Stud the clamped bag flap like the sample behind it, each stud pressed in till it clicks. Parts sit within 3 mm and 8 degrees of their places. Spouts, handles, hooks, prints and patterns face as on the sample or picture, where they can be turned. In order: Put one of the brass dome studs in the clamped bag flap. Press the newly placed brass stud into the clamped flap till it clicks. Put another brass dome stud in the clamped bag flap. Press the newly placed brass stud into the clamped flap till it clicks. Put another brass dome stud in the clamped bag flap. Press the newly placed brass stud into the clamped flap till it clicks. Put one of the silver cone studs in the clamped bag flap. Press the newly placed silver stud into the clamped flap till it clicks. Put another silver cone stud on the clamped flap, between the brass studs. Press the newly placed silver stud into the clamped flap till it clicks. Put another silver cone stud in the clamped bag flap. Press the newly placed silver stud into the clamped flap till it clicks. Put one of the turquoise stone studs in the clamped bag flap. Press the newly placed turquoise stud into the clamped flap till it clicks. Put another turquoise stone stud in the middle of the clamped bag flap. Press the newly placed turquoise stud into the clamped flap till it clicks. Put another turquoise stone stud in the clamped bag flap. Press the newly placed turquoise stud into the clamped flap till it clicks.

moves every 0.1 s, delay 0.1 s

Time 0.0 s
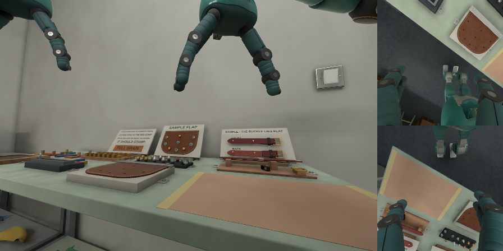C494 R516479300500600501402500479126t500425646i512574647m488574647e589434305 L425464306500600500598500520126t500575645i512426647m488426647e383430249 E488495

hold
B503502494
B512505480
B523510462
B531514448
B536516441
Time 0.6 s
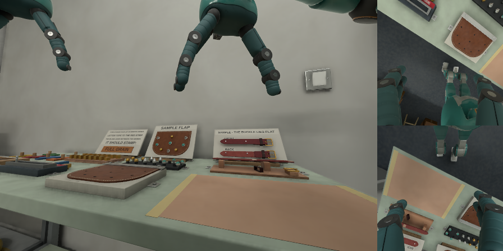C495 R514477306499600501402500482126t500425646i512574647m488574647e586432310 L424462314500600501599500517126t500575645i512426647m488426647e379428255 E488495

B536515441
B530513449
B521509464
B510504483
hold
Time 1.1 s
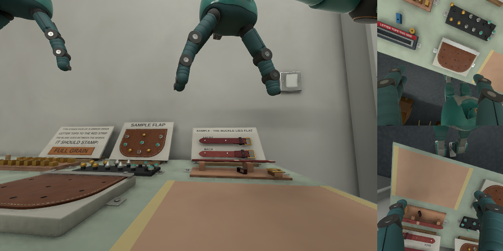C495 R516480299500600500402500481126t500425646i512574647m488574647e589435302 L425466306500600500598500518126t500575645i512426647m488426647e382431248 E488495

hold
hold
hold
hold
hold
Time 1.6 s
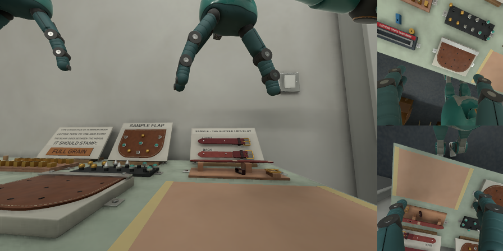C495 R515480299500600501402500480126t500425646i512574647m488574647e588435303 L425465305500600500598500519126t500575645i512426647m488426647e381431249 E488495

hold
E505502
E526508
E558518
E588528
E606534
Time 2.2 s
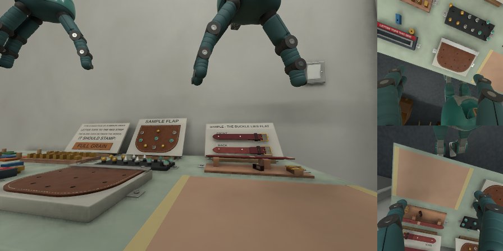C497 R522476299500600501401500489126t500425646i512574647m488574647e595431297 L432461313500600500599500510126t500575645i512426647m488426647e384427261 E496497

E603533
E581526
hold
hold
hold
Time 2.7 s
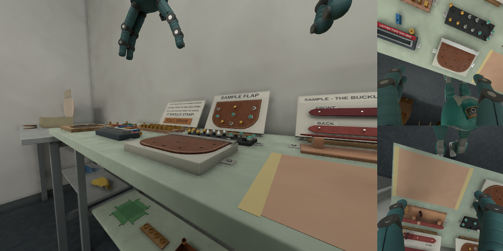C506 R552476277500600501406500535126t500425646i512574647m488574647e616431242 L479461331500600500593500464126t500575645i512426647m488426647e412427306 E521505

hold
hold
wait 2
L501500501500498500500t500493500i500507500m500507500
L501500502500494500500t500491501i500505501m500505501
L503500505500489500500t500493503i500505502m500505502
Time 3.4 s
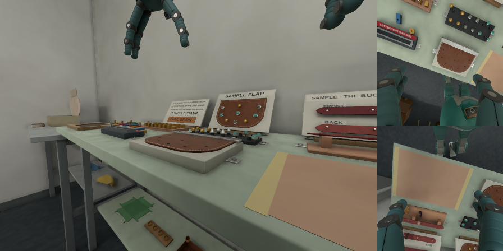C506 R553476276500600501407500537126t500425646i512574647m488574647e617431239 L481461331500600500593500464125t500572646i512430647m488430647e414427308 E522506

L505500508500484500500t500500499i500502500m500502500
L507500510500482500500t500499499i500503499m500503499
L508500511500481500500t500500498i500502499m500502499
L508500511500481500500t500497499i500502499m500502499
L507500512500481500500t500497500i500503500m500503500
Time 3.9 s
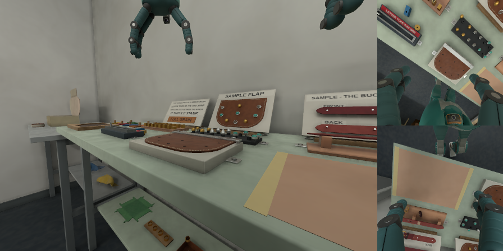C506 R553476276500600501407500537126t500425646i512574647m488574647e617431239 L485461336500600500600500494116t500567646i512434647m488434647e418426309 E522506

L507500512500480500500t500492502i500507501m500507501e511495501
L508501511500480500500t500499500i500502500m500502500e511494500
L508500511500481500500t500495501i500504501m500504501
L508500511500481500500t500488501i500509501m500509501
L507500512500481500500t500500499i500501500m500501500
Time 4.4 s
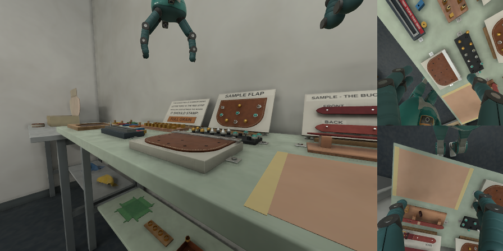C506 R553475276500600501407500537126t500425646i512574647m488574647e617431239 L489461342500600500595500530105t500561646i512439648m488439648e424424310 E522506

L507500512501481500500t500505499i500497499m500497499
L507500512501481500500
L508500511500481500500
L507501509500481500500
L505503507500482500500
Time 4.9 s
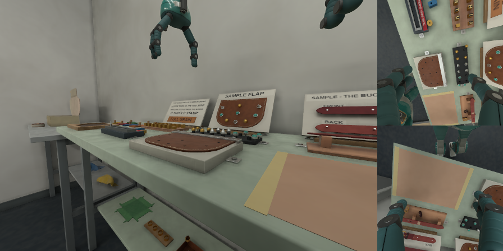C506 R553475276500600501407500537126t500425646i512574647m488574647e617431239 L493461349500600500578500562109t500564646i512438647m488438647e430423312 E522506

L503505505500485500500
L501508502500489500500
L500510500500494500500
L500510500
L500507500
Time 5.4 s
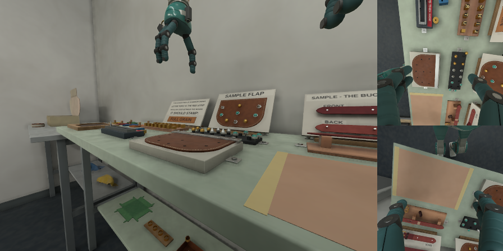C506 R553475276500600501407500537126t500425646i512574647m488574647e617431239 L494465350500600500564500577109t500564646i512438647m488438647e431423312 E522506

Le499498499
L500501500
hold
hold
hold
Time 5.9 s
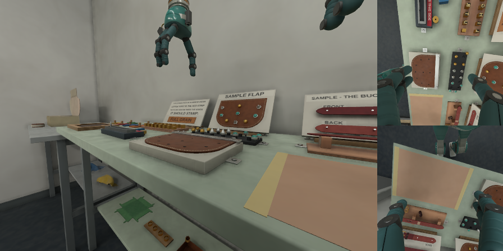C506 R553476276500600501407500537126t500425646i512574647m488574647e617431239 L494467350500600500564500577109t500564646i512438647m488438647e431424312 E522506

hold
L501500500t500490500i500508500m500508500
L502500501t500487500i500511500m500511500
L506500503i500511500m500511500
L510500505500500501500t500493500i500511500m500511500
L513500506499500501500t500496500i500511500m500511500
L514500506t500496500i500511500m500511500
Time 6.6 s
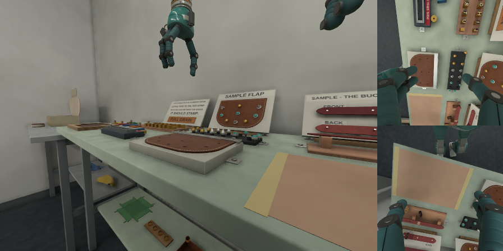C506 R553476275500600501407500537126t500425646i512574647m488574647e617431239 L496467351500600500564501577085t500552646i512449647m488449647e434424313 E522506

L514500506t500494500i500512500m500512500
L514501506500500501500t500492500i500512500m500512500
L514505506t500491500i500512500m500512500
L514511507t500492500i500512500m500512500
L514519507499500500500t500489500i500512500m500512500
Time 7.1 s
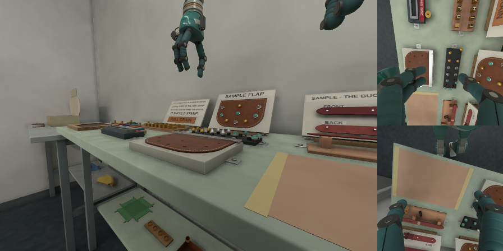C506 R553476275500600501407500537126t500425646i512574647m488574647e617431239 L504468355498600498564503577060t500543646i512466647m488466647e444425315 E522506

L514527506t500489500i500513500m500513500
L514531506t500488500i500506500m500506500
L514532506500500501500t500487500i500506500m500506500
L512533505t500493499i500502499m500502499
L509533504t500494498i500507498m500507498e509511506
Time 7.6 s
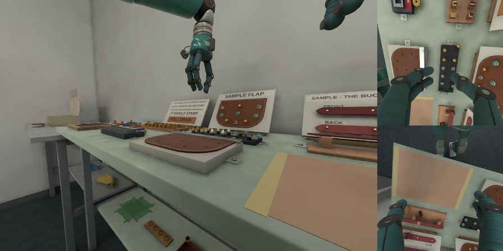C506 R553476275500600501407500537126t500425646i512574647m488574647e617431239 L512482358497600497564504577031t500528646i512480647m488480647e451431319 E522506

L506532503499500500500t500496500i500501500m500501500e505510504
L502532501t500495499i500503499m500503499
L500531501t500489497i500507498m500507498
L499528501t500498500i500499500m500499500
L500519500t500498500i500501500m500501500
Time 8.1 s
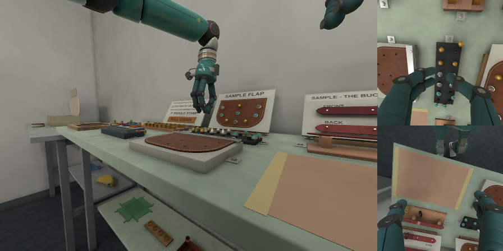C506 R553476276500600501407500537126t500425646i512574647m488574647e617431239 L514499359497600496564505577016t500518644i512485645m488485645e453437322 E522506

L500511499t500504502i500495502m500495502
L500504500
Lt500502501
L500500500
hold
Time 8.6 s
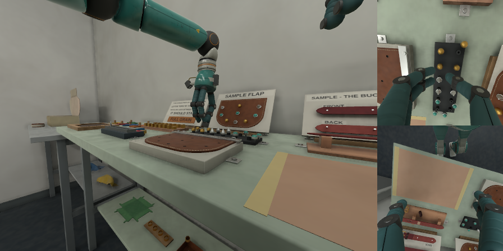C506 R553476276500600501407500537126t500425646i512574647m488574647e617431239 L514505359497600496564505577019t500519645i512482647m488482647e452439323 E522506

hold
L499506499
L499512499
L499516500
L499516500
L499513499
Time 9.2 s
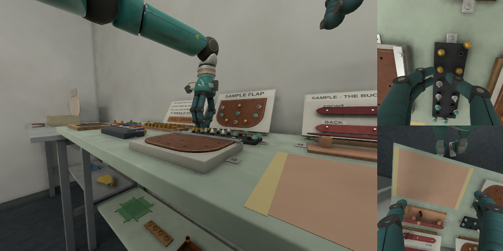C506 R553476276500600501407500537126t500425646i512574647m488574647e617431239 L514510359497600496564505577019t500519646i512482647m488482647e452441323 E522506

L500509500t500496500i500505500m500505500
L500506500t500495500
Lt500495500i500506500m500506500
Lt500495500i500506500m500506500
Lt500495500i500506500m500506500
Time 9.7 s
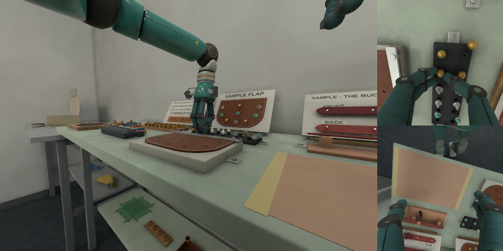C506 R553476276500600501407500537126t500425646i512574647m488574647e617431239 L514514359497600496564505577010t500515646i512487647m488487647e451443324 E522506

Lt500500499i500501500m500506500
Lt500501500i500500499m500506500
Lt500496498i500505498m500502499
Lt500493498i500507498m500502498
hold
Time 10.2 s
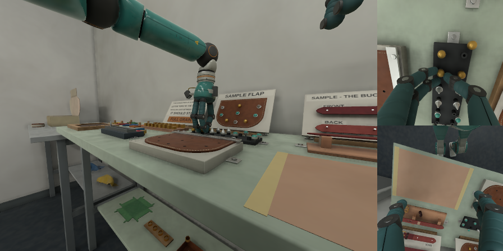C506 R553476276500600501407500537126t500425646i512574647m488574647e617431239 L514513359497600496564505577005t500514646i512488647m488494647e451443324 E522506

hold
L500496500
L500490499
L497480495i500507497
L493475489
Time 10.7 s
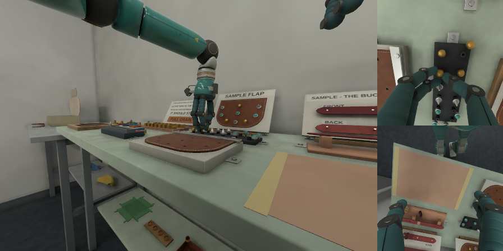C506 R553476276500600501407500537126t500425646i512574647m488574647e617431239 L514510358497600496564505577003t500512645i512488648m488495645e451442324 E522506

L486480479
L479489470e470483492
L475496465
L474499463
L474500462
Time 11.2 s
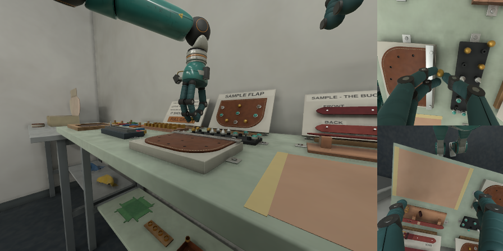C506 R553476275500600501407500537126t500425646i512574647m488574647e617431239 L504503344497600497564504577003t500512645i512488648m488495645e438434320 E522506

L474500462
L474500462
L475500464e470495487
L478500469
L483501475
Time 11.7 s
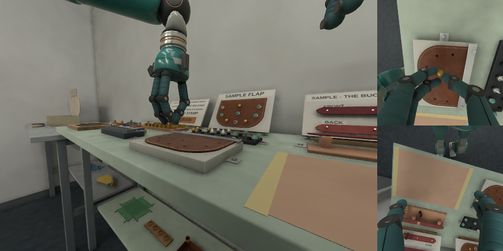C506 R553476275500600501407500537126t500425646i512574647m488574647e617431239 L490503325497600497564504577003t500512645i512488648m488495645e420432314 E522506

L490502485
L495504493
L499505498
L500504500
L500503500
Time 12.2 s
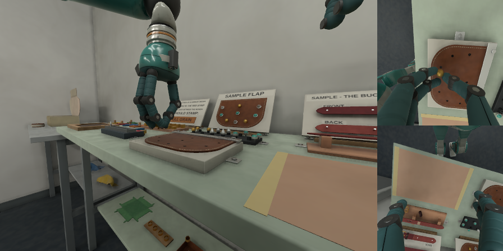C506 R553476276500600501407500537126t500425646i512574647m488574647e617431239 L486505319497600496564505577003t500512645i512488648m488495645e415432312 E522506

hold
hold
hold
L500503500
L500506500
L500509500
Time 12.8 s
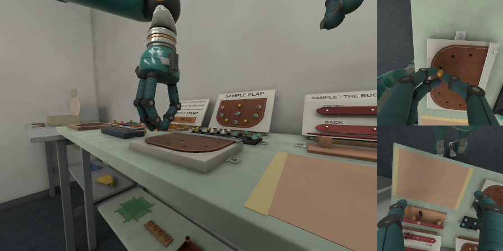C506 R553476276500600501407500537126t500425646i512574647m488574647e617431239 L486506319497600496564505577003t500512645i512488648m488495645e415433312 E522506

L500510500
L500510500
L500509500
L500507500
L500504500
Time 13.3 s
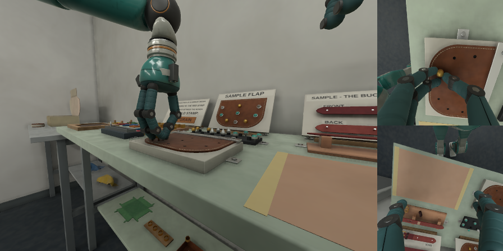C506 R553476276500600501407500537126t500425646i512574647m488574647e617431239 L486511319497600496564505577003t500512645i512488648m488495645e415434313 E522506

Lt500497499i500508497
L499503500
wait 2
L499501500t500499500i500504499
L499500500t500499500i500500501
L500499500t500501500i500498500m500498500
L500498500t500503500i500497500m500497500
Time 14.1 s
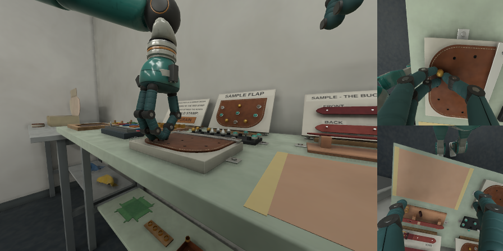C506 R553476276500600501407500537126t500425646i512574647m488574647e617431239 L486511319497600496564505577004t500512645i512487648m488495645e415434313 E522506

L500497500t500504499i500496499m500495500
L499496500t500499500i500504499m500501502
L499495500t500500501i500503499m500502502
L499494500t500501500i500502499m500502501
L499494499t500499500i500503499
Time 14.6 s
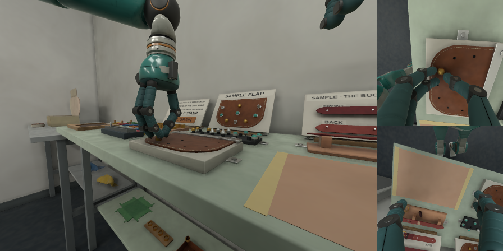C506 R553476276500600501407500537126t500425646i512574647m488574647e617431239 L486509319497600496564505577007t500514645i512486647m488493647e415434313 E522506

L499495499t500494498i500505498m500503498
L499497499t500495500i500505500m500502500
L499499500t500496500i500504500
L499501500t500497501i500503501
L500502500t500496500i500504500
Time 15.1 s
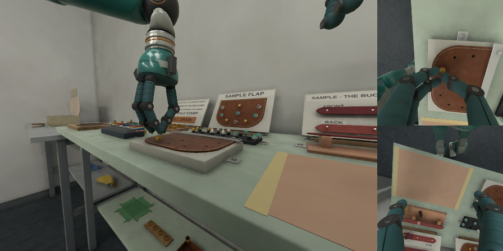C506 R553476276500600501407500537126t500425646i512574647m488574647e617431239 L485507318497600496564505577000t500510645i512491646m488496646e414434312 E522506

L500504500t500498500i500502500
L500506500t500497499i500503499m500503499e502498500
L500507500t500494497i500505498m500505498
L500509500t500493497i500506497m500507497
L499511500
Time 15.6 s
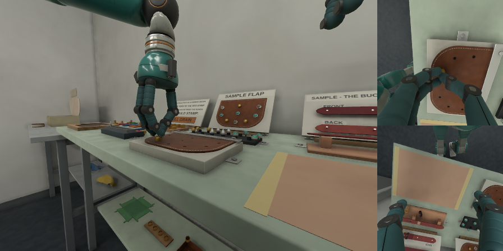C506 R553476275500600501407500537126t500425646i512574647m488574647e617431239 L485509319497600497564504577000t500506644i512495646m488496646e414433312 E522506

L499513499t500498500i500503499m500505499
L499515499
L498516499
hold
hold
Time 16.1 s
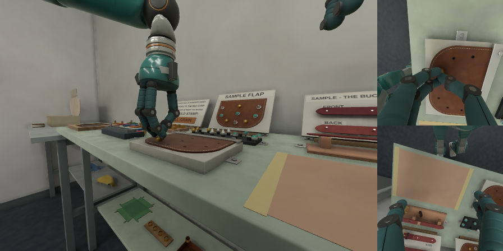C506 R553476275500600501407500537126t500425646i512574647m488574647e617431239 L486510319497600498564503577000t500504643i512494645m488497647e415434313 E522506

L498503499t500500501i500502499m500502498
L499491501t500506501i500497500m500495499
L504483510t500512502i500489501m500489500
L510480521t500513501i500487501m500488500
L516488534i500490501m500488501e520496507
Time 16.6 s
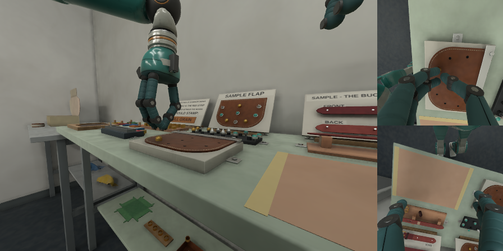C506 R553476275500600501407500537126t500425646i512574647m488574647e617431239 L487505322497600496564505577004t500512645i512490646m488492646e415433312 E522506

L521496545e528499511
L523500551e534503513
L524500552m500498500
L523500551
L523500550
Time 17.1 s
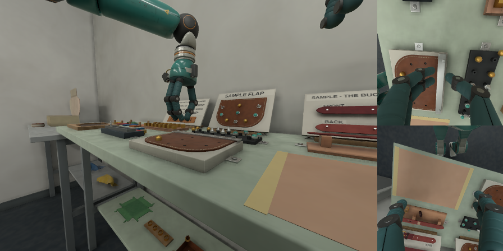C506 R553475276500600501407500537126t500425646i512574647m488574647e617431239 L498502347497600495564506577019t500519645i512482646m488482647e430433318 E522506

L520501544
L516503535
L510505521
L504507509
L501509502
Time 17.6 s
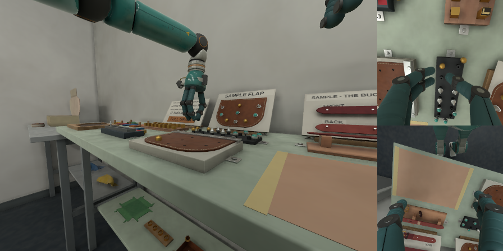C506 R553475276500600501407500537126t500425646i512574647m488574647e616431239 L506504365497600495564506577019t500519645i512482646m488482647e447440323 E522506

L500509501
L500507500
L500504500
hold
hold
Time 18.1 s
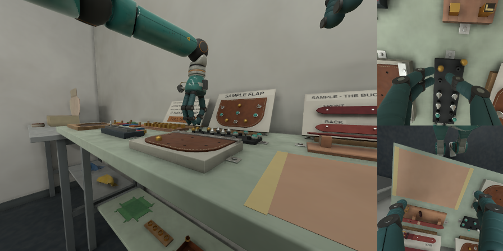C506 R553475276500600501407500537126t500425646i512574647m488574647e617431239 L507507365497600496564505577019t500519645i512482646m488482647e448442324 E522506

hold
L500507500
L500513500e501502501
L500515500
L501511500t500496500i500504500m500505500
L500508499i500505500
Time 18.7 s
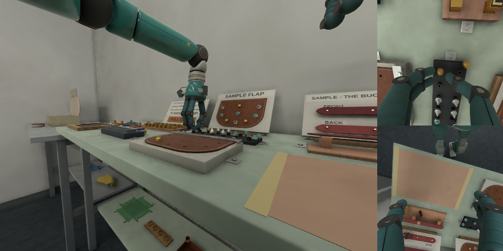C506 R553476275500600501407500537126t500425646i512574647m488574647e617431239 L507513365497600496564505577019t500519645i512482646m488482647e448443324 E522506

L500503500t500495500m500505500
Lt500495500i500505500m500506500
Lt500496500i500505500m500506500
Lt500501500i500501500m500506500
Lt500501500i500499500m500506500
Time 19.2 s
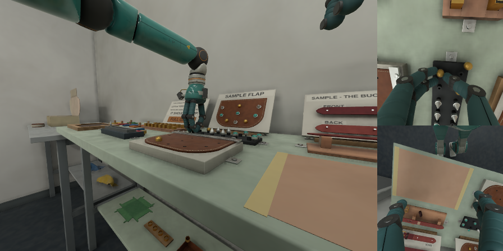C506 R553476275500600501407500537126t500425646i512574647m488574647e617431239 L507514365497600496564505577007t500513646i512487647m488490647e448444324 E522506

Lt500497499i500503499m500501499
Lt500493498i500505498m500502498
Lt500494498
hold
L500499500i500506498
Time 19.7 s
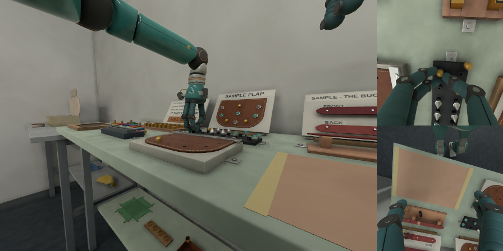C506 R553476275500600501407500537126t500425646i512574647m488574647e617431239 L507514365497600496564505577004t500512645i512487647m488495645e448444324 E522506

L500495500t500497499
L500489499
L500480494500502500500
L499474486500506500500
L498478474500510500500
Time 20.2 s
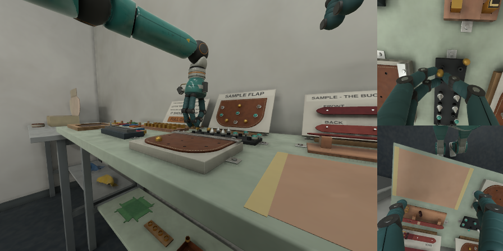C506 R553476276500600501407500537126t500425646i512574647m488574647e617431239 L507508363497600496566505575004t500512645i512487647m488495645e447442324 E522506

L498487463500513500500
L497495457500514500500
L496499455500514500500e482489493
L497500454499514500500e485489493
L497500455499513500500e488491494
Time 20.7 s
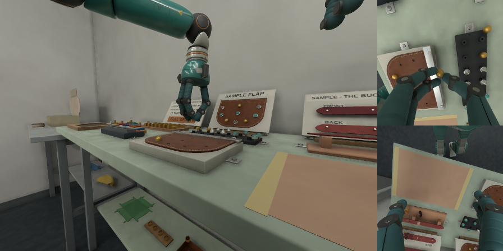C506 R553476276500600501407500537126t500425646i512574647m488574647e617431239 L505503342496600498582504557004t500512645i512487647m488495645e438435320 E522506

L497500461499513500500
L497501469499513500500
L499503481499511500500
L499504492499508500500
L500505498499505500500
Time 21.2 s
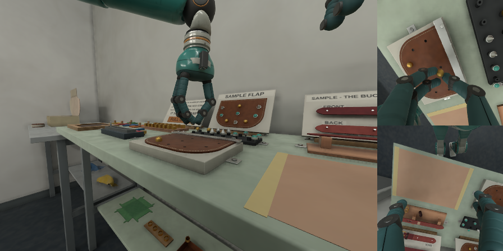C506 R553476275500600501407500537126t500425646i512574647m488574647e617431239 L504504326496600498593505537004t500512645i512487647m488495645e433432318 E522506

L500504500
L500503500
hold
hold
hold
L500503500
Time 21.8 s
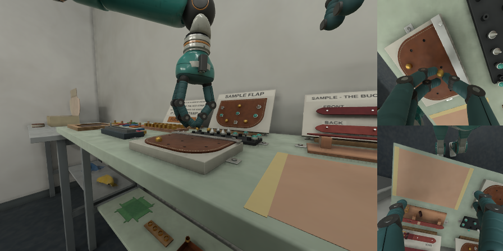C506 R553476275500600501407500537126t500425646i512574647m488574647e617431239 L503505326496600498594505535004t500512645i512487647m488495645e433433318 E522506

L501506500
L501509500
L500510500
L500510500
L500509500
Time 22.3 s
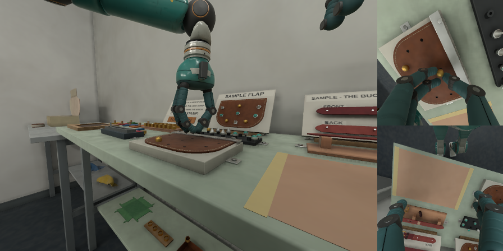C506 R553476275500600501407500537126t500425646i512574647m488574647e617431239 L504509326496600498594505535004t500512645i512487647m488495645e433434319 E522506

L500507500
L500504500
L500502500
hold
hold
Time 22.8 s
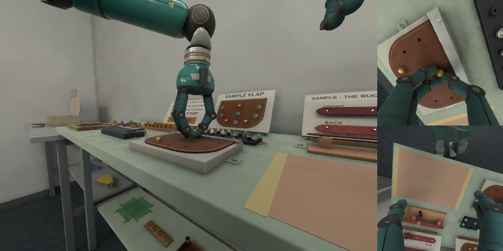C506 R553476275500600501407500537126t500425646i512574647m488574647e617431239 L504511326496600498594505535004t500512645i512487647m488495645e434436320 E522506

Lt500499499i500503499
L499500500t500501500i500501500
L499499500t500502500i500498500m500498500
L500498500t500503500i500497500m500497500
L500497500t500504500i500496500m500495500
L500496500t500496500i500506499m500501501
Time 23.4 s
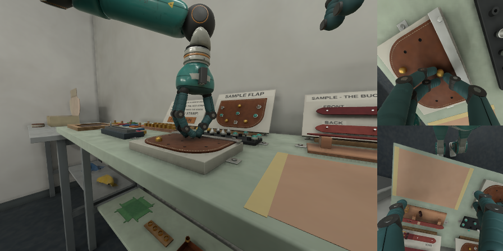C506 R553476275500600501407500537126t500425646i512574647m488574647e617431239 L504511326496600498594505535007t500514645i512486647m488494645e433435320 E522506

L499495500t500496501i500506500m500501502
L499494500t500496500
L499494500t500495500i500506500m500504501
L498495501t500495500i500506500m500503500
Lt500495500
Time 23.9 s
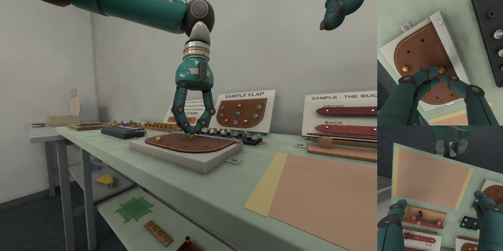C506 R553476275500600501407500537126t500425646i512574647m488574647e617431239 L503508326496600498594505535002t500511646i512490647m488493647e433435319 E522506

L499499500t500499499i500502499m500502499
L500500500t500496498i500504498m500504498
L500502500t500493496i500506497m500506497
L500504500t500492496i500507497m500507497
L500506500t500495499i500504499m500504499e503498499
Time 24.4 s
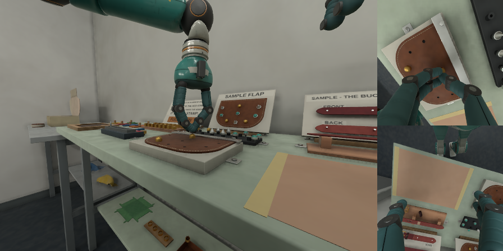C506 R553476275500600501407500537126t500425646i512574647m488574647e617431239 L503508326496600498594505535000t500506644i512497646m488497646e432435319 E522506

L500507500t500499500i500501500m500501500e503500500
L500509500t500498500i500502500m500502500e503501501
L499512500500500501500t500496499i500505498m500505498e503505503
L499514500t500496499m500508497e503505503
L499515500t500499500i500504498m500506498
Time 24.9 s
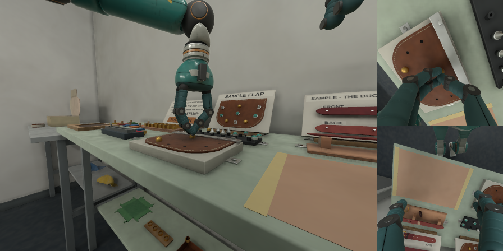C506 R553476275500600501407500537126t500425646i512574647m488574647e617431239 L503509326496600499594504535000t500503643i512495646m488496647e433434319 E522506

L498516499
hold
hold
L498503500t500500501m500505498
L499491502t500504502i500501500m500500499
L503483509499499500500t500510502i500492501m500492500
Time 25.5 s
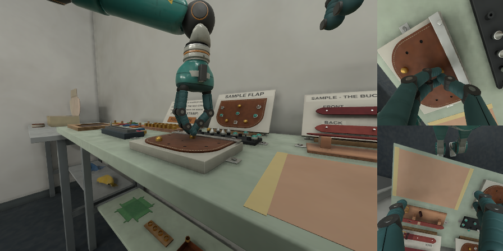C506 R553476276500600501407500537126t500425646i512574647m488574647e617431239 L503509326495600499594505535000t500503643i512495646m488497647e433434319 E522506

L507480518500498500500t500514502i500487501m500489500
L512487529500498500500m500488500
L517496540500498500500i500492500m500490500
L518500545500498500500t500503500e528507506
L518500545500498500500
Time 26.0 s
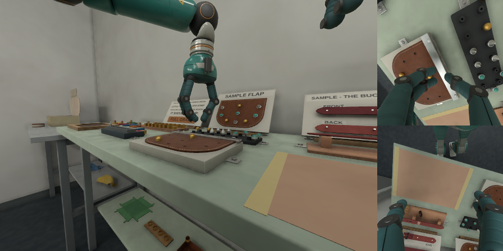C506 R553476276500600501407500537126t500425646i512574647m488574647e617431239 L508503338495600498593505537015t500518646i512484647m488486646e439434320 E522506

L518500545501498500500
L518501544501498500500
L516501538501498500500
L513502530501498500500
L507505519501498500500
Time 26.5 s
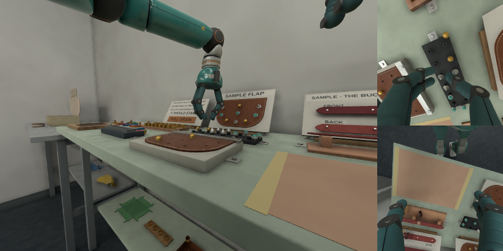C506 R553475276500600501407500537126t500425646i512574647m488574647e617431239 L518503361495600497591506541019t500519646i512483646m488482646e457441323 E522506

L503508509
L501509503501499500500
L500509500
L500507500
L500504500
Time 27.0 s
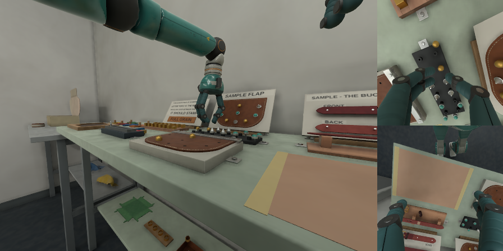C506 R553475276500600501407500537126t500425646i512574647m488574647e617431239 L520506366495600498590505543019t500519646i512483646m488482646e462445323 E522506

hold
hold
hold
L500506499
L501513499
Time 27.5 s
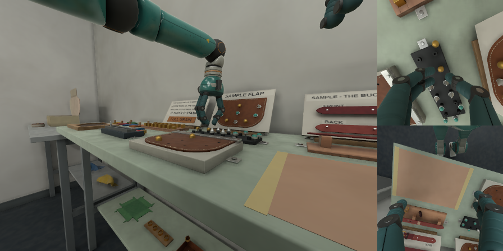C506 R553475276500600501407500537126t500425646i512574647m488574647e617431239 L520508366495600498590505543019t500519646i512483646m488482646e462446323 E522506

L501515499
L501512500t500495500i500504500m500504500
L500507500i500505500m500505500
L500503500t500495500
Lt500495500i500505500m500505500
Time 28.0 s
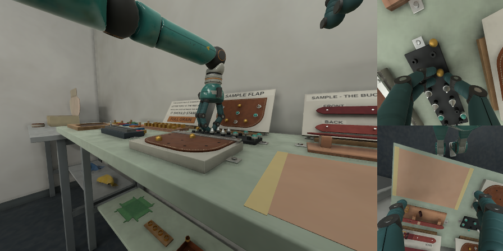C506 R553475276500600501407500537126t500425646i512574647m488574647e617431239 L520513366495600498590505543012t500515646i512486647m488486647e462448324 E522506

Lt500495500i500505500m500505500
Lt500499500i500500499m500505500
Lt500500499i500500499m500505500
Lm500505500
Lt500497499i500501500m500500499
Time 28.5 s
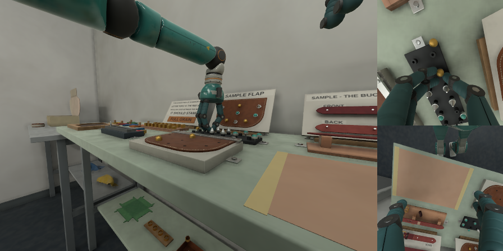C506 R553475276500600501407500537126t500425646i512574647m488574647e617431239 L520514366495600498590505543007t500513646i512486647m488492647e462448324 E522506

Lt500494498i500504499m500501499
Lm500501499
Li500505498
L500496500
L499489499
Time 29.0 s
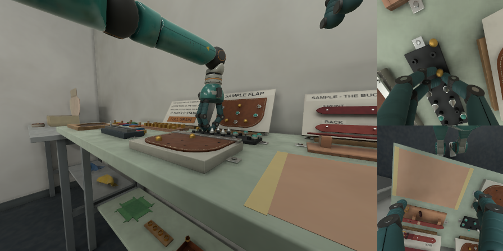C506 R553475276500600501407500537126t500425646i512574647m488574647e617431239 L520513366495600498590505543004t500511645i512486647m488494646e462448324 E522506

L498479494
L496474486e489480495
L492478474e477478495
L488487463e469479495
L485495457e467482495
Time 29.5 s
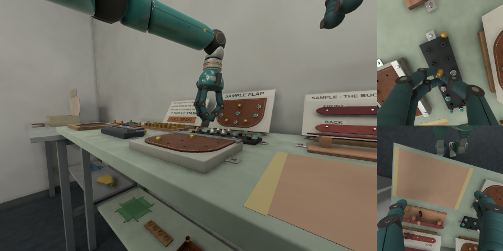C506 R553475275500600501407500537126t500425646i512574647m488574647e616431239 L517503358495600499590505543003t500511645i512486647m488494645e456441323 E522506

L484499454499500500500e468485494
L484500453e471488494
L485500453e474489493
L485499453499500500500e477490493
L484500453e479492493
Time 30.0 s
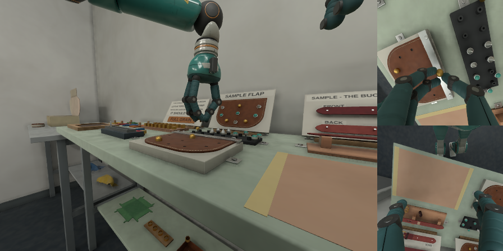C506 R553476275500600501407500537126t500425646i512574647m488574647e617431239 L509503333496600499590505543003t500511645i512486647m488494645e440433319 E522506

L484500453e482491492
L485501454
L487501460
L490501469
L494502481
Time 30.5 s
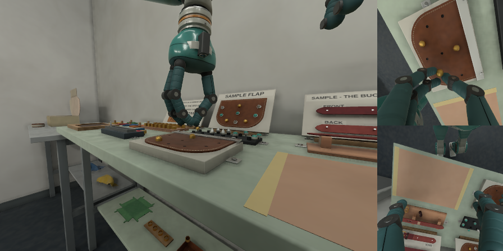C506 R553476275500600501407500537126t500425646i512574647m488574647e617431239 L501503310495600499590505543003t500511645i512486647m488494645e431428316 E522506

L498503492
L500504498
L500504500
L500503500
L500502500t500497499i500506498
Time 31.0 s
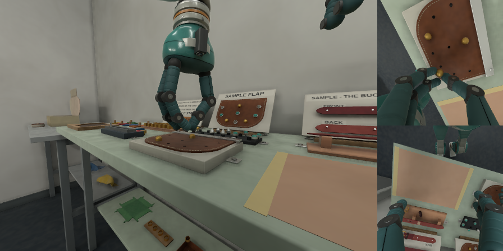C506 R553476276500600501407500537126t500425646i512574647m488574647e617431239 L500505306495600498590505543003t500511645i512486647m488494645e430428315 E522506

hold
hold
hold
L500503500
L500506500
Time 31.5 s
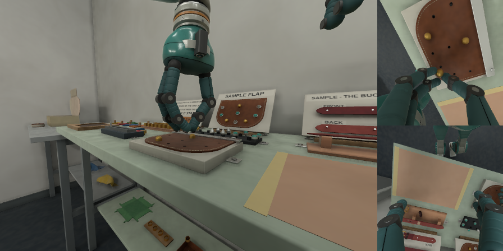C506 R553476275500600501407500537126t500425646i512574647m488574647e617431239 L500505306495600498590505543004t500511645i512486647m488494645e430429315 E522506

L499509501
L499510501
L500510500
L500509500e502500501
L500507500
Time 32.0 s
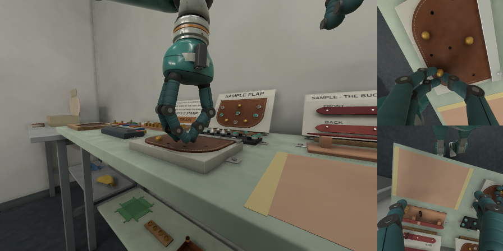C506 R553476276500600501407500537126t500425646i512574647m488574647e617431239 L500510306495600498590505543004t500511645i512486647m488494645e431431317 E522506

L500504500
hold
L500501500
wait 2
Lt500499500i500503499
L500500500t500501500i500501500
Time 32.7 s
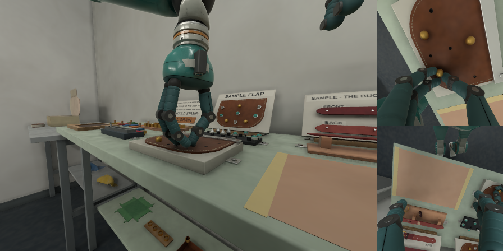C506 R553476275500600501407500537126t500425646i512574647m488574647e617431239 L500511306495600498590505543003t500511645i512486647m488494645e431431317 E522506

L500499500t500502500i500498500m500498500
L500498500t500503500i500497500m500497500
L500497500t500504500i500496500m500495500
L500496500t500496500i500505500m500502501
L499495500i500505500m500502501
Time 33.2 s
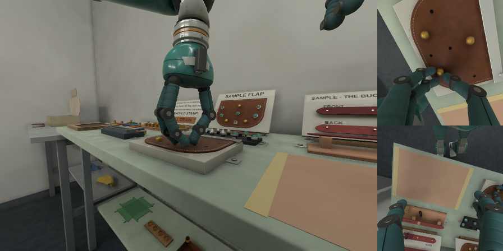C506 R553476275500600501407500537126t500425646i512574647m488574647e617431239 L500510306495600498590505543010t500515645i512483647m488491645e431430317 E522506

L498494500t500495500i500506500
L498494500t500495500i500506499m500503500
L498495500t500495500i500506500
L498497501i500505500
Li500505500
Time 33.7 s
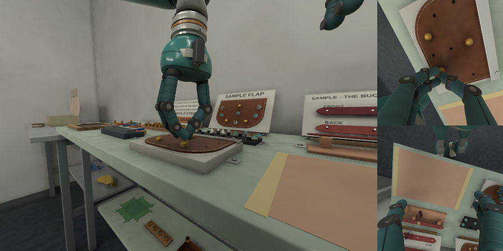C506 R553476275500600501407500537126t500425646i512574647m488574647e617431239 L499508306495600498590505543000t500507645i512492647m488495646e430430316 E522506

L500501500t500498499i500502499m500503499
L500503500t500494497i500504498m500506498
L500504500t500492496i500505497m500507497
L500505500t500494497i500503498m500505498
L500507500t500498499i500501500m500502499
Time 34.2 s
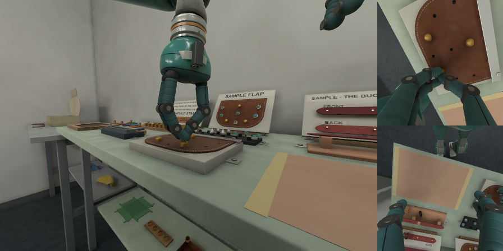C506 R553476275500600501407500537126t500425646i512574647m488574647e617431239 L499509307495600498590505543000t500504645i512495646m488497646e430430316 E522506

L500509499t500497499i500501500m500503499
L499512499t500495499i500504499m500506498
L498514499t500495498i500506497m500507497
L497515499t500498500i500504498m500506498
L497515499t500499500m500505498
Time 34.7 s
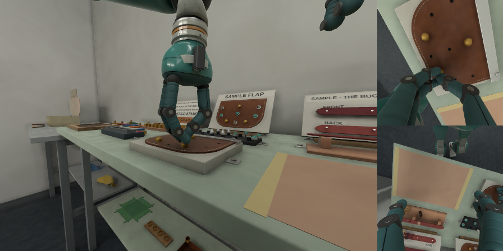C506 R553476275500600501407500537126t500425646i512574647m488574647e617431239 L500510307496600499590504543000t500501642i512493646m488496647e430431317 E522506

L497515499i500504499
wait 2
L497502499t500501502i500503500m500503499
L498491501t500508503i500498500m500497499
L503483510t500514503i500491501m500489500e499494496
L509480520t500516502i500489501m500488500e504494497
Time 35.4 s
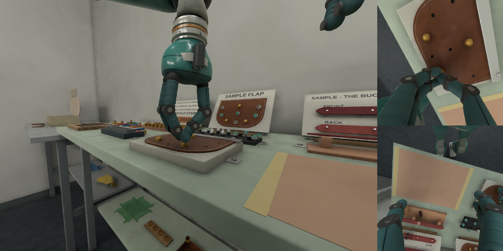C506 R553476276500600501407500537126t500425646i512574647m488574647e617431239 L499508307495600498590505543000t500503644i512494646m488496647e430430316 E522506

L516487533t500512501m500489501e512500503
L521495545i500495500e519505507
L524500550m500497500e525508509
L524501551e528510509
L524500551e530511508
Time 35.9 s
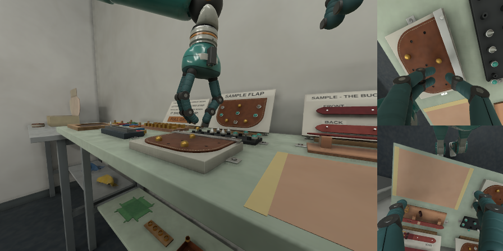C506 R553476276500600501407500537126t500425646i512574647m488574647e617431239 L508503326495600497590506543018t500519646i512483647m488483647e438431318 E522506

L523501550e532513507
L520502543e530512505
L516502534
L510505521
L505508509
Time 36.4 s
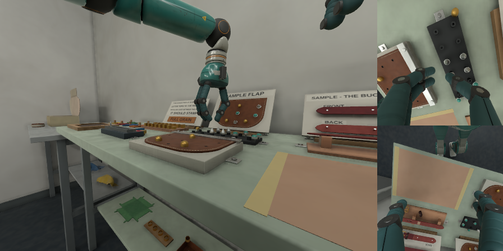C506 R553476275500600501407500537126t500425646i512574647m488574647e616431239 L519503350495600497590506543019t500519646i512483647m488483647e454437322 E522506

L501509502
L500508501
L500507500
hold
L500502500
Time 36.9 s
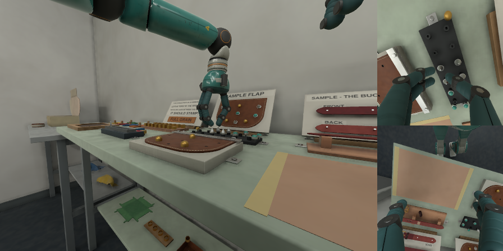C506 R553476276500600501407500537126t500425646i512574647m488574647e617431239 L521507352495600498590505543019t500519646i512483647m488483647e456440322 E522506

hold
hold
hold
L499506500
L499513500
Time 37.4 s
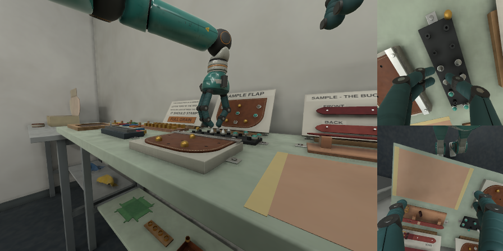C506 R553476275500600501407500537126t500425646i512574647m488574647e617431239 L521508352495600498590505543019t500519646i512483647m488483647e456440323 E522506

L499515500
L500511500t500495500i500504500m500504500
L500507500i500505500m500505500
Lt500495500i500505500m500505500
L500501500t500495500i500505500m500505500
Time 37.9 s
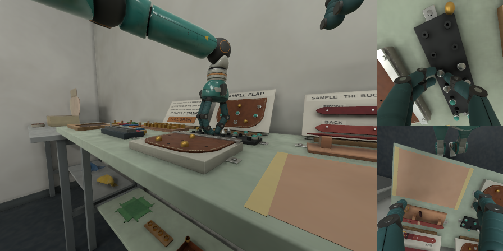C506 R553476275500600501407500537126t500425646i512574647m488574647e617431239 L520514352495600498590505543012t500515646i512486647m488486647e455443324 E522506

Lt500495500i500505500m500505500
Lt500500499i500500499m500505500
Lt500501499i500500499m500505500
Lm500505500
Lt500495499i500504499m500501499
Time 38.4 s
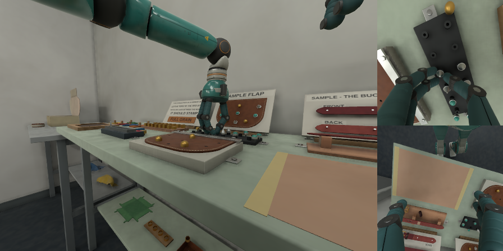C506 R553476276500600501407500537126t500425646i512574647m488574647e617431239 L520514352495600498590505543008t500514645i512486647m488492647e455443324 E522506

Lt500493499i500505499m500501499
hold
Li500505498
L500496500i500506498
L499490500t500496498
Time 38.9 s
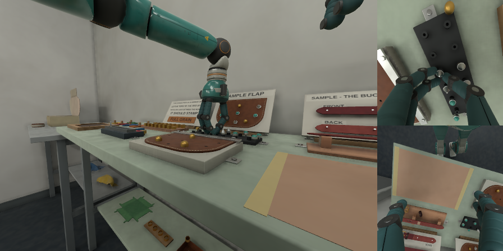C506 R553476276500600501407500537126t500425646i512574647m488574647e617431239 L520514352495600498590505543005t500512646i512487647m488494646e455443324 E522506

L496479498
L490473495
L480478489
L471488485
L465495482
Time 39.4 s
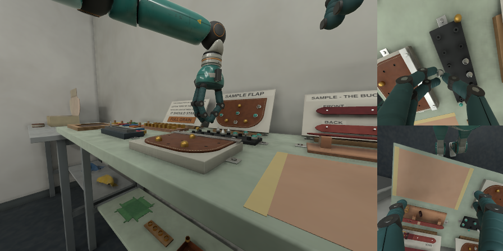C506 R553476276500600501407500537126t500425646i512574647m488574647e616431239 L514504349495600498590505543004t500512645i512486647m488494646e450438322 E522506

L463498480e459491492
L462499480e461493491
L463500480e461497490
L468501483e466500491
L475502487e474500492
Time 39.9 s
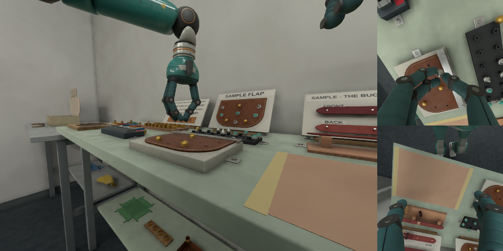C506 R553476276500600501407500537126t500425646i512574647m488574647e617431239 L494503339496600498590505543004t500512645i512486647m488494646e428434318 E522506

L485502492
L493504496
L498504499
L500504500
L501503501
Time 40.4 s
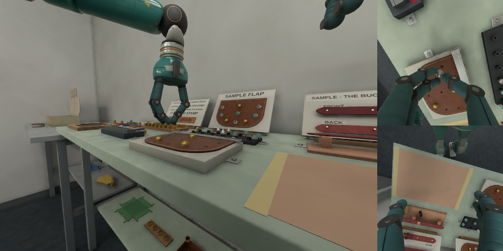C506 R553476276500600501407500537126t500425646i512574647m488574647e617431239 L488504336495600498590505543004t500512645i512486647m488494646e420435315 E522506

L501502500
L500501500
hold
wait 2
L501503500
L501506501
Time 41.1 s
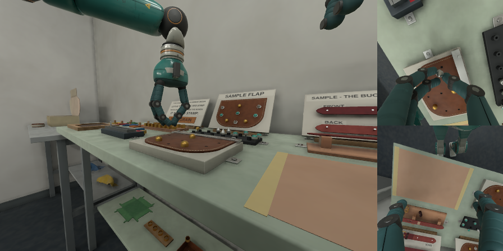C506 R553476276500600501407500537126t500425646i512574647m488574647e617431239 L489505336495600498590505543004t500512645i512486647m488494646e420435316 E522506

L500508501
L500510501
L500510500
L500509500
L500506500
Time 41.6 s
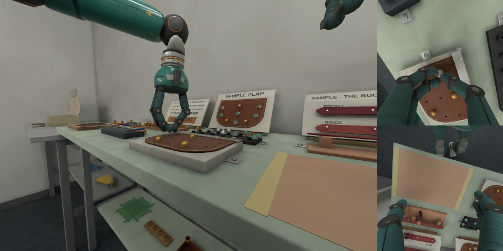C506 R553476276500600501407500537126t500425646i512574647m488574647e617431239 L489509336495600498590505543004t500512645i512486647m488494646e421437317 E522506

L500504500
L500502500
hold
hold
Lt500498499i500503499
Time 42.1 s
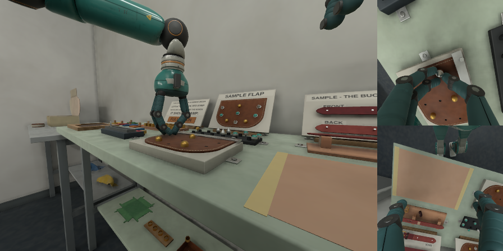C506 R553476276500600501407500537126t500425646i512574647m488574647e617431239 L489511336495600498590505543004t500511645i512486647m488494646e421437317 E522506

L500500500t500501500i500501500
L500499500t500502500i500499500m500498500
L500498500t500503500i500497500m500497500
L500497500t500504500i500496500m500495500
L499496500t500496500i500502499m500503501
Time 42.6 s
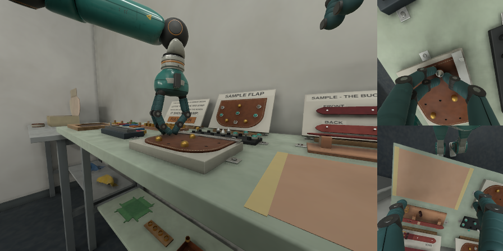C506 R553476276500600501407500537126t500425646i512574647m488574647e617431239 L489511336495600498590505543008t500514645i512485647m488493646e421437317 E522506

L499494501i500502499m500503501
L498492501t500495500i500502499
L497492502t500495500m500503500
L497494502t500495500
L498496501
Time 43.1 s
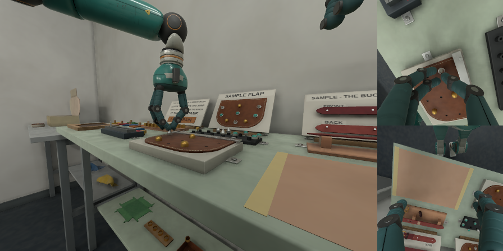C506 R553476275500600501407500537126t500425646i512574647m488574647e617431239 L488508337495600498590505543003t500510645i512485646m488494647e420436316 E522506

L499498501t500498499i500503500m500503499
Lt500495497i500506498m500506497
L499501500t500493496i500508498m500508497
L500502500
L500503500t500500501i500500501m500502499
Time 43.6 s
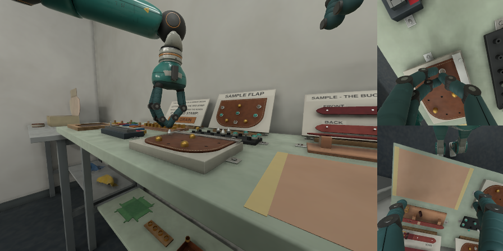C506 R553476276500600501407500537126t500425646i512574647m488574647e617431239 L487506337495600498590505543000t500505644i512490645m488497646e419436316 E522506

L500503500t500501500m500501499
L500503500t500499500
L500504500i500499500
L500505500
L500508500t500498499i500501499m500505499
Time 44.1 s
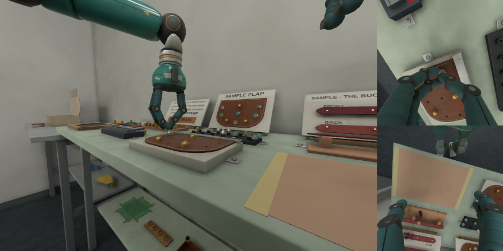C506 R553476275500600501407500537126t500425646i512574647m488574647e617431239 L487508337496600498590505543000t500505644i512490646m488496646e419437316 E522506

L500511500t500498499i500502499
L499514499
L498516499i500501500m500506498
L497517499
L496516499
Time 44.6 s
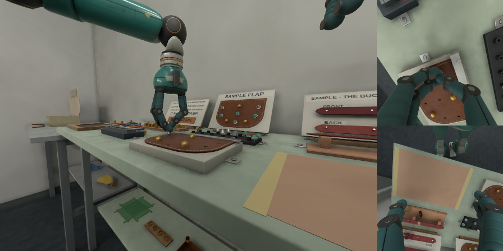C506 R553476275500600501407500537126t500425646i512574647m488574647e616431239 L489509338497600499590503543000t500501641i512491645m488497647e420438317 E522506

hold
hold
hold
hold
L496505499
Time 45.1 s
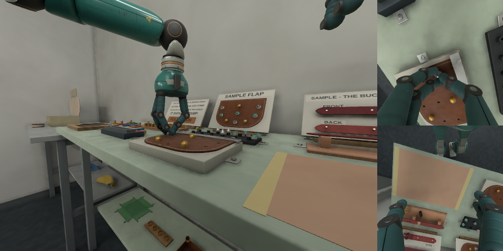C506 R553476275500600501407500537126t500425646i512574647m488574647e616431239 L489511338496600499590504543000t500506644i512488646m488500646e420438318 E522506

L498502500t500496499i500503499m500502499e502496499
L498501500t500499500i500501500m500501500e501497499
L498500499t500501500i500499500m500499500
L498500499t500503500i500497500m500498500
L498500499t500504500i500496500m500497499
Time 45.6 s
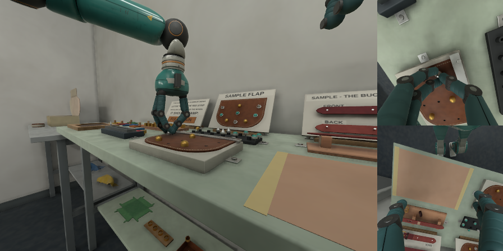C506 R553476276500600501407500537126t500425646i512574647m488574647e616431239 L489511338496600498590505543000t500507644i512489646m488499647e421437317 E522506

L499499500t500504500i500495500m500495500
L499496500t500503501i500504500m500498500
L499494500t500503501i500504500
L498492500
L498492500i500505500
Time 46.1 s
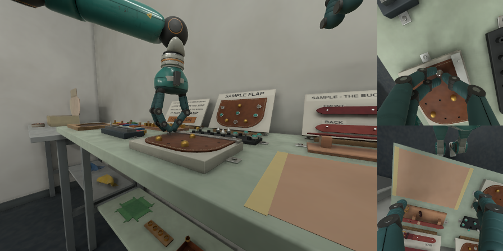C506 R553475276500600501407500537126t500425646i512574647m488574647e617431239 L489509337495600498590505543003t500512645i512488646m488495646e421437317 E522506

L497494499
L497497499i500504500
Li500505500
Lt500499500i500501500m500501500
Lt500495499i500503499m500504499
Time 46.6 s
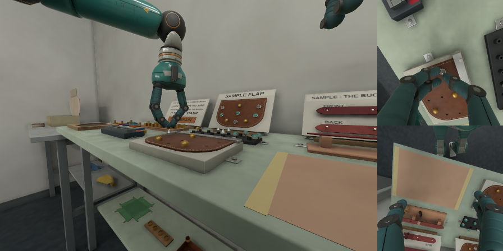C506 R553476276500600501407500537126t500425646i512574647m488574647e617431239 L487506337495600498590505543001t500513645i512493646m488496646e419436316 E522506

Lt500496500i500502500m500500501
Lt500496500m500499500
Lt500497501
Lt500496501m500499500
Lt500499500i500501500m500501500
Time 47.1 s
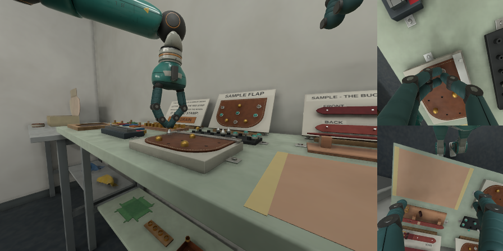C506 R553476276500600501407500537126t500425646i512574647m488574647e617431239 L487507337495600498590505543000t500508645i512496646m488496646e419436316 E522506

L499501500t500496498i500504499m500504499
L499502499t500494497i500506498m500506498
L499503499t500492496i500507497m500506497
L499503500t500499499i500501499m500501499
L500504501i500502499m500503499
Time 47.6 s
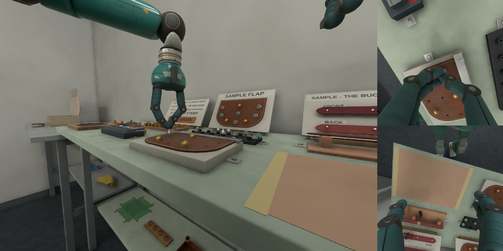C506 R553476276500600501407500537126t500425646i512574647m488574647e617431239 L487507337495600498590505543000t500506645i512498646m488498646e419436316 E522506

L500505500t500498499i500503499m500504499
Lt500497499i500504499m500505499
L499504500t500497499
hold
hold
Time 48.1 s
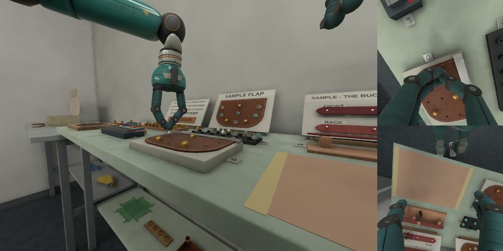C506 R553476276500600501407500537126t500425646i512574647m488574647e617431239 L487508337496600498590505543000t500506644i512498646m488498646e419437316 E522506

L500508500
L500511500
L500514500
L499517500
L498517500i500504498
L497517500
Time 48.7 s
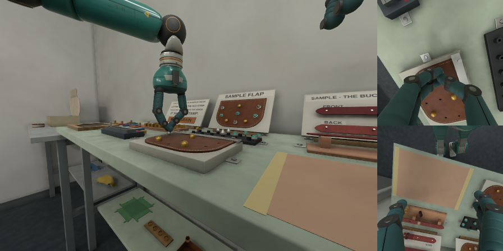C506 R553476275500600501407500537126t500425646i512574647m488574647e617431239 L488509338497600499590503543000t500502641i512497647m488498647e420437317 E522506

hold
hold
hold
hold
L497507498
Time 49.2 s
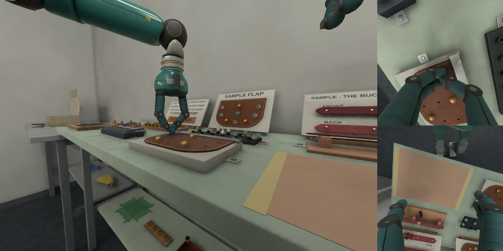C506 R553476276500600501407500537126t500425646i512574647m488574647e616431239 L489511338497600499590504543000t500505643i512503644m488500646e420438317 E522506

L498504498
L498502498t500501501i500494502m500497500
L498501498t500508502i500487502m500489500
L498501499t500512502i500487501m500485500
L498501499t500512502i500486502m500488500
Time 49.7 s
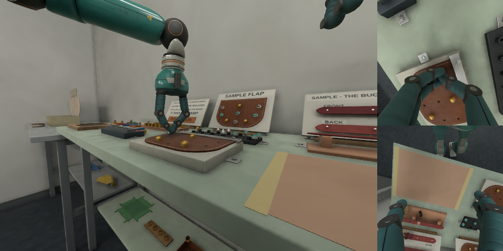C506 R553476276500600501407500537126t500425646i512574647m488574647e617431239 L489510338496600499590505543000t500506643i512501644m488497646e421438317 E522506

L499499499i500483503m500489501
L500496499t500496501i500499503m500503501
L499493499t500495500i500502501m500504500
L497492499t500495500m500505500
L496493499t500494500i500506500m500506500e496495496
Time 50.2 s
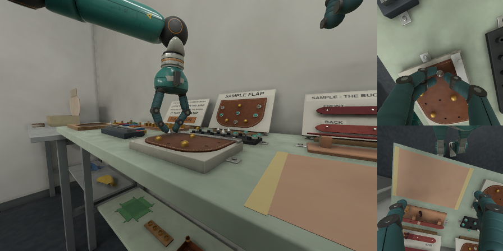C506 R553475276500600501407500537126t500425646i512574647m488574647e617431239 L489509337495600498590505543009t500514646i512488647m488488647e421437317 E522506

L495495499t500495500i500506500m500505500
L496497499t500495500m500505500
L498498499t500498499i500503499m500502499
Lt500495498i500504498m500504498
L500501500t500492496i500507497m500506497
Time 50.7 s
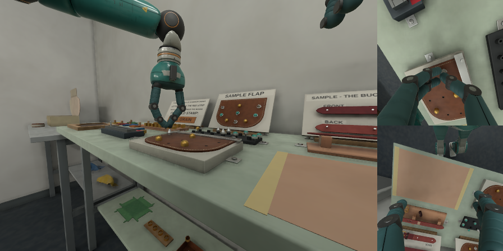C506 R553475276500600501407500537126t500425646i512574647m488574647e617431239 L487506337495600498590505543000t500507646i512495647m488494647e419436316 E522506

L500502500t500491496m500506497
L500503500t500495498i500504498m500503499
L500503500t500499500i500501500m500501501
L500503500
L500504500m500501500
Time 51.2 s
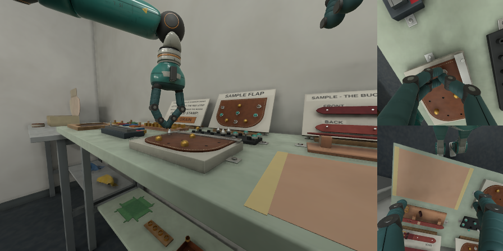C506 R553475276500600501407500537126t500425646i512574647m488574647e617431239 L487507337495600498590505543000t500505644i512497646m488496646e419436316 E522506

L500505500i500502499
Lt500496498i500505498m500504498
Lt500494497i500507497m500506497
hold
Lt500497499i500504498m500504498
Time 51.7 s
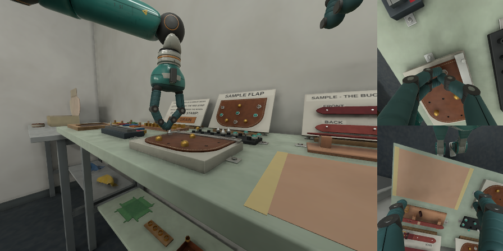C506 R553475276500600501407500537126t500425646i512574647m488574647e617431239 L487508337495600498590505543000t500503644i512496646m488496646e419436316 E522506

Lt500495498i500506497m500505498
hold
hold
L501499501
L502497502t500496498
Lt500498499i500503499m500503499
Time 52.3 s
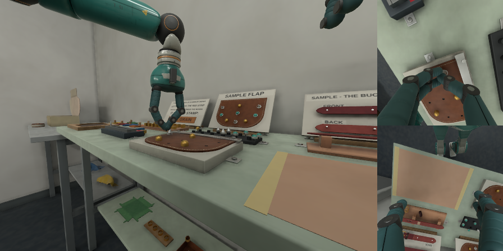C506 R553475276500600501407500537126t500425646i512574647m488574647e617431239 L487508337495600498590505543000t500503644i512497646m488496646e419436316 E522506

L501500501t500501500i500501500m500501500
L501502501
L501504501
L501506501t500498499i500504498m500503498
L500507500t500496498i500506497m500506497
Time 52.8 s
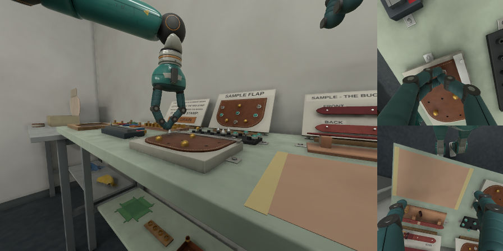C506 R553475275500600501407500537126t500425646i512574647m488574647e617431239 L487508337495600498590505543000t500503643i512496647m488495646e419436316 E522506

hold
L500505501t500498499
Lm500505498
Li500505498
L500503501
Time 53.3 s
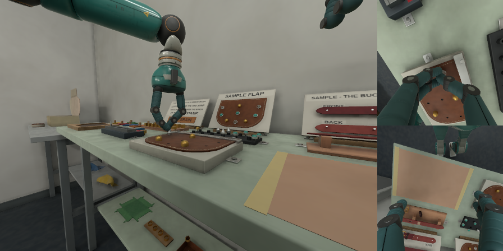C506 R553475276500600501407500537126t500425646i512574647m488574647e617431239 L487508337495600498590505543000t500501642i512496646m488495646e419437316 E522506

L500499501
L500495501
L501494501t500501500i500502499m500503499
Lt500503501i500499500m500500501
L500499499i500499500m500499500
hold
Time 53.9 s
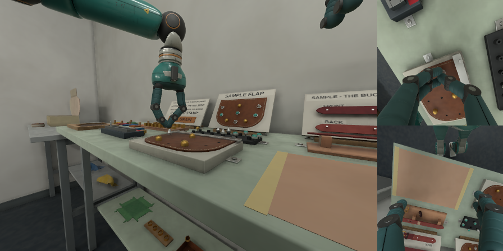C506 R553475275500600501407500537126t500425646i512574647m488574647e617431239 L487507337495600498590505543000t500504643i512496646m488496646e419436316 E522506

Li500501500m500500499
Lm500501500
hold
L500501500t500500501
L500502500
L500503500
L500503500
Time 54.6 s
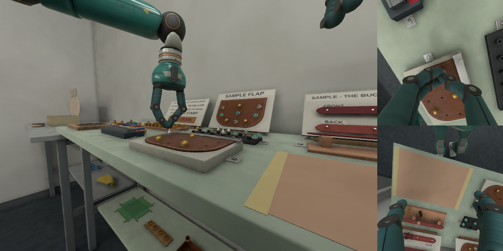C506 R553475276500600501407500537126t500425646i512574647m488574647e617431239 L487507337495600498590505543000t500505644i512496647m488496646e419436316 E522506

L500504500m500501499
L500506500t500499500i500502499m500502499
L500509500t500496498i500505498m500505498
L500512500t500496498i500506497m500506497
L499515499
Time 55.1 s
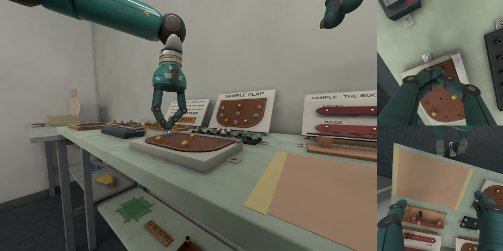C506 R553475275500600501407500537126t500425646i512574647m488574647e617431239 L488508338496600499590504543000t500502642i512496647m488496646e419437316 E522506

L498517499m500506498
L497517499t500500501i500505498m500505498
L497517499
Lt500502503
Li500505498
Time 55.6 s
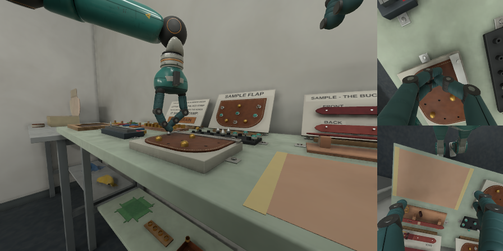C506 R553476275500600501407500537126t500425646i512574647m488574647e616431240 L489509338496600499590503543000t500497638i512496646m488496646e420437317 E522506

hold
hold
L495518498
L495519498t500503503
L495519498i500505498m500505498
Lt500504504
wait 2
L494519498
Li500504498
hold
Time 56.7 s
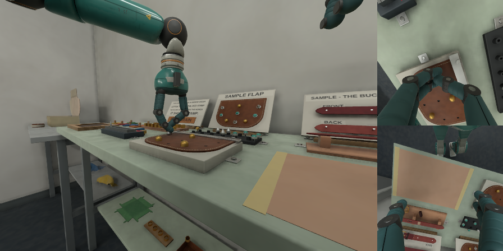C506 R553475275500600501407500537126t500425646i512574647m488574647e616431240 L489510338497600500590503543000t500496636i512496646m488496646e420438317 E522506

L494519497
Li500505498
hold
L494519498t500504506
Li500506498e501503502
L495519499
L495519499t500504506
L495519500t500504507i500507498m500506498
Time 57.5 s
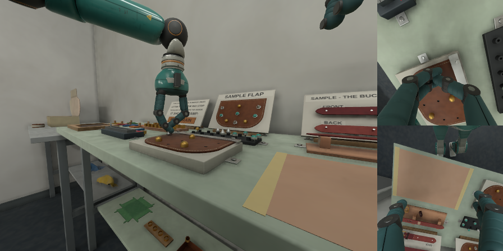C506 R553476275500600501407499537126t500425646i512574647m488574647e616431239 L489510339496600499590504543000t500495636i512496646m488496646e421437317 E522506

hold
Li500507497
L494519499t500505506
hold
L494519499499500500500
L494519499500500497500
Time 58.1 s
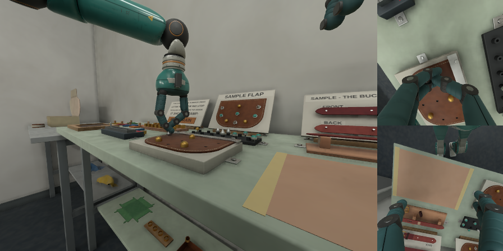C506 R553476275500600501407500537126t500425646i512574647m488574647e616431240 L490510339496600499590504543000t500493636i512495647m488495647e421437318 E522506

L494518499502500494500
L493518498503500492500
L494518498503499491500
L494518499502499492500
L495518499502500494500
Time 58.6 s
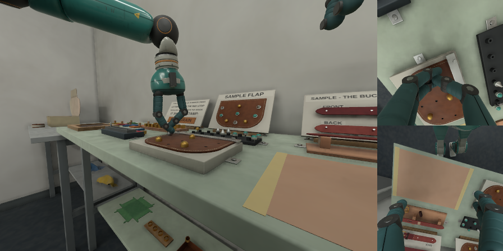C506 R553476275500600501407499537126t500425646i512574647m488574647e616431240 L490510339509599505590490542000t500494636i512495646m488495646e414439315 E522506

L495518499501500497500
hold
L496519499
hold
L496516499t500505506
L496504499t500510507i500502498m500502498
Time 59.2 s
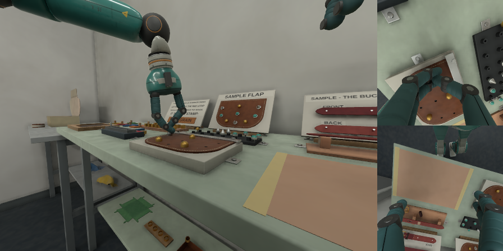C506 R553476275500600501407500537126t500425646i512574647m488574647e617431240 L490510339516598508589482542000t500494636i512496646m488495646e410440313 E522506

L498491500t500519508i500493500m500493500
L508483502498500502500t500521507i500487501m500487501
L519480504499500503500t500521506i500486501m500486501e523487506
L530488506498500504500t500513503e536488511
L538496509498500504500e546492514
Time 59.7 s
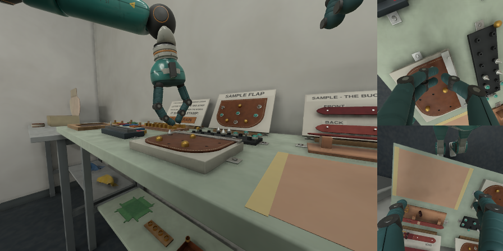C506 R553475275500600501407500537126t500425646i512574647m488574647e617431239 L493504339512599506590487542010t500513644i512487647m488486647e414437314 E522506

L542500510498500505500i500499500m500499500e551496514
L543501510498500505500e553498511
L543500509498500505500
L542500510498500504500
L537501509498500504500
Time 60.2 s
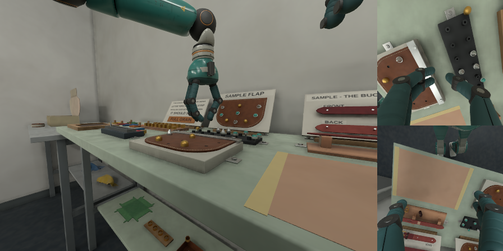C506 R553475275500600501407500537126t500425646i512574647m488574647e616431239 L514502344503600501590497543020t500519645i512482647m488482647e442435320 E522506

L529503507498500504500
L518506504499500504500
L508508501
L502510500500500501500
L500509500
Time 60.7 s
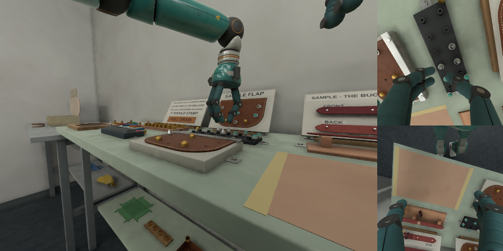C506 R553475276500600501407500537126t500425646i512574647m488574647e616431239 L527504347496600498590505543020t500519645i512482647m488482647e460438321 E522506

L500507501
hold
L500502500
hold
hold
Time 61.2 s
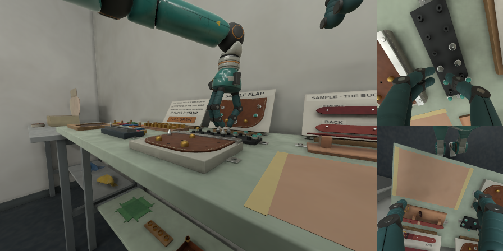C506 R553475275500600501407500537126t500425646i512574647m488574647e617431239 L528507347496600498590505543020t500519645i512482647m488482647e460440322 E522506

hold
L500507500
L500513499
L500515499
L500512499t500496500i500505500m500505500
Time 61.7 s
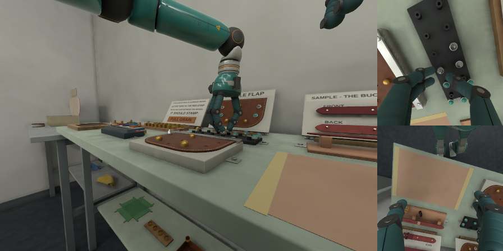C506 R553475276500600501407500537126t500425646i512574647m488574647e617431239 L528511346496600498590505543020t500519645i512482647m488482647e460441322 E522506

L500507500i500506500m500506500
L500503500t500495500
Lt500495500i500506499m500506499
Lt500496500i500501499m500506499
Lt500501500m500505500
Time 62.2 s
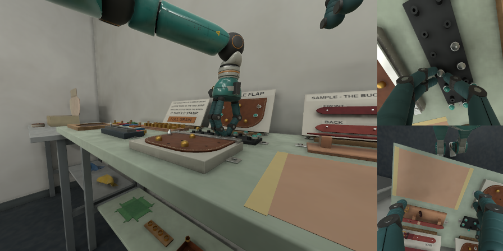C506 R553475276500600501407500537126t500425646i512574647m488574647e617431239 L528514346496600498590505543009t500514646i512488647m488489647e460442323 E522506

Lt500501500m500505500
Li500501500m500504500
Lt500496499i500502500m500501500
Lt500494498i500504499m500501499
hold
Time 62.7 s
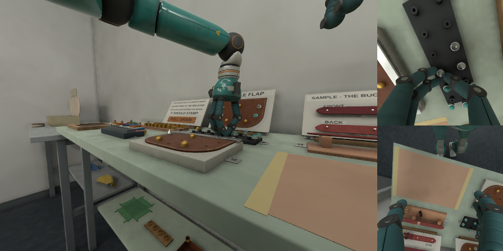C506 R553476276500600501407500537126t500425646i512574647m488574647e617431239 L528514346496600498590505543006t500514646i512487647m488494646e460442323 E522506

Li500505498m500501499
L500496500
L499490500
L496479497
L491473491
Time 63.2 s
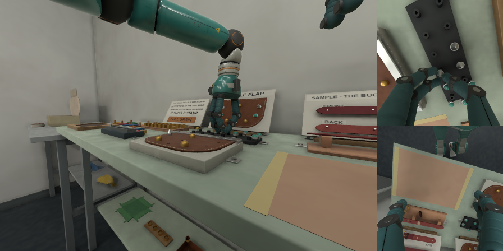C506 R553476276500600501407500537126t500425646i512574647m488574647e617431239 L527511346496600498590505543004t500513645i512487647m488495645e460442322 E522506

L483478482e479480494
L474487474
L468494469
L466499467
L466501467
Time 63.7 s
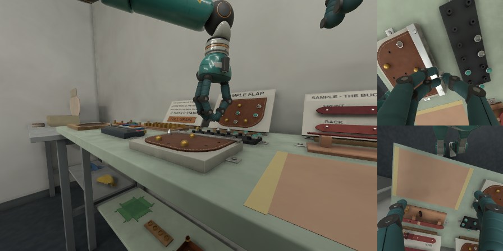C506 R553475276500600501407500537126t500425646i512574647m488574647e617431239 L515502334496600499590504543004t500513645i512487647m488495645e447433320 E522506

L466500467
L466500466e465494491
L467500467e467494489
L471501472
L477501478
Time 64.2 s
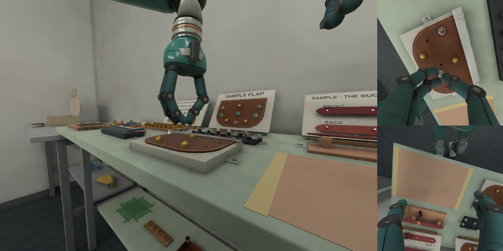C506 R553476275500600501407500537126t500425646i512574647m488574647e617431239 L497503316496600499590504543004t500513645i512487647m488495645e427430315 E522506

L487502487
L495503494
L499504498
L500504500499500500500
L500503500
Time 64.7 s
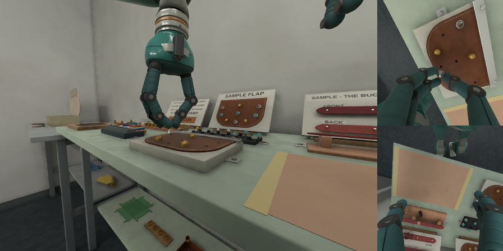C506 R553475276500600501407500537126t500425646i512574647m488574647e617431239 L492504311496600498590505543004t500513645i512487647m488495645e421430313 E522506

L500502500
hold
hold
hold
L500503500
L500506500
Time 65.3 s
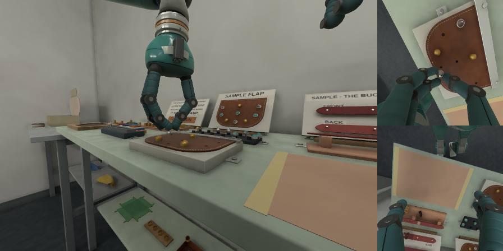C506 R553475276500600501407500537126t500425646i512574647m488574647e617431239 L492505311496600498590505543004t500513645i512487647m488495645e421431314 E522506

L500509500
L500510500
L500510500
L500509500
L500507500
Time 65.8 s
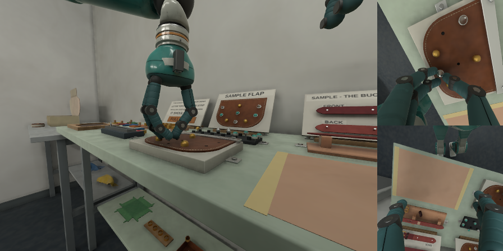C506 R553475276500600501407500537126t500425646i512574647m488574647e617431239 L492510311496600498590505543004t500513645i512487647m488495645e421432315 E522506

L500504500
L500502500t500497500i500506498
hold
hold
L499501500t500499500i500503499
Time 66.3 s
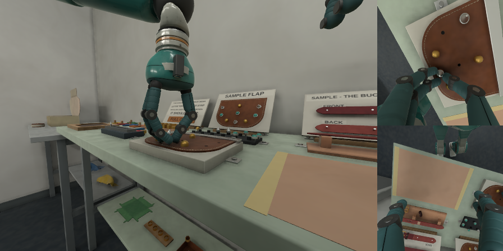C506 R553475276500600501407500537126t500425646i512574647m488574647e617431239 L492511311496600498590505543004t500512645i512487647m488495645e422433315 E522506

L499500500t500500499i500501500
Lt500502499i500498500m500498500
L500499500t500503499i500497500m500497500
L500497500t500504500i500496500m500495500
L500495501t500497500i500506499m500502501
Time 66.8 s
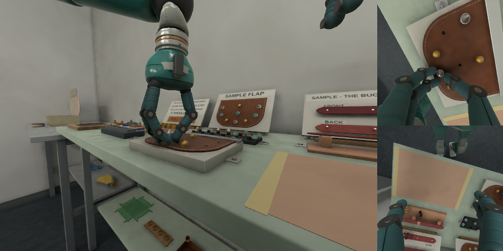C506 R553475276500600501407500537126t500425646i512574647m488574647e617431239 L491511311496600498590505543008t500515645i512485647m488493645e421433315 E522506

L499493501501500499500i500506499m500502501
L498492501501500498500
L496493501502500496500t500496500i500505500m500502500
L496494500503500494500t500496500i500504500m500502500e483499492
L496496500504500492500i500504500e480501491
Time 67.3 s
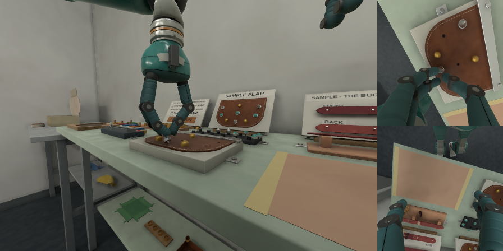C506 R553475276500600501407500537126t500425646i512574647m488574647e617431239 L490507312500600500590500543001t500511645i512491646m488495646e418433314 E522506

L497498500504500492500t500496500i500505500e480503492
L498500500503500493500t500500501i500501500
L499501500502500494500t500497499i500502499m500503499
L500502500502500496500t500494497i500504498m500506498
L500502500501500498500t500492496i500506497m500507497
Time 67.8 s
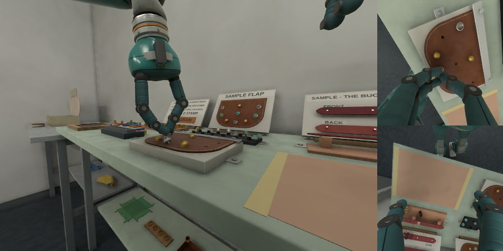C506 R553476276500600501407500537126t500425646i512574647m488574647e617431239 L490507312513599506589486542000t500507645i512495646m488497646e409434310 E522506

Li500505498
L500502500t500499500i500500501m500501499
L500502500i500500501m500501500
L500503500
L500504500
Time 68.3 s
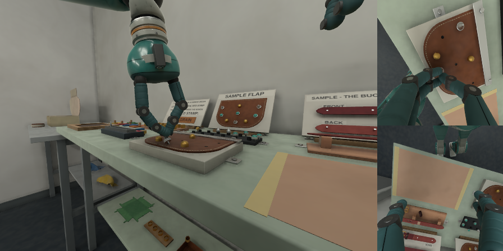C506 R553476275500600501407500537126t500425646i512574647m488574647e617431239 L490508312514599507589484542000t500506645i512496646m488497646e408435309 E522506

L501505501i500501499m500503499
L502507501
L502510502t500497499i500502499m500504499
L502512502t500495498i500503499m500504498
L503514502
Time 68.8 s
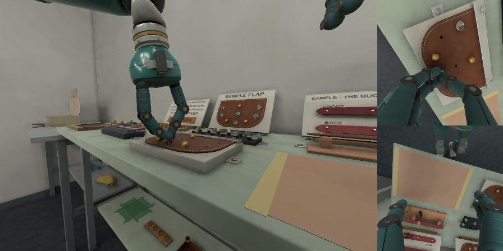C506 R553476275500600501407500537126t500425646i512574647m488574647e617431239 L490510313514599507589484542000t500507645i512493646m488498646e409436310 E522506

L502515502
L500515502t500496499i500509497m500504498
hold
Lt500495499i500511497m500506498
hold
hold
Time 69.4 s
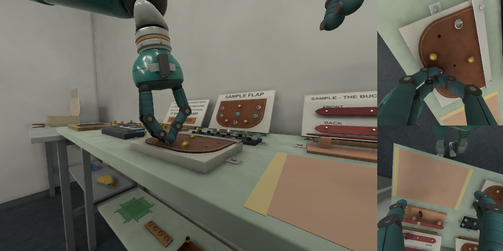C506 R553476275500600501407500537126t500425646i512574647m488574647e617431240 L491510313515599508589483542000t500505643i512490647m488498646e410436312 E522506

L498515500
L497516499
L497516499
hold
hold
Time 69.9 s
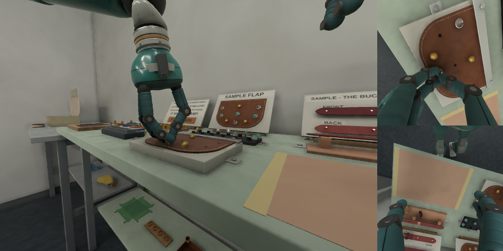C506 R553476275500600501407500537126t500425646i512574647m488574647e617431240 L491511313515598509589483542000t500505643i512491647m488499646e409436311 E522506

L497516499
L496516499
L496516499
hold
hold
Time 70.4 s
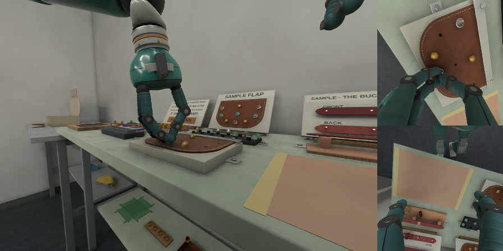C506 R553476275500600501407500537126t500425646i512574647m488574647e617431240 L491511312515598509589482542000t500506644i512492647m488499646e409436311 E522506

L498510500
L500504500t500495498i500507497m500504498
L500502500t500498499i500502499m500501499
L500501500t500501500i500499500m500499500
Lt500502500i500498500m500498500
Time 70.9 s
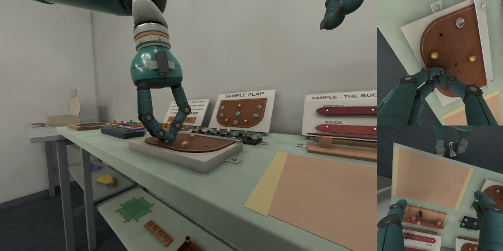C506 R553476276500600501407500537126t500425646i512574647m488574647e617431239 L491510312514599507589484542000t500507644i512491647m488499646e410436311 E522506

L500500500t500504500i500496500m500497500
L500499500t500505500i500495500m500495500
L500498501t500513501i500489500m500488500
L500497501t500513501i500492499m500486500
L500497500t500508501i500495499
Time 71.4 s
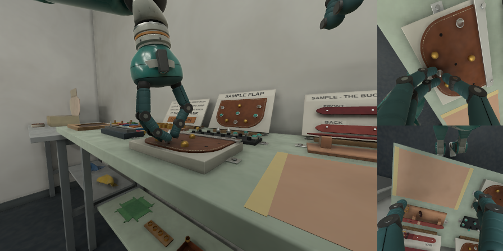C506 R553476275500600501407500537126t500425646i512574647m488574647e617431239 L491509312514599507589484542010t500515644i512485647m488492646e410436311 E522506

Lt500501501i500499500m500493501
hold
L500500500
hold
Lt500496500i500505500m500504500
L500498500t500495500i500506500m500505500e501496498
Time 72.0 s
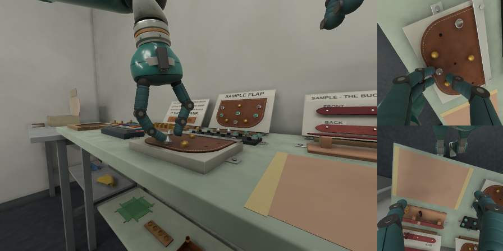C506 R553476275500600501407500537126t500425646i512574647m488574647e617431239 L491509312514599507589484542019t500519645i512482647m488482647e409436311 E522506

L499495500499500502500t500495500m500506500
L499494501498500503500t500495500i500506500m500506500
L499495501498500504500t500495500i500506500m500506500
L499497501498500506500t500495500i500506500m500506500
L499498501497500507500t500495500i500506500m500506500
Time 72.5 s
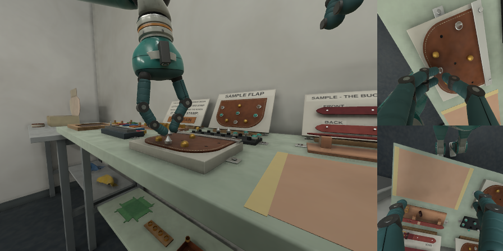C506 R553476276500600501407500537126t500425646i512574647m488574647e617431239 L490506312509599504590490542004t500511645i512490647m488490647e411434310 E522506

L499499501496500507500t500495500
L500499500497500506500t500498499i500503499m500502499
L500500500498500505500t500495498i500505498m500505498
L500501500498500504500t500492496i500508497m500507497
L500502500498500503500i500507497m500507497
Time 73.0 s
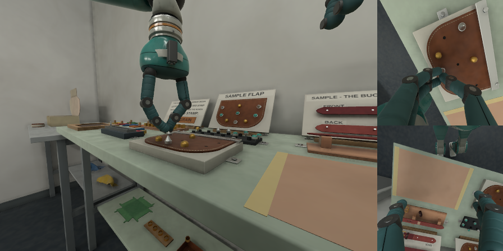C506 R553476275500600501407500537126t500425646i512574647m488574647e617431239 L490506312498600499590502543000t500506645i512496646m488496646e417432313 E522506

L500502501499500502500t500495498i500504498m500504498
Lt500499500i500501500m500501500
L500501500
L500501500
L500502500i500502499
hold
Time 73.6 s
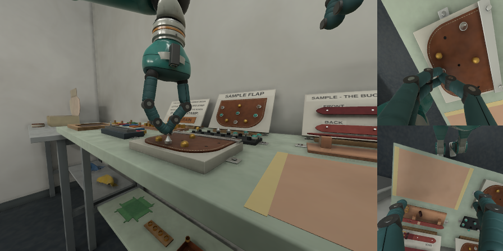C506 R553476275500600501407500537126t500425646i512574647m488574647e617431239 L490507312496600498590505543000t500506645i512497647m488496646e419432314 E522506

hold
hold
L500501499
L499502499
L499503500
L500503500t500497499i500502499m500502499
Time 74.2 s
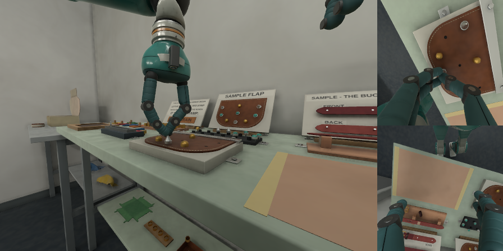C506 R553476275500600501407500537126t500425646i512574647m488574647e617431239 L490507312496600498590505543000t500506645i512497646m488497646e419432314 E522506

L500504500t500495498i500504498m500504498
L499506500
L499509499
L499512499
L499515500
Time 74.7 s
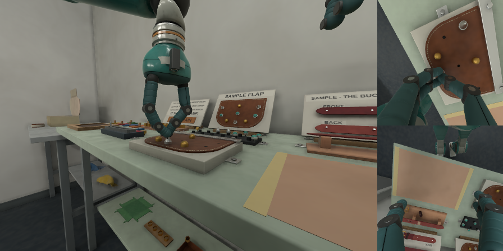C506 R553476275500600501407500537126t500425646i512574647m488574647e616431239 L490508313497600499590504543000t500504644i512497646m488497646e419433314 E522506

L498517500
L497518500
L496518499
hold
Lt500503503i500504499m500504499
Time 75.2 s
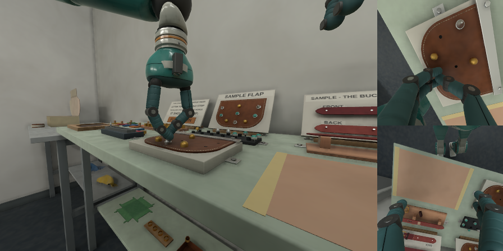C506 R553476275500600501407500537126t500425646i512574647m488574647e616431239 L492510313497600499590503543000t500499640i512496646m488496646e420433315 E522506

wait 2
L494503498t500505504i500502499m500502499e500497498
L496491500t500511505i500495500m500495500
L505484507499499501500t500516504i500487500m500487500
L516481515t500517503m500487500
L527488524500499500500i500489500m500489500
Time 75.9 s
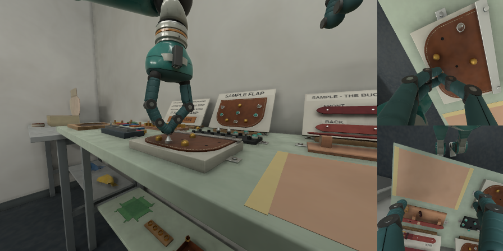C506 R553475276500600501407500537126t500425646i512574647m488574647e617431239 L492506314496600498590505543000t500508644i512493647m488493646e421431314 E522506

L534496533501498500500
L538500537501498500500e541501510
L539500538500498500500i500499500m500499500
L539500538500498500500
L539500538501498500500t500499500
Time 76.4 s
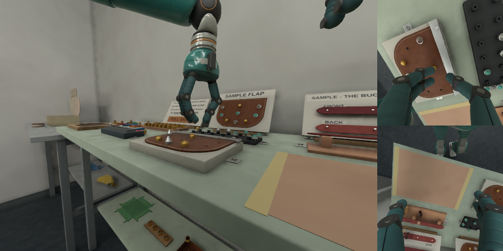C506 R553475275500600501407500537126t500425646i512574647m488574647e616431239 L509503331495600497589506546020t500519645i512482647m488482646e440432319 E522506

L539500537
L538501536501498499500
L534501532501498499500
L527502526501498500500
L516505516
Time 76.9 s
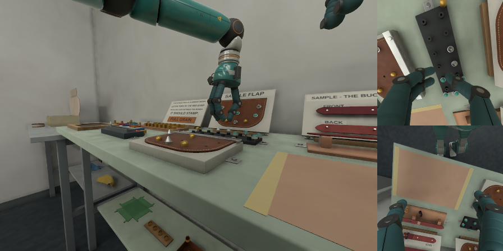C506 R553476276500600501407500537126t500425646i512574647m488574647e616431239 L530503350496600497587506549019t500519645i512482647m488482646e464440321 E522506

L506508507501499500500
L501508502
L500508501
L500506500
L500504500
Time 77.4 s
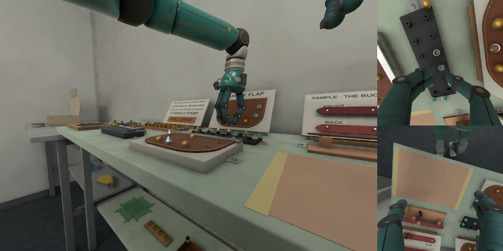C506 R553476275500600501407500537126t500425646i512574647m488574647e617431239 L534507354495600497586506550019t500518645i512482647m488482646e471444321 E522506

hold
hold
hold
L500507500
L501514501e501503500
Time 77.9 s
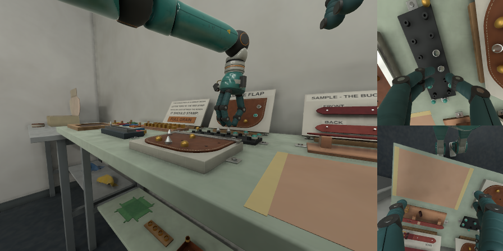C506 R553476276500600501407500537126t500425646i512574647m488574647e617431239 L534508354495600498586505550019t500518645i512482647m488482646e471444321 E522506

L500515501
L501511500t500497500i500504500m500504500
L500507500t500496500i500505500m500505500
L500503500t500496500i500505500
L500501500t500496500i500505500m500505500
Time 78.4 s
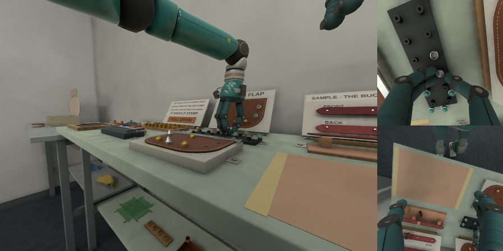C506 R553476276500600501407500537126t500425646i512574647m488574647e617431239 L534514355495600497586505550013t500516645i512485647m488485647e471446321 E522506

Lt500496500i500505500m500505500
Lt500501500i500501500m500505500
Lm500505500
Li500500499m500505500
Lm500505500
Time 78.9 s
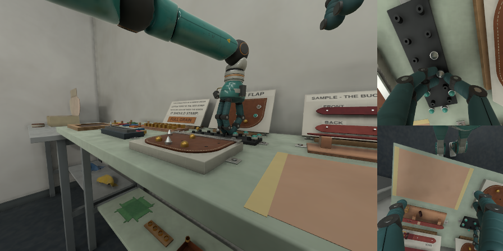C506 R553476275500600501407500537126t500425646i512574647m488574647e617431239 L534514355495600497586505550009t500515645i512487647m488492647e471446321 E522506

Lt500496499i500504499m500501499
hold
Lm500499499
L500496500i500504499
L500490499
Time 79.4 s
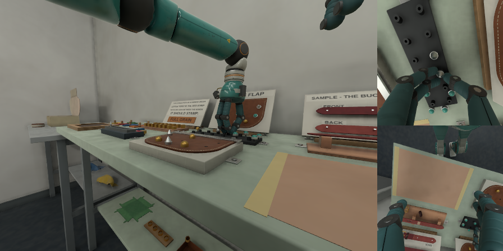C506 R553476275500600501407500537126t500425646i512574647m488574647e617431239 L534514355495600497586505550006t500514645i512488647m488494646e471446321 E522506

L498479494
L494473487
L489478474
L484487462
L480494455
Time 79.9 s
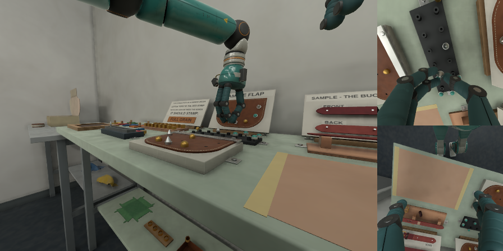C506 R553476275500600501407500537126t500425646i512574647m488574647e617431239 L531504346495600498586505550006t500514645i512488647m488494646e466439320 E522506

L479498452e469482496
L479501451e472483494
L480501452499500500500t500497499i500505498m500501500e476485494
L482500458
L486501466
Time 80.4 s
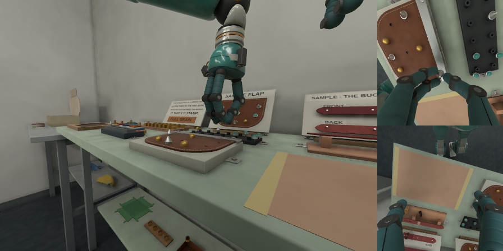C506 R553475276500600501407500537126t500425646i512574647m488574647e617431239 L520503321496600498586504550006t500514645i512488647m488494646e450430318 E522506

L491503480
L496504491499500500500
L499504498
L500504500
L500503500
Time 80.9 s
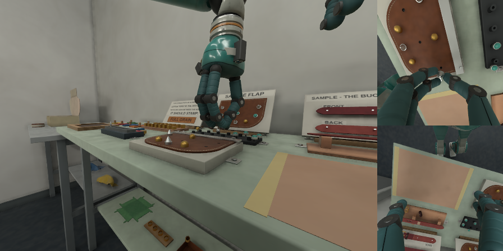C506 R553476275500600501407500537126t500425646i512574647m488574647e617431239 L516505313496600498586505550005t500514645i512488647m488495646e446428317 E522506

L500502500
hold
hold
L500503500
L500506499
L500509499
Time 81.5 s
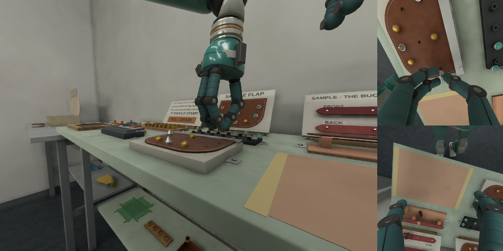C506 R553476275500600501407500537126t500425646i512574647m488574647e617431239 L516506313496600497586505550005t500514645i512488647m488495646e446429318 E522506

L501510499
L501510500
L500509500
L500507500
L500504500
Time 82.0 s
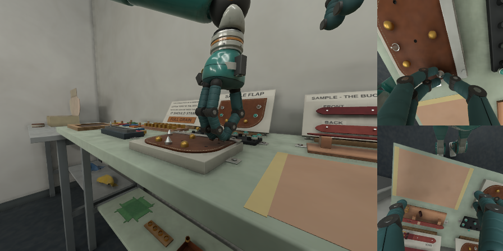C506 R553476275500600501407500537126t500425646i512574647m488574647e617431239 L517511313496600497586505550005t500514645i512488647m488495646e447431319 E522506

L500502500
hold
hold
L500501500t500499500i500503499
L500500500t500501500i500501500
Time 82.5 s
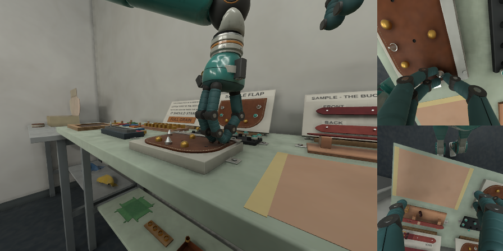C506 R553476275500600501407500537126t500425646i512574647m488574647e617431239 L517511313496600498586505550005t500514645i512488647m488495646e447431319 E522506

L500499500t500502500i500498500m500498500
L500499500t500503500i500497500m500497500
L500497500t500504500i500496500m500495500
L500496500t500496500i500506499m500502501
L499494500t500496500i500506499m500503501
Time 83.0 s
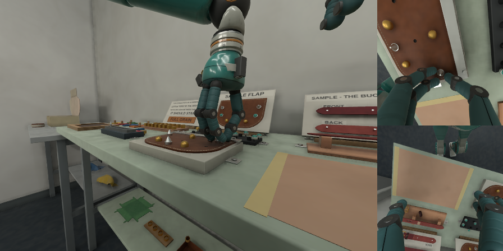C506 R553476275500600501407500537126t500425646i512574647m488574647e617431239 L517510313496600497586505550012t500517645i512485647m488492646e447431319 E522506

L498492501i500506500m500503501
L497492501t500496500i500505500m500503500
L497493501t500496500i500504500
L497495501i500505500
Lt500496500
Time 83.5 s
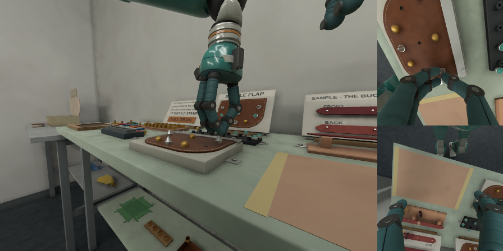C506 R553476275500600501407500537126t500425646i512574647m488574647e617431239 L515507313496600497586505550000t500510645i512493647m488496647e445430318 E522506

L500499500t500496500
L500499500t500500501
Lt500498499i500503499m500503499
Lt500494497i500506497m500506498
L500501500t500492496i500507497m500507497
L500502500t500495498i500504498m500504498e501497498
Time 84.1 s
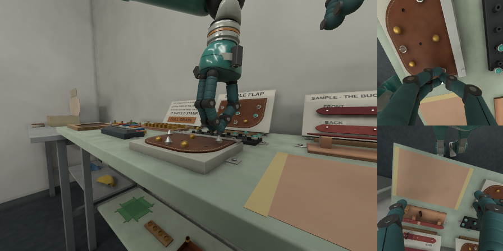C506 R553476275500600501407500537126t500425646i512574647m488574647e617431239 L515506314496600497586505550000t500507645i512497646m488497646e445430318 E522506

Lt500499500i500501500m500501500
L500501500
hold
Lt500498499m500501499
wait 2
L499501499
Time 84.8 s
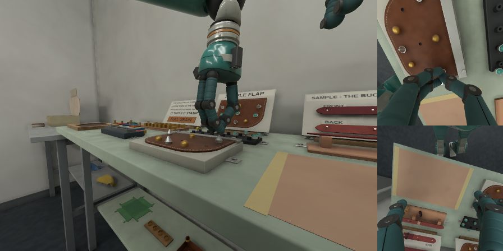C506 R553476276500600501407500537126t500425646i512574647m488574647e617431239 L515507314496600497586505550000t500507645i512497646m488497646e445429317 E522506

L499502498
L499503499
L499504500
L499505500t500497499i500502499m500502499
L499507500t500495498i500505498m500505498
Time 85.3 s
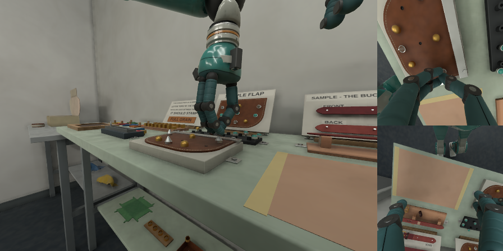C506 R553476275500600501407500537126t500425646i512574647m488574647e617431239 L515507313496600498586504550000t500506644i512497646m488497646e445429318 E522506

L499510500t500494497i500506497m500506497
L499513500
L498516500
L497518500t500497500m500505498
L497518500
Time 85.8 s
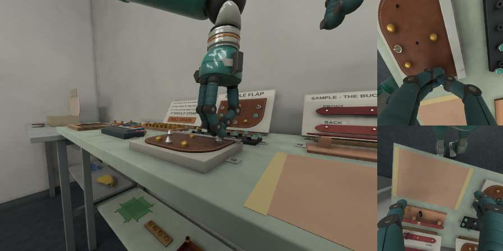C506 R553476275500600501407500537126t500425646i512574647m488574647e617431239 L516509314497600499586503550000t500501640i512498646m488497646e445430318 E522506

L496518499
hold
Lt500501502i500505498m500505498
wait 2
L494504499t500503503i500503499m500503499
L496491500t500510505i500495500m500495500
L502484508t500516504i500486501m500486501
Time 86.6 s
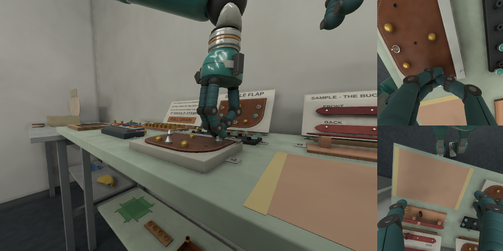C506 R553476276500600501407500537126t500425646i512574647m488574647e617431239 L516509314497600498586504550000t500501640i512498646m488498646e446430318 E522506

L511481516t500518504i500484501m500486501
L520489526m500487501
L526497535t500506501e526507503
L528501539m500497500e531510503
L528501538e532510501
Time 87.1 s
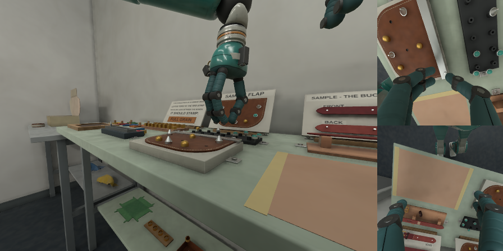C506 R553475276500600501407500537126t500425646i512574647m488574647e617431239 L523503325496600497586505550020t500519645i512482647m488482647e452431319 E522506

L524501533t500499501i500501500m500501500e529512501
L519502527
L512505517t500499500
L506507507
L501509502
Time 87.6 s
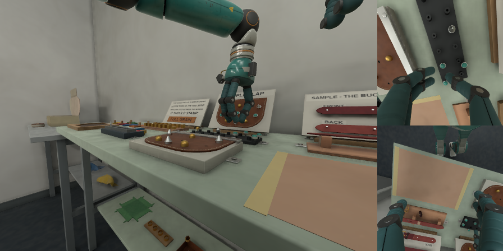C506 R553476276500600501407500537126t500425646i512574647m488574647e616431239 L534504340495600497586506550019t500519646i512482647m488482647e466437319 E522506

L500509501
L500507500
hold
hold
L500501500
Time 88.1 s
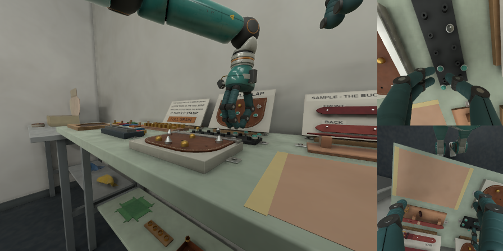C506 R553475276500600501407500537126t500425646i512574647m488574647e617431239 L535507341496600497586505550019t500518645i512483647m488482647e467439320 E522506

hold
hold
L499507500
L499513499
L499514500
L500511500t500496500i500505500m500505500
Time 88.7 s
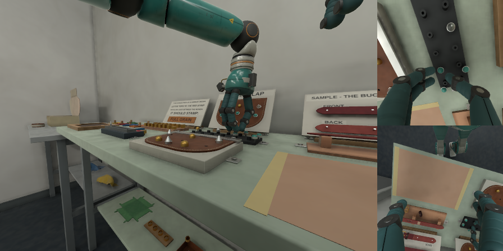C506 R553476276500600501407500537126t500425646i512574647m488574647e617431239 L535510340496600497586505550019t500518645i512483647m488482647e466440320 E522506

L501507500i500506500
L500504500t500495500i500506499m500506499
L500501500t500495500i500506499m500506499
Lt500501500i500501499m500505500
Lt500501500m500504500
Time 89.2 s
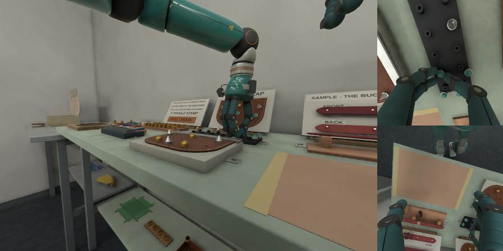C506 R553476276500600501407500537126t500425646i512574647m488574647e617431239 L535514341496600497586505550009t500514646i512487647m488488646e467441321 E522506

Lm500504501
Lm500505500
Lt500497499i500502499m500501499
Lt500495498i500504499m500501498
hold
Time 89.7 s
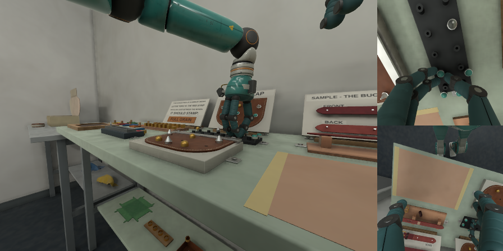C506 R553476276500600501407500537126t500425646i512574647m488574647e617431239 L535514341496600497586505550007t500515646i512487646m488494647e467441321 E522506

Li500504499m500501500
L500496500t500497499i500505499m500501500
L499489500
L494479499
L487474497i500505498
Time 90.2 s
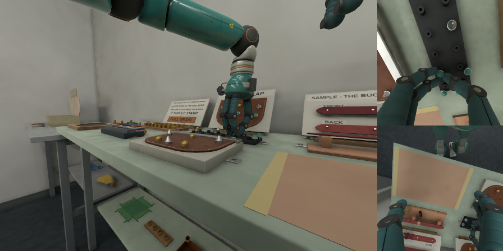C506 R553476276500600501407500537126t500425646i512574647m488574647e617431239 L535512340496600497586505550005t500513645i512487647m488495645e466441321 E522506

L475478493
L463488490
L455495489e454487498
L452499488
L452500487
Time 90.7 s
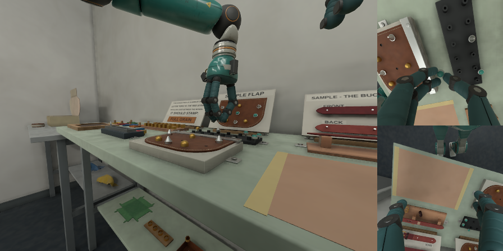C506 R553476276500600501407500537126t500425646i512574647m488574647e617431239 L519503337496600498586504550005t500514645i512488647m488495645e450433320 E522506

L452500487
L452500488
L453500488
L459501490
L467502492e470502489
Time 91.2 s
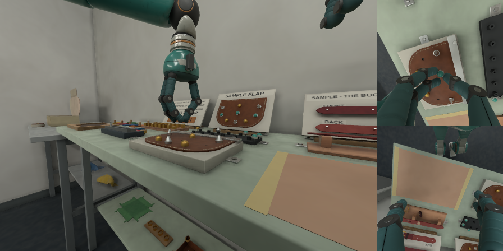C506 R553475276500600501407500537126t500425646i512574647m488574647e617431239 L493503330496600498586504550005t500514645i512488647m488495645e423433316 E522506

L481503495
L492503498
L498504500
L500504500
L500503500
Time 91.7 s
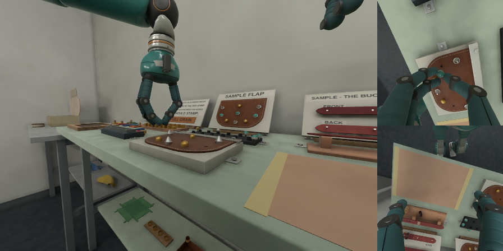C506 R553476276500600501407500537126t500425646i512574647m488574647e617431239 L484504328496600498586505550005t500514645i512488647m488495645e414434312 E522506

L500502500
hold
hold
hold
L500503500
L500506500
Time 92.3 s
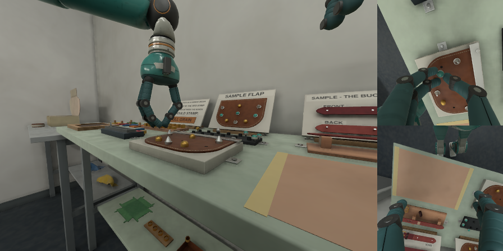C506 R553476275500600501407500537126t500425646i512574647m488574647e617431239 L484505328496600498586505550005t500514645i512488647m488495645e414434313 E522506

L500509501
L500509501
L500509500
L500509500
L500507500
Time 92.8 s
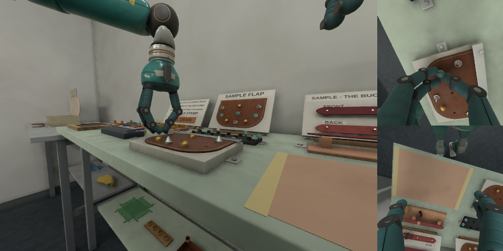C506 R553476275500600501407500537126t500425646i512574647m488574647e617431239 L484509328496600498586505550005t500514645i512488647m488495645e415436314 E522506

L500504500
hold
hold
Lt500499500i500503499
L500500500t500501500i500501500
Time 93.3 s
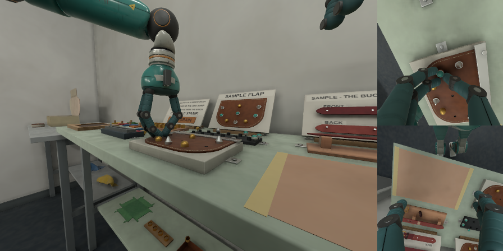C506 R553476276500600501407500537126t500425646i512574647m488574647e617431239 L484511328496600498586505550005t500513645i512488647m488495645e415436314 E522506

L500499500t500502500i500499500m500498500
Lt500503500i500497500m500497500
L500497500t500504500i500496500m500495500
L500496500t500497501i500506500m500502502
L499494500i500506500m500502502
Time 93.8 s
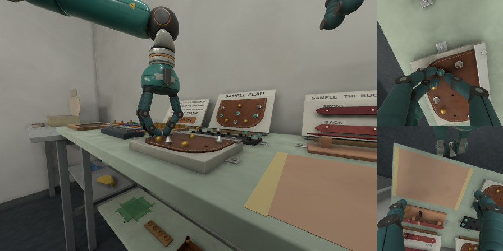C506 R553476275500600501407500537126t500425646i512574647m488574647e617431239 L484510328496600498586505550011t500517645i512485647m488492645e415436314 E522506

L499494500m500503501
L499495500t500495500i500507500m500503500
L498496501t500494500i500506500
L498497501t500494500
Lt500497499i500502499
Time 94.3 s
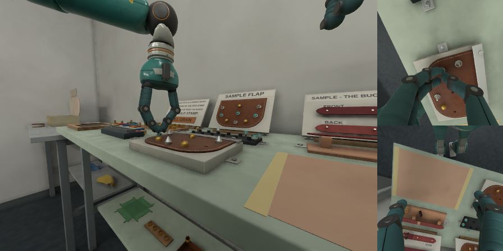C506 R553476276500600501407500537126t500425646i512574647m488574647e617431239 L483508328496600498586505550000t500509646i512494647m488495647e414436313 E522506

Lt500496498i500504498m500503498
L500502500t500495498i500505498m500505498
L500505500t500492496i500507497m500507496
L500506500t500495498i500504498m500504498
L500507500t500499499i500501499m500501499
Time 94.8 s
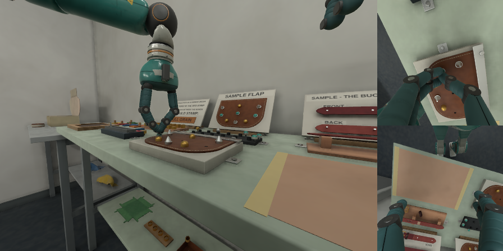C506 R553476276500600501407500537126t500425646i512574647m488574647e617431239 L483509328496600498586505550000t500505644i512498646m488498646e414436313 E522506

L500509500t500498499i500502499m500502499
L500512499t500497499i500504499m500505499
L499515499
L499516499
L499516499
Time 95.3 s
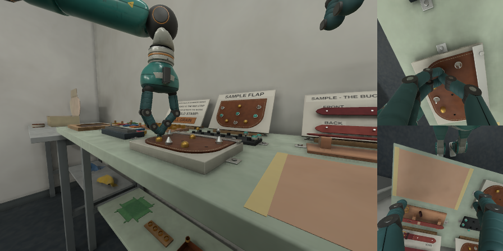C506 R553476275500600501407500537126t500425646i512574647m488574647e617431239 L483510329496600499586504550000t500505644i512497645m488498646e414437314 E522506

hold
hold
L500503499t500499500i500503500m500503499e503498500
L502491500t500505501i500496501m500495500e503493498
L511483500t500511501i500488501m500488500
L522480500500501500500t500512501i500487501
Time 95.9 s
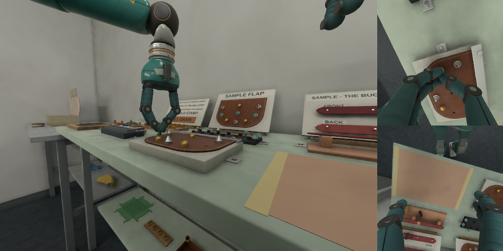C506 R553476276500600501407500537126t500425646i512574647m488574647e617431239 L484507328496600498586505551000t500508645i512496646m488497646e414435313 E522506

L537488501500502500500i500488501m500487501
L548496503500502500500m500492500
L553500503500502500500m500495500e552494510
L554500503
L554499502500502499500
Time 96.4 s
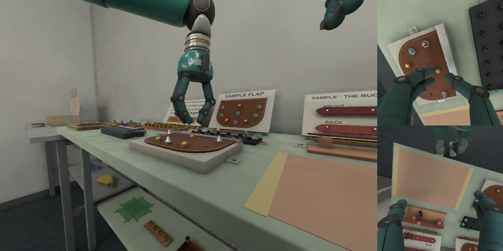C506 R553476276500600501407500537126t500425646i512574647m488574647e616431239 L507503329495600498588505548019t500519646i512482647m488483647e434431318 E522506

L554500503500502499500
L554500503500502500500
L553500502501502500500
L546501502501502499500e545508494
L535503502e535506493
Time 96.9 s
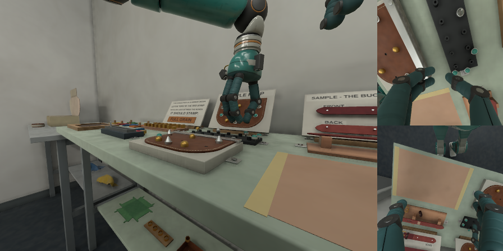C506 R553476275500600501407500537126t500425646i512574647m488574647e616431239 L536503330495600498589506544019t500519646i512482647m488482647e463434319 E522506

L521505501500501499500
L509507501500501500500
L502509501
L500509500
L500506500
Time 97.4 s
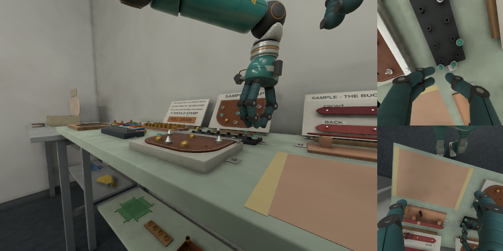C506 R553476276500600501407500537126t500425646i512574647m488574647e617431239 L544506331495600498590506543019t500519646i512482647m488482647e474437317 E522506

L500503500
hold
hold
hold
L500508500
L499515500
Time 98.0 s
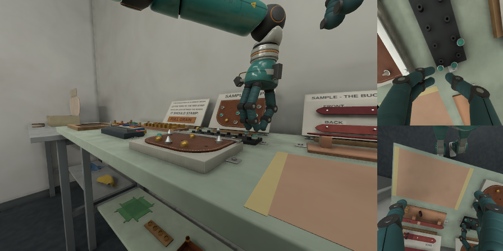C506 R553476276500600501407500537126t500425646i512574647m488574647e617431239 L544507331495600498590505543019t500519646i512482647m488482647e474438317 E522506

L499516500
L500512500t500495500i500505500m500504500
L500508499i500506500m500505500
L500504500t500495500
Lt500495500i500506500m500505500
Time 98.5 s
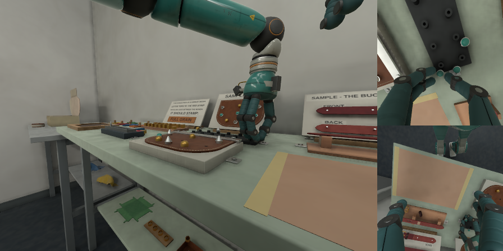C506 R553476276500600501407500537126t500425646i512574647m488574647e617431239 L543514331495600498590505543014t500516646i512485647m488485647e474441318 E522506

L500500500t500499500i500502499m500505500
Lm500505500
Li500501499m500505500
Lm500505500
Lt500497499i500502499m500501499
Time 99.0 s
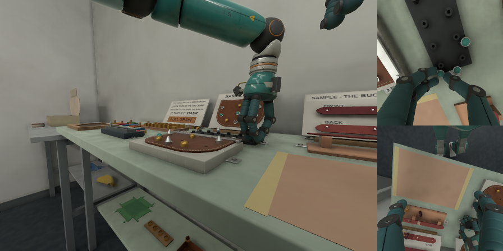C506 R553476276500600501407500537126t500425646i512574647m488574647e617431239 L543514331495600498590505543008t500514646i512487647m488491647e474441318 E522506

Lt500494498i500504499m500502499
hold
L500499500i500505498
L500495500i500506498
L499490500i500507498
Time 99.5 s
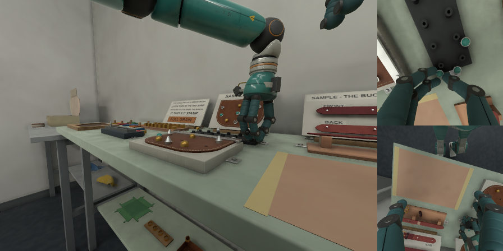C506 R553476276500600501407500537126t500425646i512574647m488574647e617431239 L543514331495600498590505543005t500512645i512486647m488494646e474441318 E522506

L494480498500499500500
L487473496500497500500
L473477493500494500500
L459487490500491500500
L450495488500490500500e450483501
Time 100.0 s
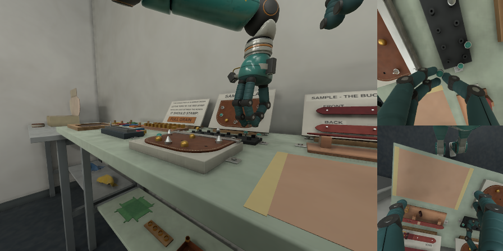C506 R553476275500600501407500537126t500425646i512574647m488574647e617431239 L537504329496600498588505547004t500512645i512487647m488494646e467435318 E522506

L446499486500491500500e447487499
L446499485499491500500e447490496
L448500486499491500500
L455500488499491501500
L464501491499491501500
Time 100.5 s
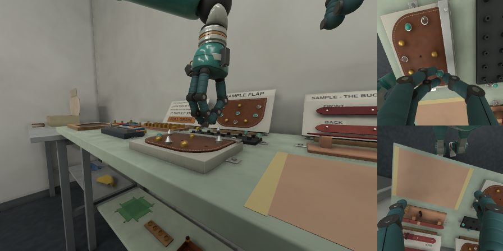C506 R553476275500600501407500537126t500425646i512574647m488574647e617431239 L509503322497600497578504562004t500512645i512487647m488494646e438428317 E522506

L478503495500492501500
L490504498500494501500
L498504499
L500504500
L500503500
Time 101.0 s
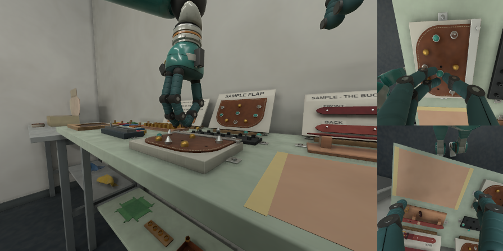C506 R553476276500600501407500537126t500425646i512574647m488574647e617431239 L499504319496600497570505571004t500512645i512487647m488494646e428429315 E522506

L500502500
hold
hold
hold
L500503501
L501506501
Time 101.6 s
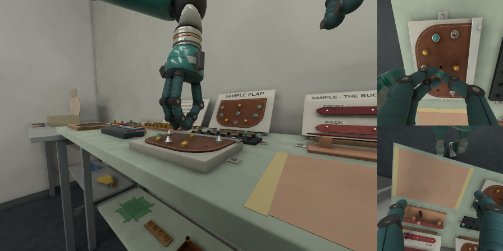C506 R553476276500600501407500537126t500425646i512574647m488574647e617431239 L499505319496600496570505571004t500512645i512487647m488494646e428429315 E522506

L501508500
L500510500
L500510500
L500509500
L500506500
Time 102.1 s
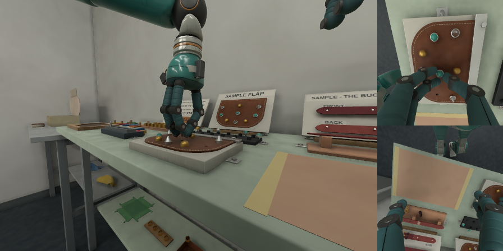C506 R553476276500600501407500537126t500425646i512574647m488574647e617431239 L499510320496600496570505571004t500512645i512487647m488494646e429431316 E522506

L500504500
hold
hold
Lt500499500i500503499
L499500500t500501500i500501500
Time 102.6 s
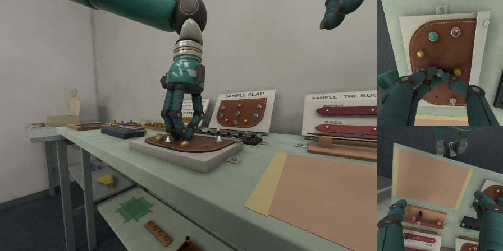C506 R553476276500600501407500537126t500425646i512574647m488574647e617431239 L499511320496600497570505571004t500512645i512487647m488494646e429432317 E522506

L499499499t500502500i500499500m500498500
L500499500t500503500i500497500m500497500
L500497500t500504500i500496500m500495500
L500496500t500499500i500503499m500503501
L499495500t500496499i500506498m500501500
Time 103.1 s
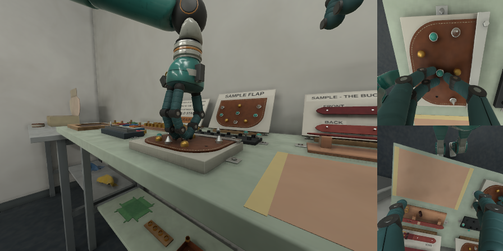C506 R553476276500600501407500537126t500425646i512574647m488574647e617431239 L499510320496600496570505571010t500515645i512484648m488492646e429431317 E522506

L499494500t500497500i500506499m500501501
L498494499t500495500i500506499m500503500e497494496
L498495499i500505500
Lt500495500i500505500
L499499500t500495500i500505500
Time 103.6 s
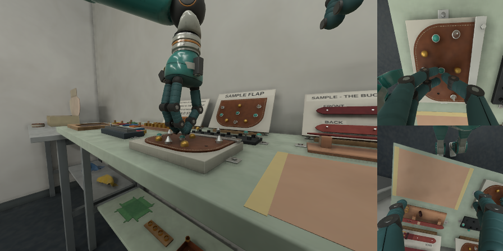C506 R553476275500600501407500537126t500425646i512574647m488574647e617431239 L498508319496600497570505571001t500510645i512491646m488495647e428430315 E522506

L499500500t500498499i500501499m500502499
L500502500t500496498i500503498m500504498
L500504500t500493496i500505497m500507497
L500506500t500492496i500506498
L500508500t500496499i500503500m500504499
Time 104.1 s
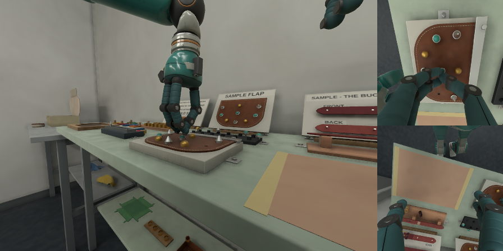C506 R553476276500600501407500537126t500425646i512574647m488574647e617431239 L498508319496600496570505571000t500506644i512495645m488497646e428430316 E522506

L500509500t500499500i500500501m500501500
L500511500t500498500i500502500m500503499
L499514500i500502499m500505498
L499515500
L499516499
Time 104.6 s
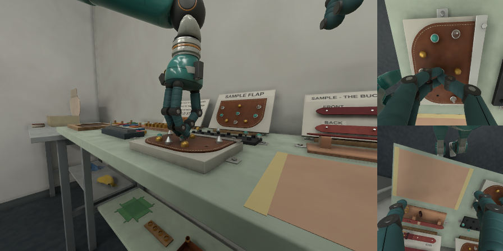C506 R553476275500600501407500537126t500425646i512574647m488574647e617431239 L498510320497600498570504571000t500503643i512495646m488497646e428431316 E522506

hold
hold
L499503499t500502502i500502500m500503499
L501491500498499500500t500508503i500497501m500496500
L509483503499497500500t500513502i500490501m500488500
L519479506500496500500t500514501i500488501
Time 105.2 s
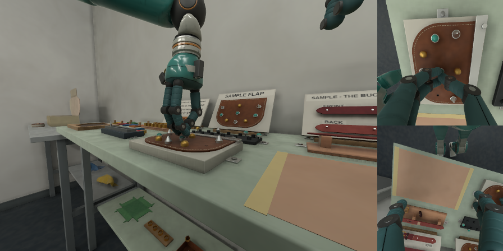C506 R553476276500600501407500537126t500425646i512574647m488574647e617431239 L498508320496600497570505571000t500505644i512495646m488497646e428430316 E522506

L531487510500494500500m500488501
L541495514500493500500m500493500e540496504
L545500516500493500500m500496500e546498503
L546500517500492500500e546504503
L546501517500492499500e546508502
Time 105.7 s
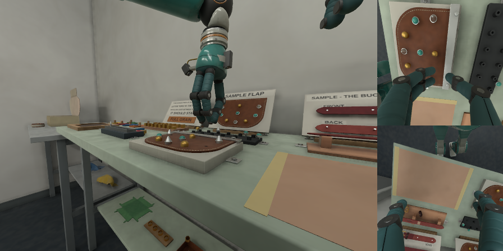C506 R553476276500600501407500537126t500425646i512574647m488574647e617431239 L516503325496600496562505578019t500519645i512483647m488483646e445428317 E522506

L547500516501493499500
L547500516501493500500
L545500516501492500500
L539501514501492499500
L531502511501493499500
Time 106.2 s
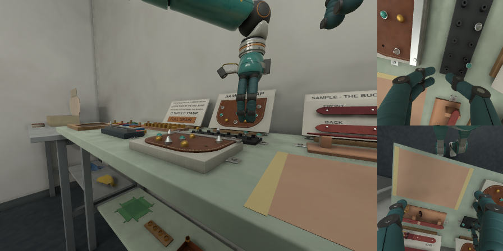C506 R553476275500600501407500537126t500425646i512574647m488574647e616431239 L541503334497600495550506587019t500519645i512483647m488482646e471434316 E522506

L519505507500494499500
L508507503500496500500
L502508502501498500500
L500509501
L499507500
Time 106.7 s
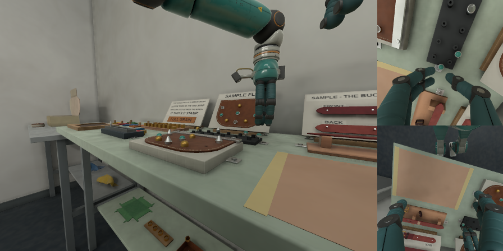C506 R553476276500600501407500537126t500425646i512574647m488574647e616431239 L550505337498600495542505591019t500519645i512483647m488482646e481439314 E522506

L500504500
hold
hold
hold
L500507499
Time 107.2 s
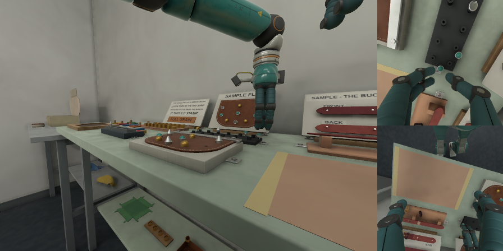C506 R553476276500600501407500537126t500425646i512574647m488574647e617431239 L550508337498600496542505591019t500519645i512483647m488482646e481440315 E522506

L500514499
L500516500
L501512500t500497500i500504500m500504500
L500508500t500496500i500505500m500505500
Li500505500
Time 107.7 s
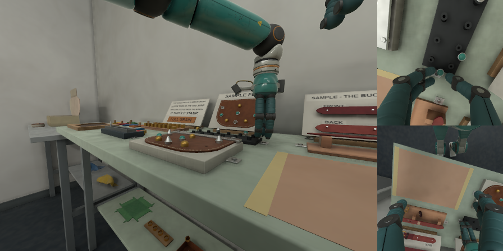C506 R553476276500600501407500537126t500425646i512574647m488574647e617431239 L550514337498600496542505591017t500518645i512484647m488483647e481443316 E522506

L500501500t500496500i500505500m500505500
Lt500496500i500505500m500505500
Lt500501500i500501500m500505500
Lm500505500
Li500500499m500505500
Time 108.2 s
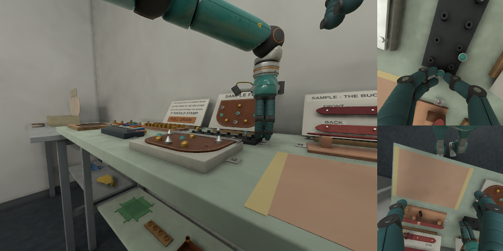C506 R553476276500600501407500537126t500425646i512574647m488574647e617431239 L550514337498600496542505591009t500515645i512488647m488490647e481443316 E522506

Li500502499m500502500
Lt500496499i500504499m500501499
Lt500495499i500505499m500501499
L500499500
L500495500
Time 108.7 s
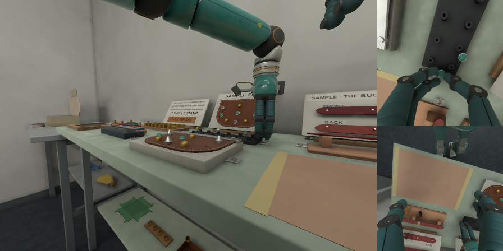C506 R553476276500600501407500537126t500425646i512574647m488574647e617431239 L550514337498600496542505591006t500515645i512488647m488494646e481443316 E522506

L499489500i500506498
L496480497
L491473493m500501500
L480477485
L471487478e466475501
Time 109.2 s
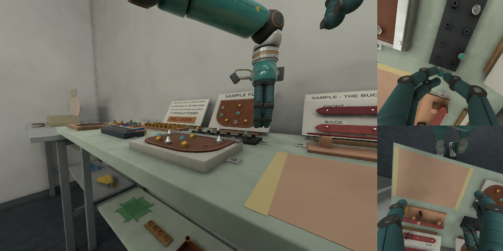C506 R553476275500600501407500537126t500425646i512574647m488574647e616431239 L547505335498600496542505591006t500514645i512489647m488495646e479438315 E522506

L465495474
L463498472499500500500
L462500471
L462500471
L462500471
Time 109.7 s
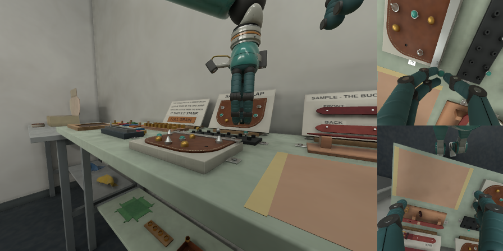C506 R553476276500600501407500537126t500425646i512574647m488574647e617431239 L528503320498600496542504591005t500514645i512489647m488495646e458428316 E522506

L463500471
L468501475e468501500
L474501480
L484503488
L494503495
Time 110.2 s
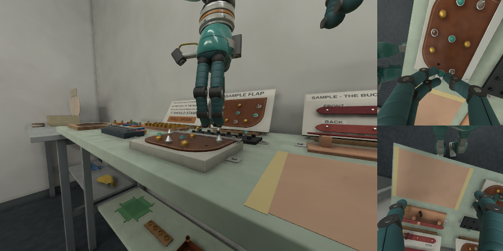C506 R553475276500600501407500537126t500425646i512574647m488574647e617431239 L511503308498600496542504591005t500514645i512489647m488495646e441425315 E522506

L499505499
L500505500
L500503500
hold
hold
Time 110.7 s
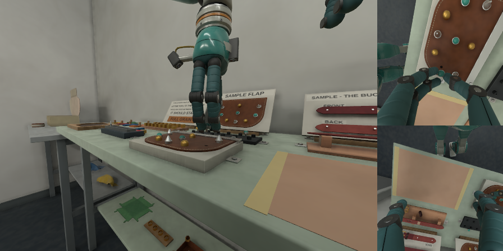C506 R553475276500600501407500537126t500425646i512574647m488574647e617431239 L510505307498600496542505591005t500514645i512489647m488495646e440425315 E522506

L500503500
L500507500
L500510500
L500510500
L499510500
L499509500
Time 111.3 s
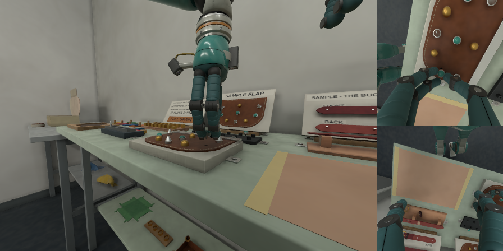C506 R553475276500600501407500537126t500425646i512574647m488574647e617431239 L510508307498600496542505591005t500514645i512489647m488495646e440427316 E522506

L500507500
L500504500
L500502500
hold
hold
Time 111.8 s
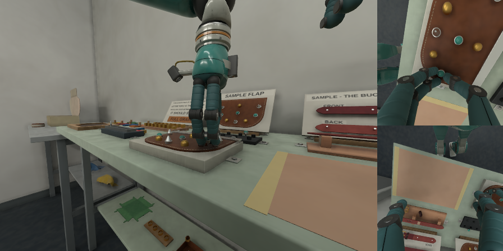C506 R553475276500600501407500537126t500425646i512574647m488574647e617431239 L510511307498600496542505591005t500514645i512489647m488495646e441428317 E522506

L500501499t500499500i500503499
L500500499t500501500i500501500
Lt500502500i500498500m500498500
L500499500t500503500i500497500m500497500
L500497500t500504500i500496500m500495500
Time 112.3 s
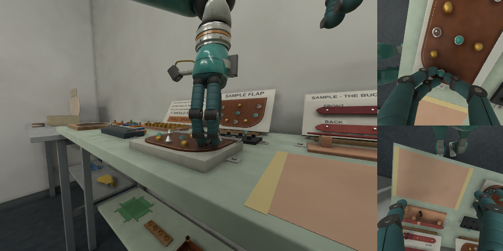C506 R553475276500600501407500537126t500425646i512574647m488574647e617431239 L510511307498600496542505591007t500515645i512488647m488495646e441428317 E522506

L500496500t500496500i500506499m500502501
L499495500t500496500
L499494500
L499494500t500496500i500506500
L498495500t500496500
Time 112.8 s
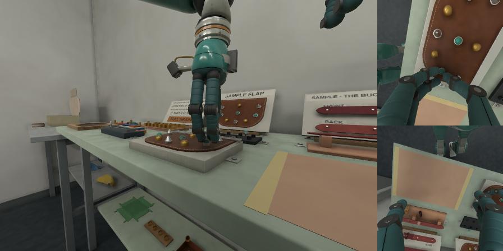C506 R553475276500600501407500537126t500425646i512574647m488574647e617431239 L510509307498600496542505591003t500514645i512492647m488495647e440427316 E522506

Lt500496500
L499499499t500496500i500502500
Lt500496501
L500502500t500499500m500501500
L500505500t500497499i500503499m500503499
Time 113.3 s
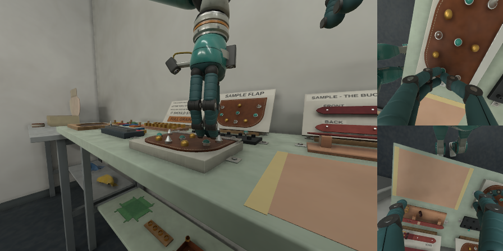C506 R553475276500600501407500537126t500425646i512574647m488574647e617431239 L509507307498600496542505591000t500508645i512495647m488496647e439427316 E522506

L500506500t500495497i500505498m500505498
L500507500t500492496i500507497m500507497
L500509500t500496498i500505498m500505498
L500512500
L500514500
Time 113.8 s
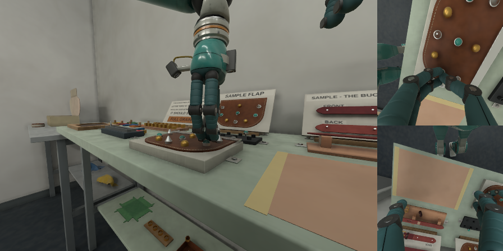C506 R553475275500600501407500537126t500425646i512574647m488574647e617431239 L509509307498600496542504591000t500507644i512497646m488498646e439428317 E522506

L499515500
L499515499
L499515499
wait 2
L499503499e501499500
L498491499i500507498e497495497
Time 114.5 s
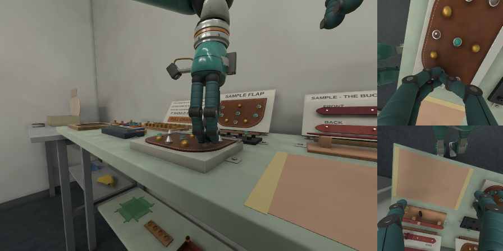C506 R553475276500600501407500537126t500425646i512574647m488574647e617431240 L510510307498600497542503591000t500506644i512495647m488498646e440428317 E522506

L495477502t500504501i500497500m500495501e489491493
L490466505501500499500t500517502i500483501m500479502e480495494
L483463509t500522501i500470501m500475501e472501496
L478464513501500499500t500525500i500476500m500472500e469507498
L477464514502500499500i500480499m500481499e471505495
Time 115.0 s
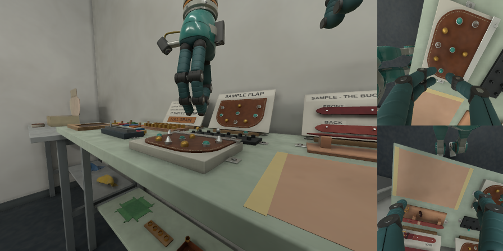C506 R553476276500600501407500537126t500425646i512574647m488574647e617431239 L504495310499600497542503591025t500523646i512480648m488481647e432426314 E522506

L480464512i500490499e477503494
L487469507501500500500e486503497
L493477504501500500500t500501500
L497488502
hold
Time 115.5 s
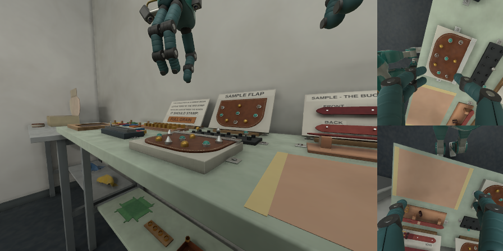C506 R553476276500600501407500537126t500425646i512574647m488574647e617431239 L496480314500600500542500591052t500535645i512466646m488466647e421428312 E522506

hold
hold
hold
hold
hold
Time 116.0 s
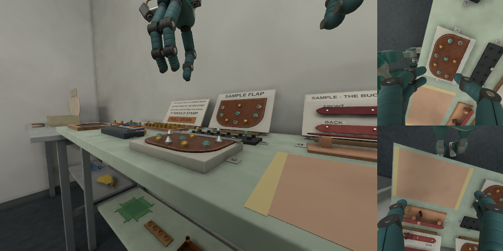C506 R553476275500600501407500537126t500425646i512574647m488574647e617431239 L496479314500600500542500591053t500535645i512466646m488466647e421428312 E522506

hold
hold
hold
hold
hold
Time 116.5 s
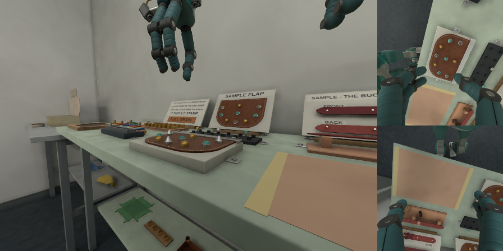C506 R553476276500600501407500537126t500425646i512574647m488574647e617431239 L496479314500600500542500591053t500535645i512466646m488466647e421428312 E522506

done
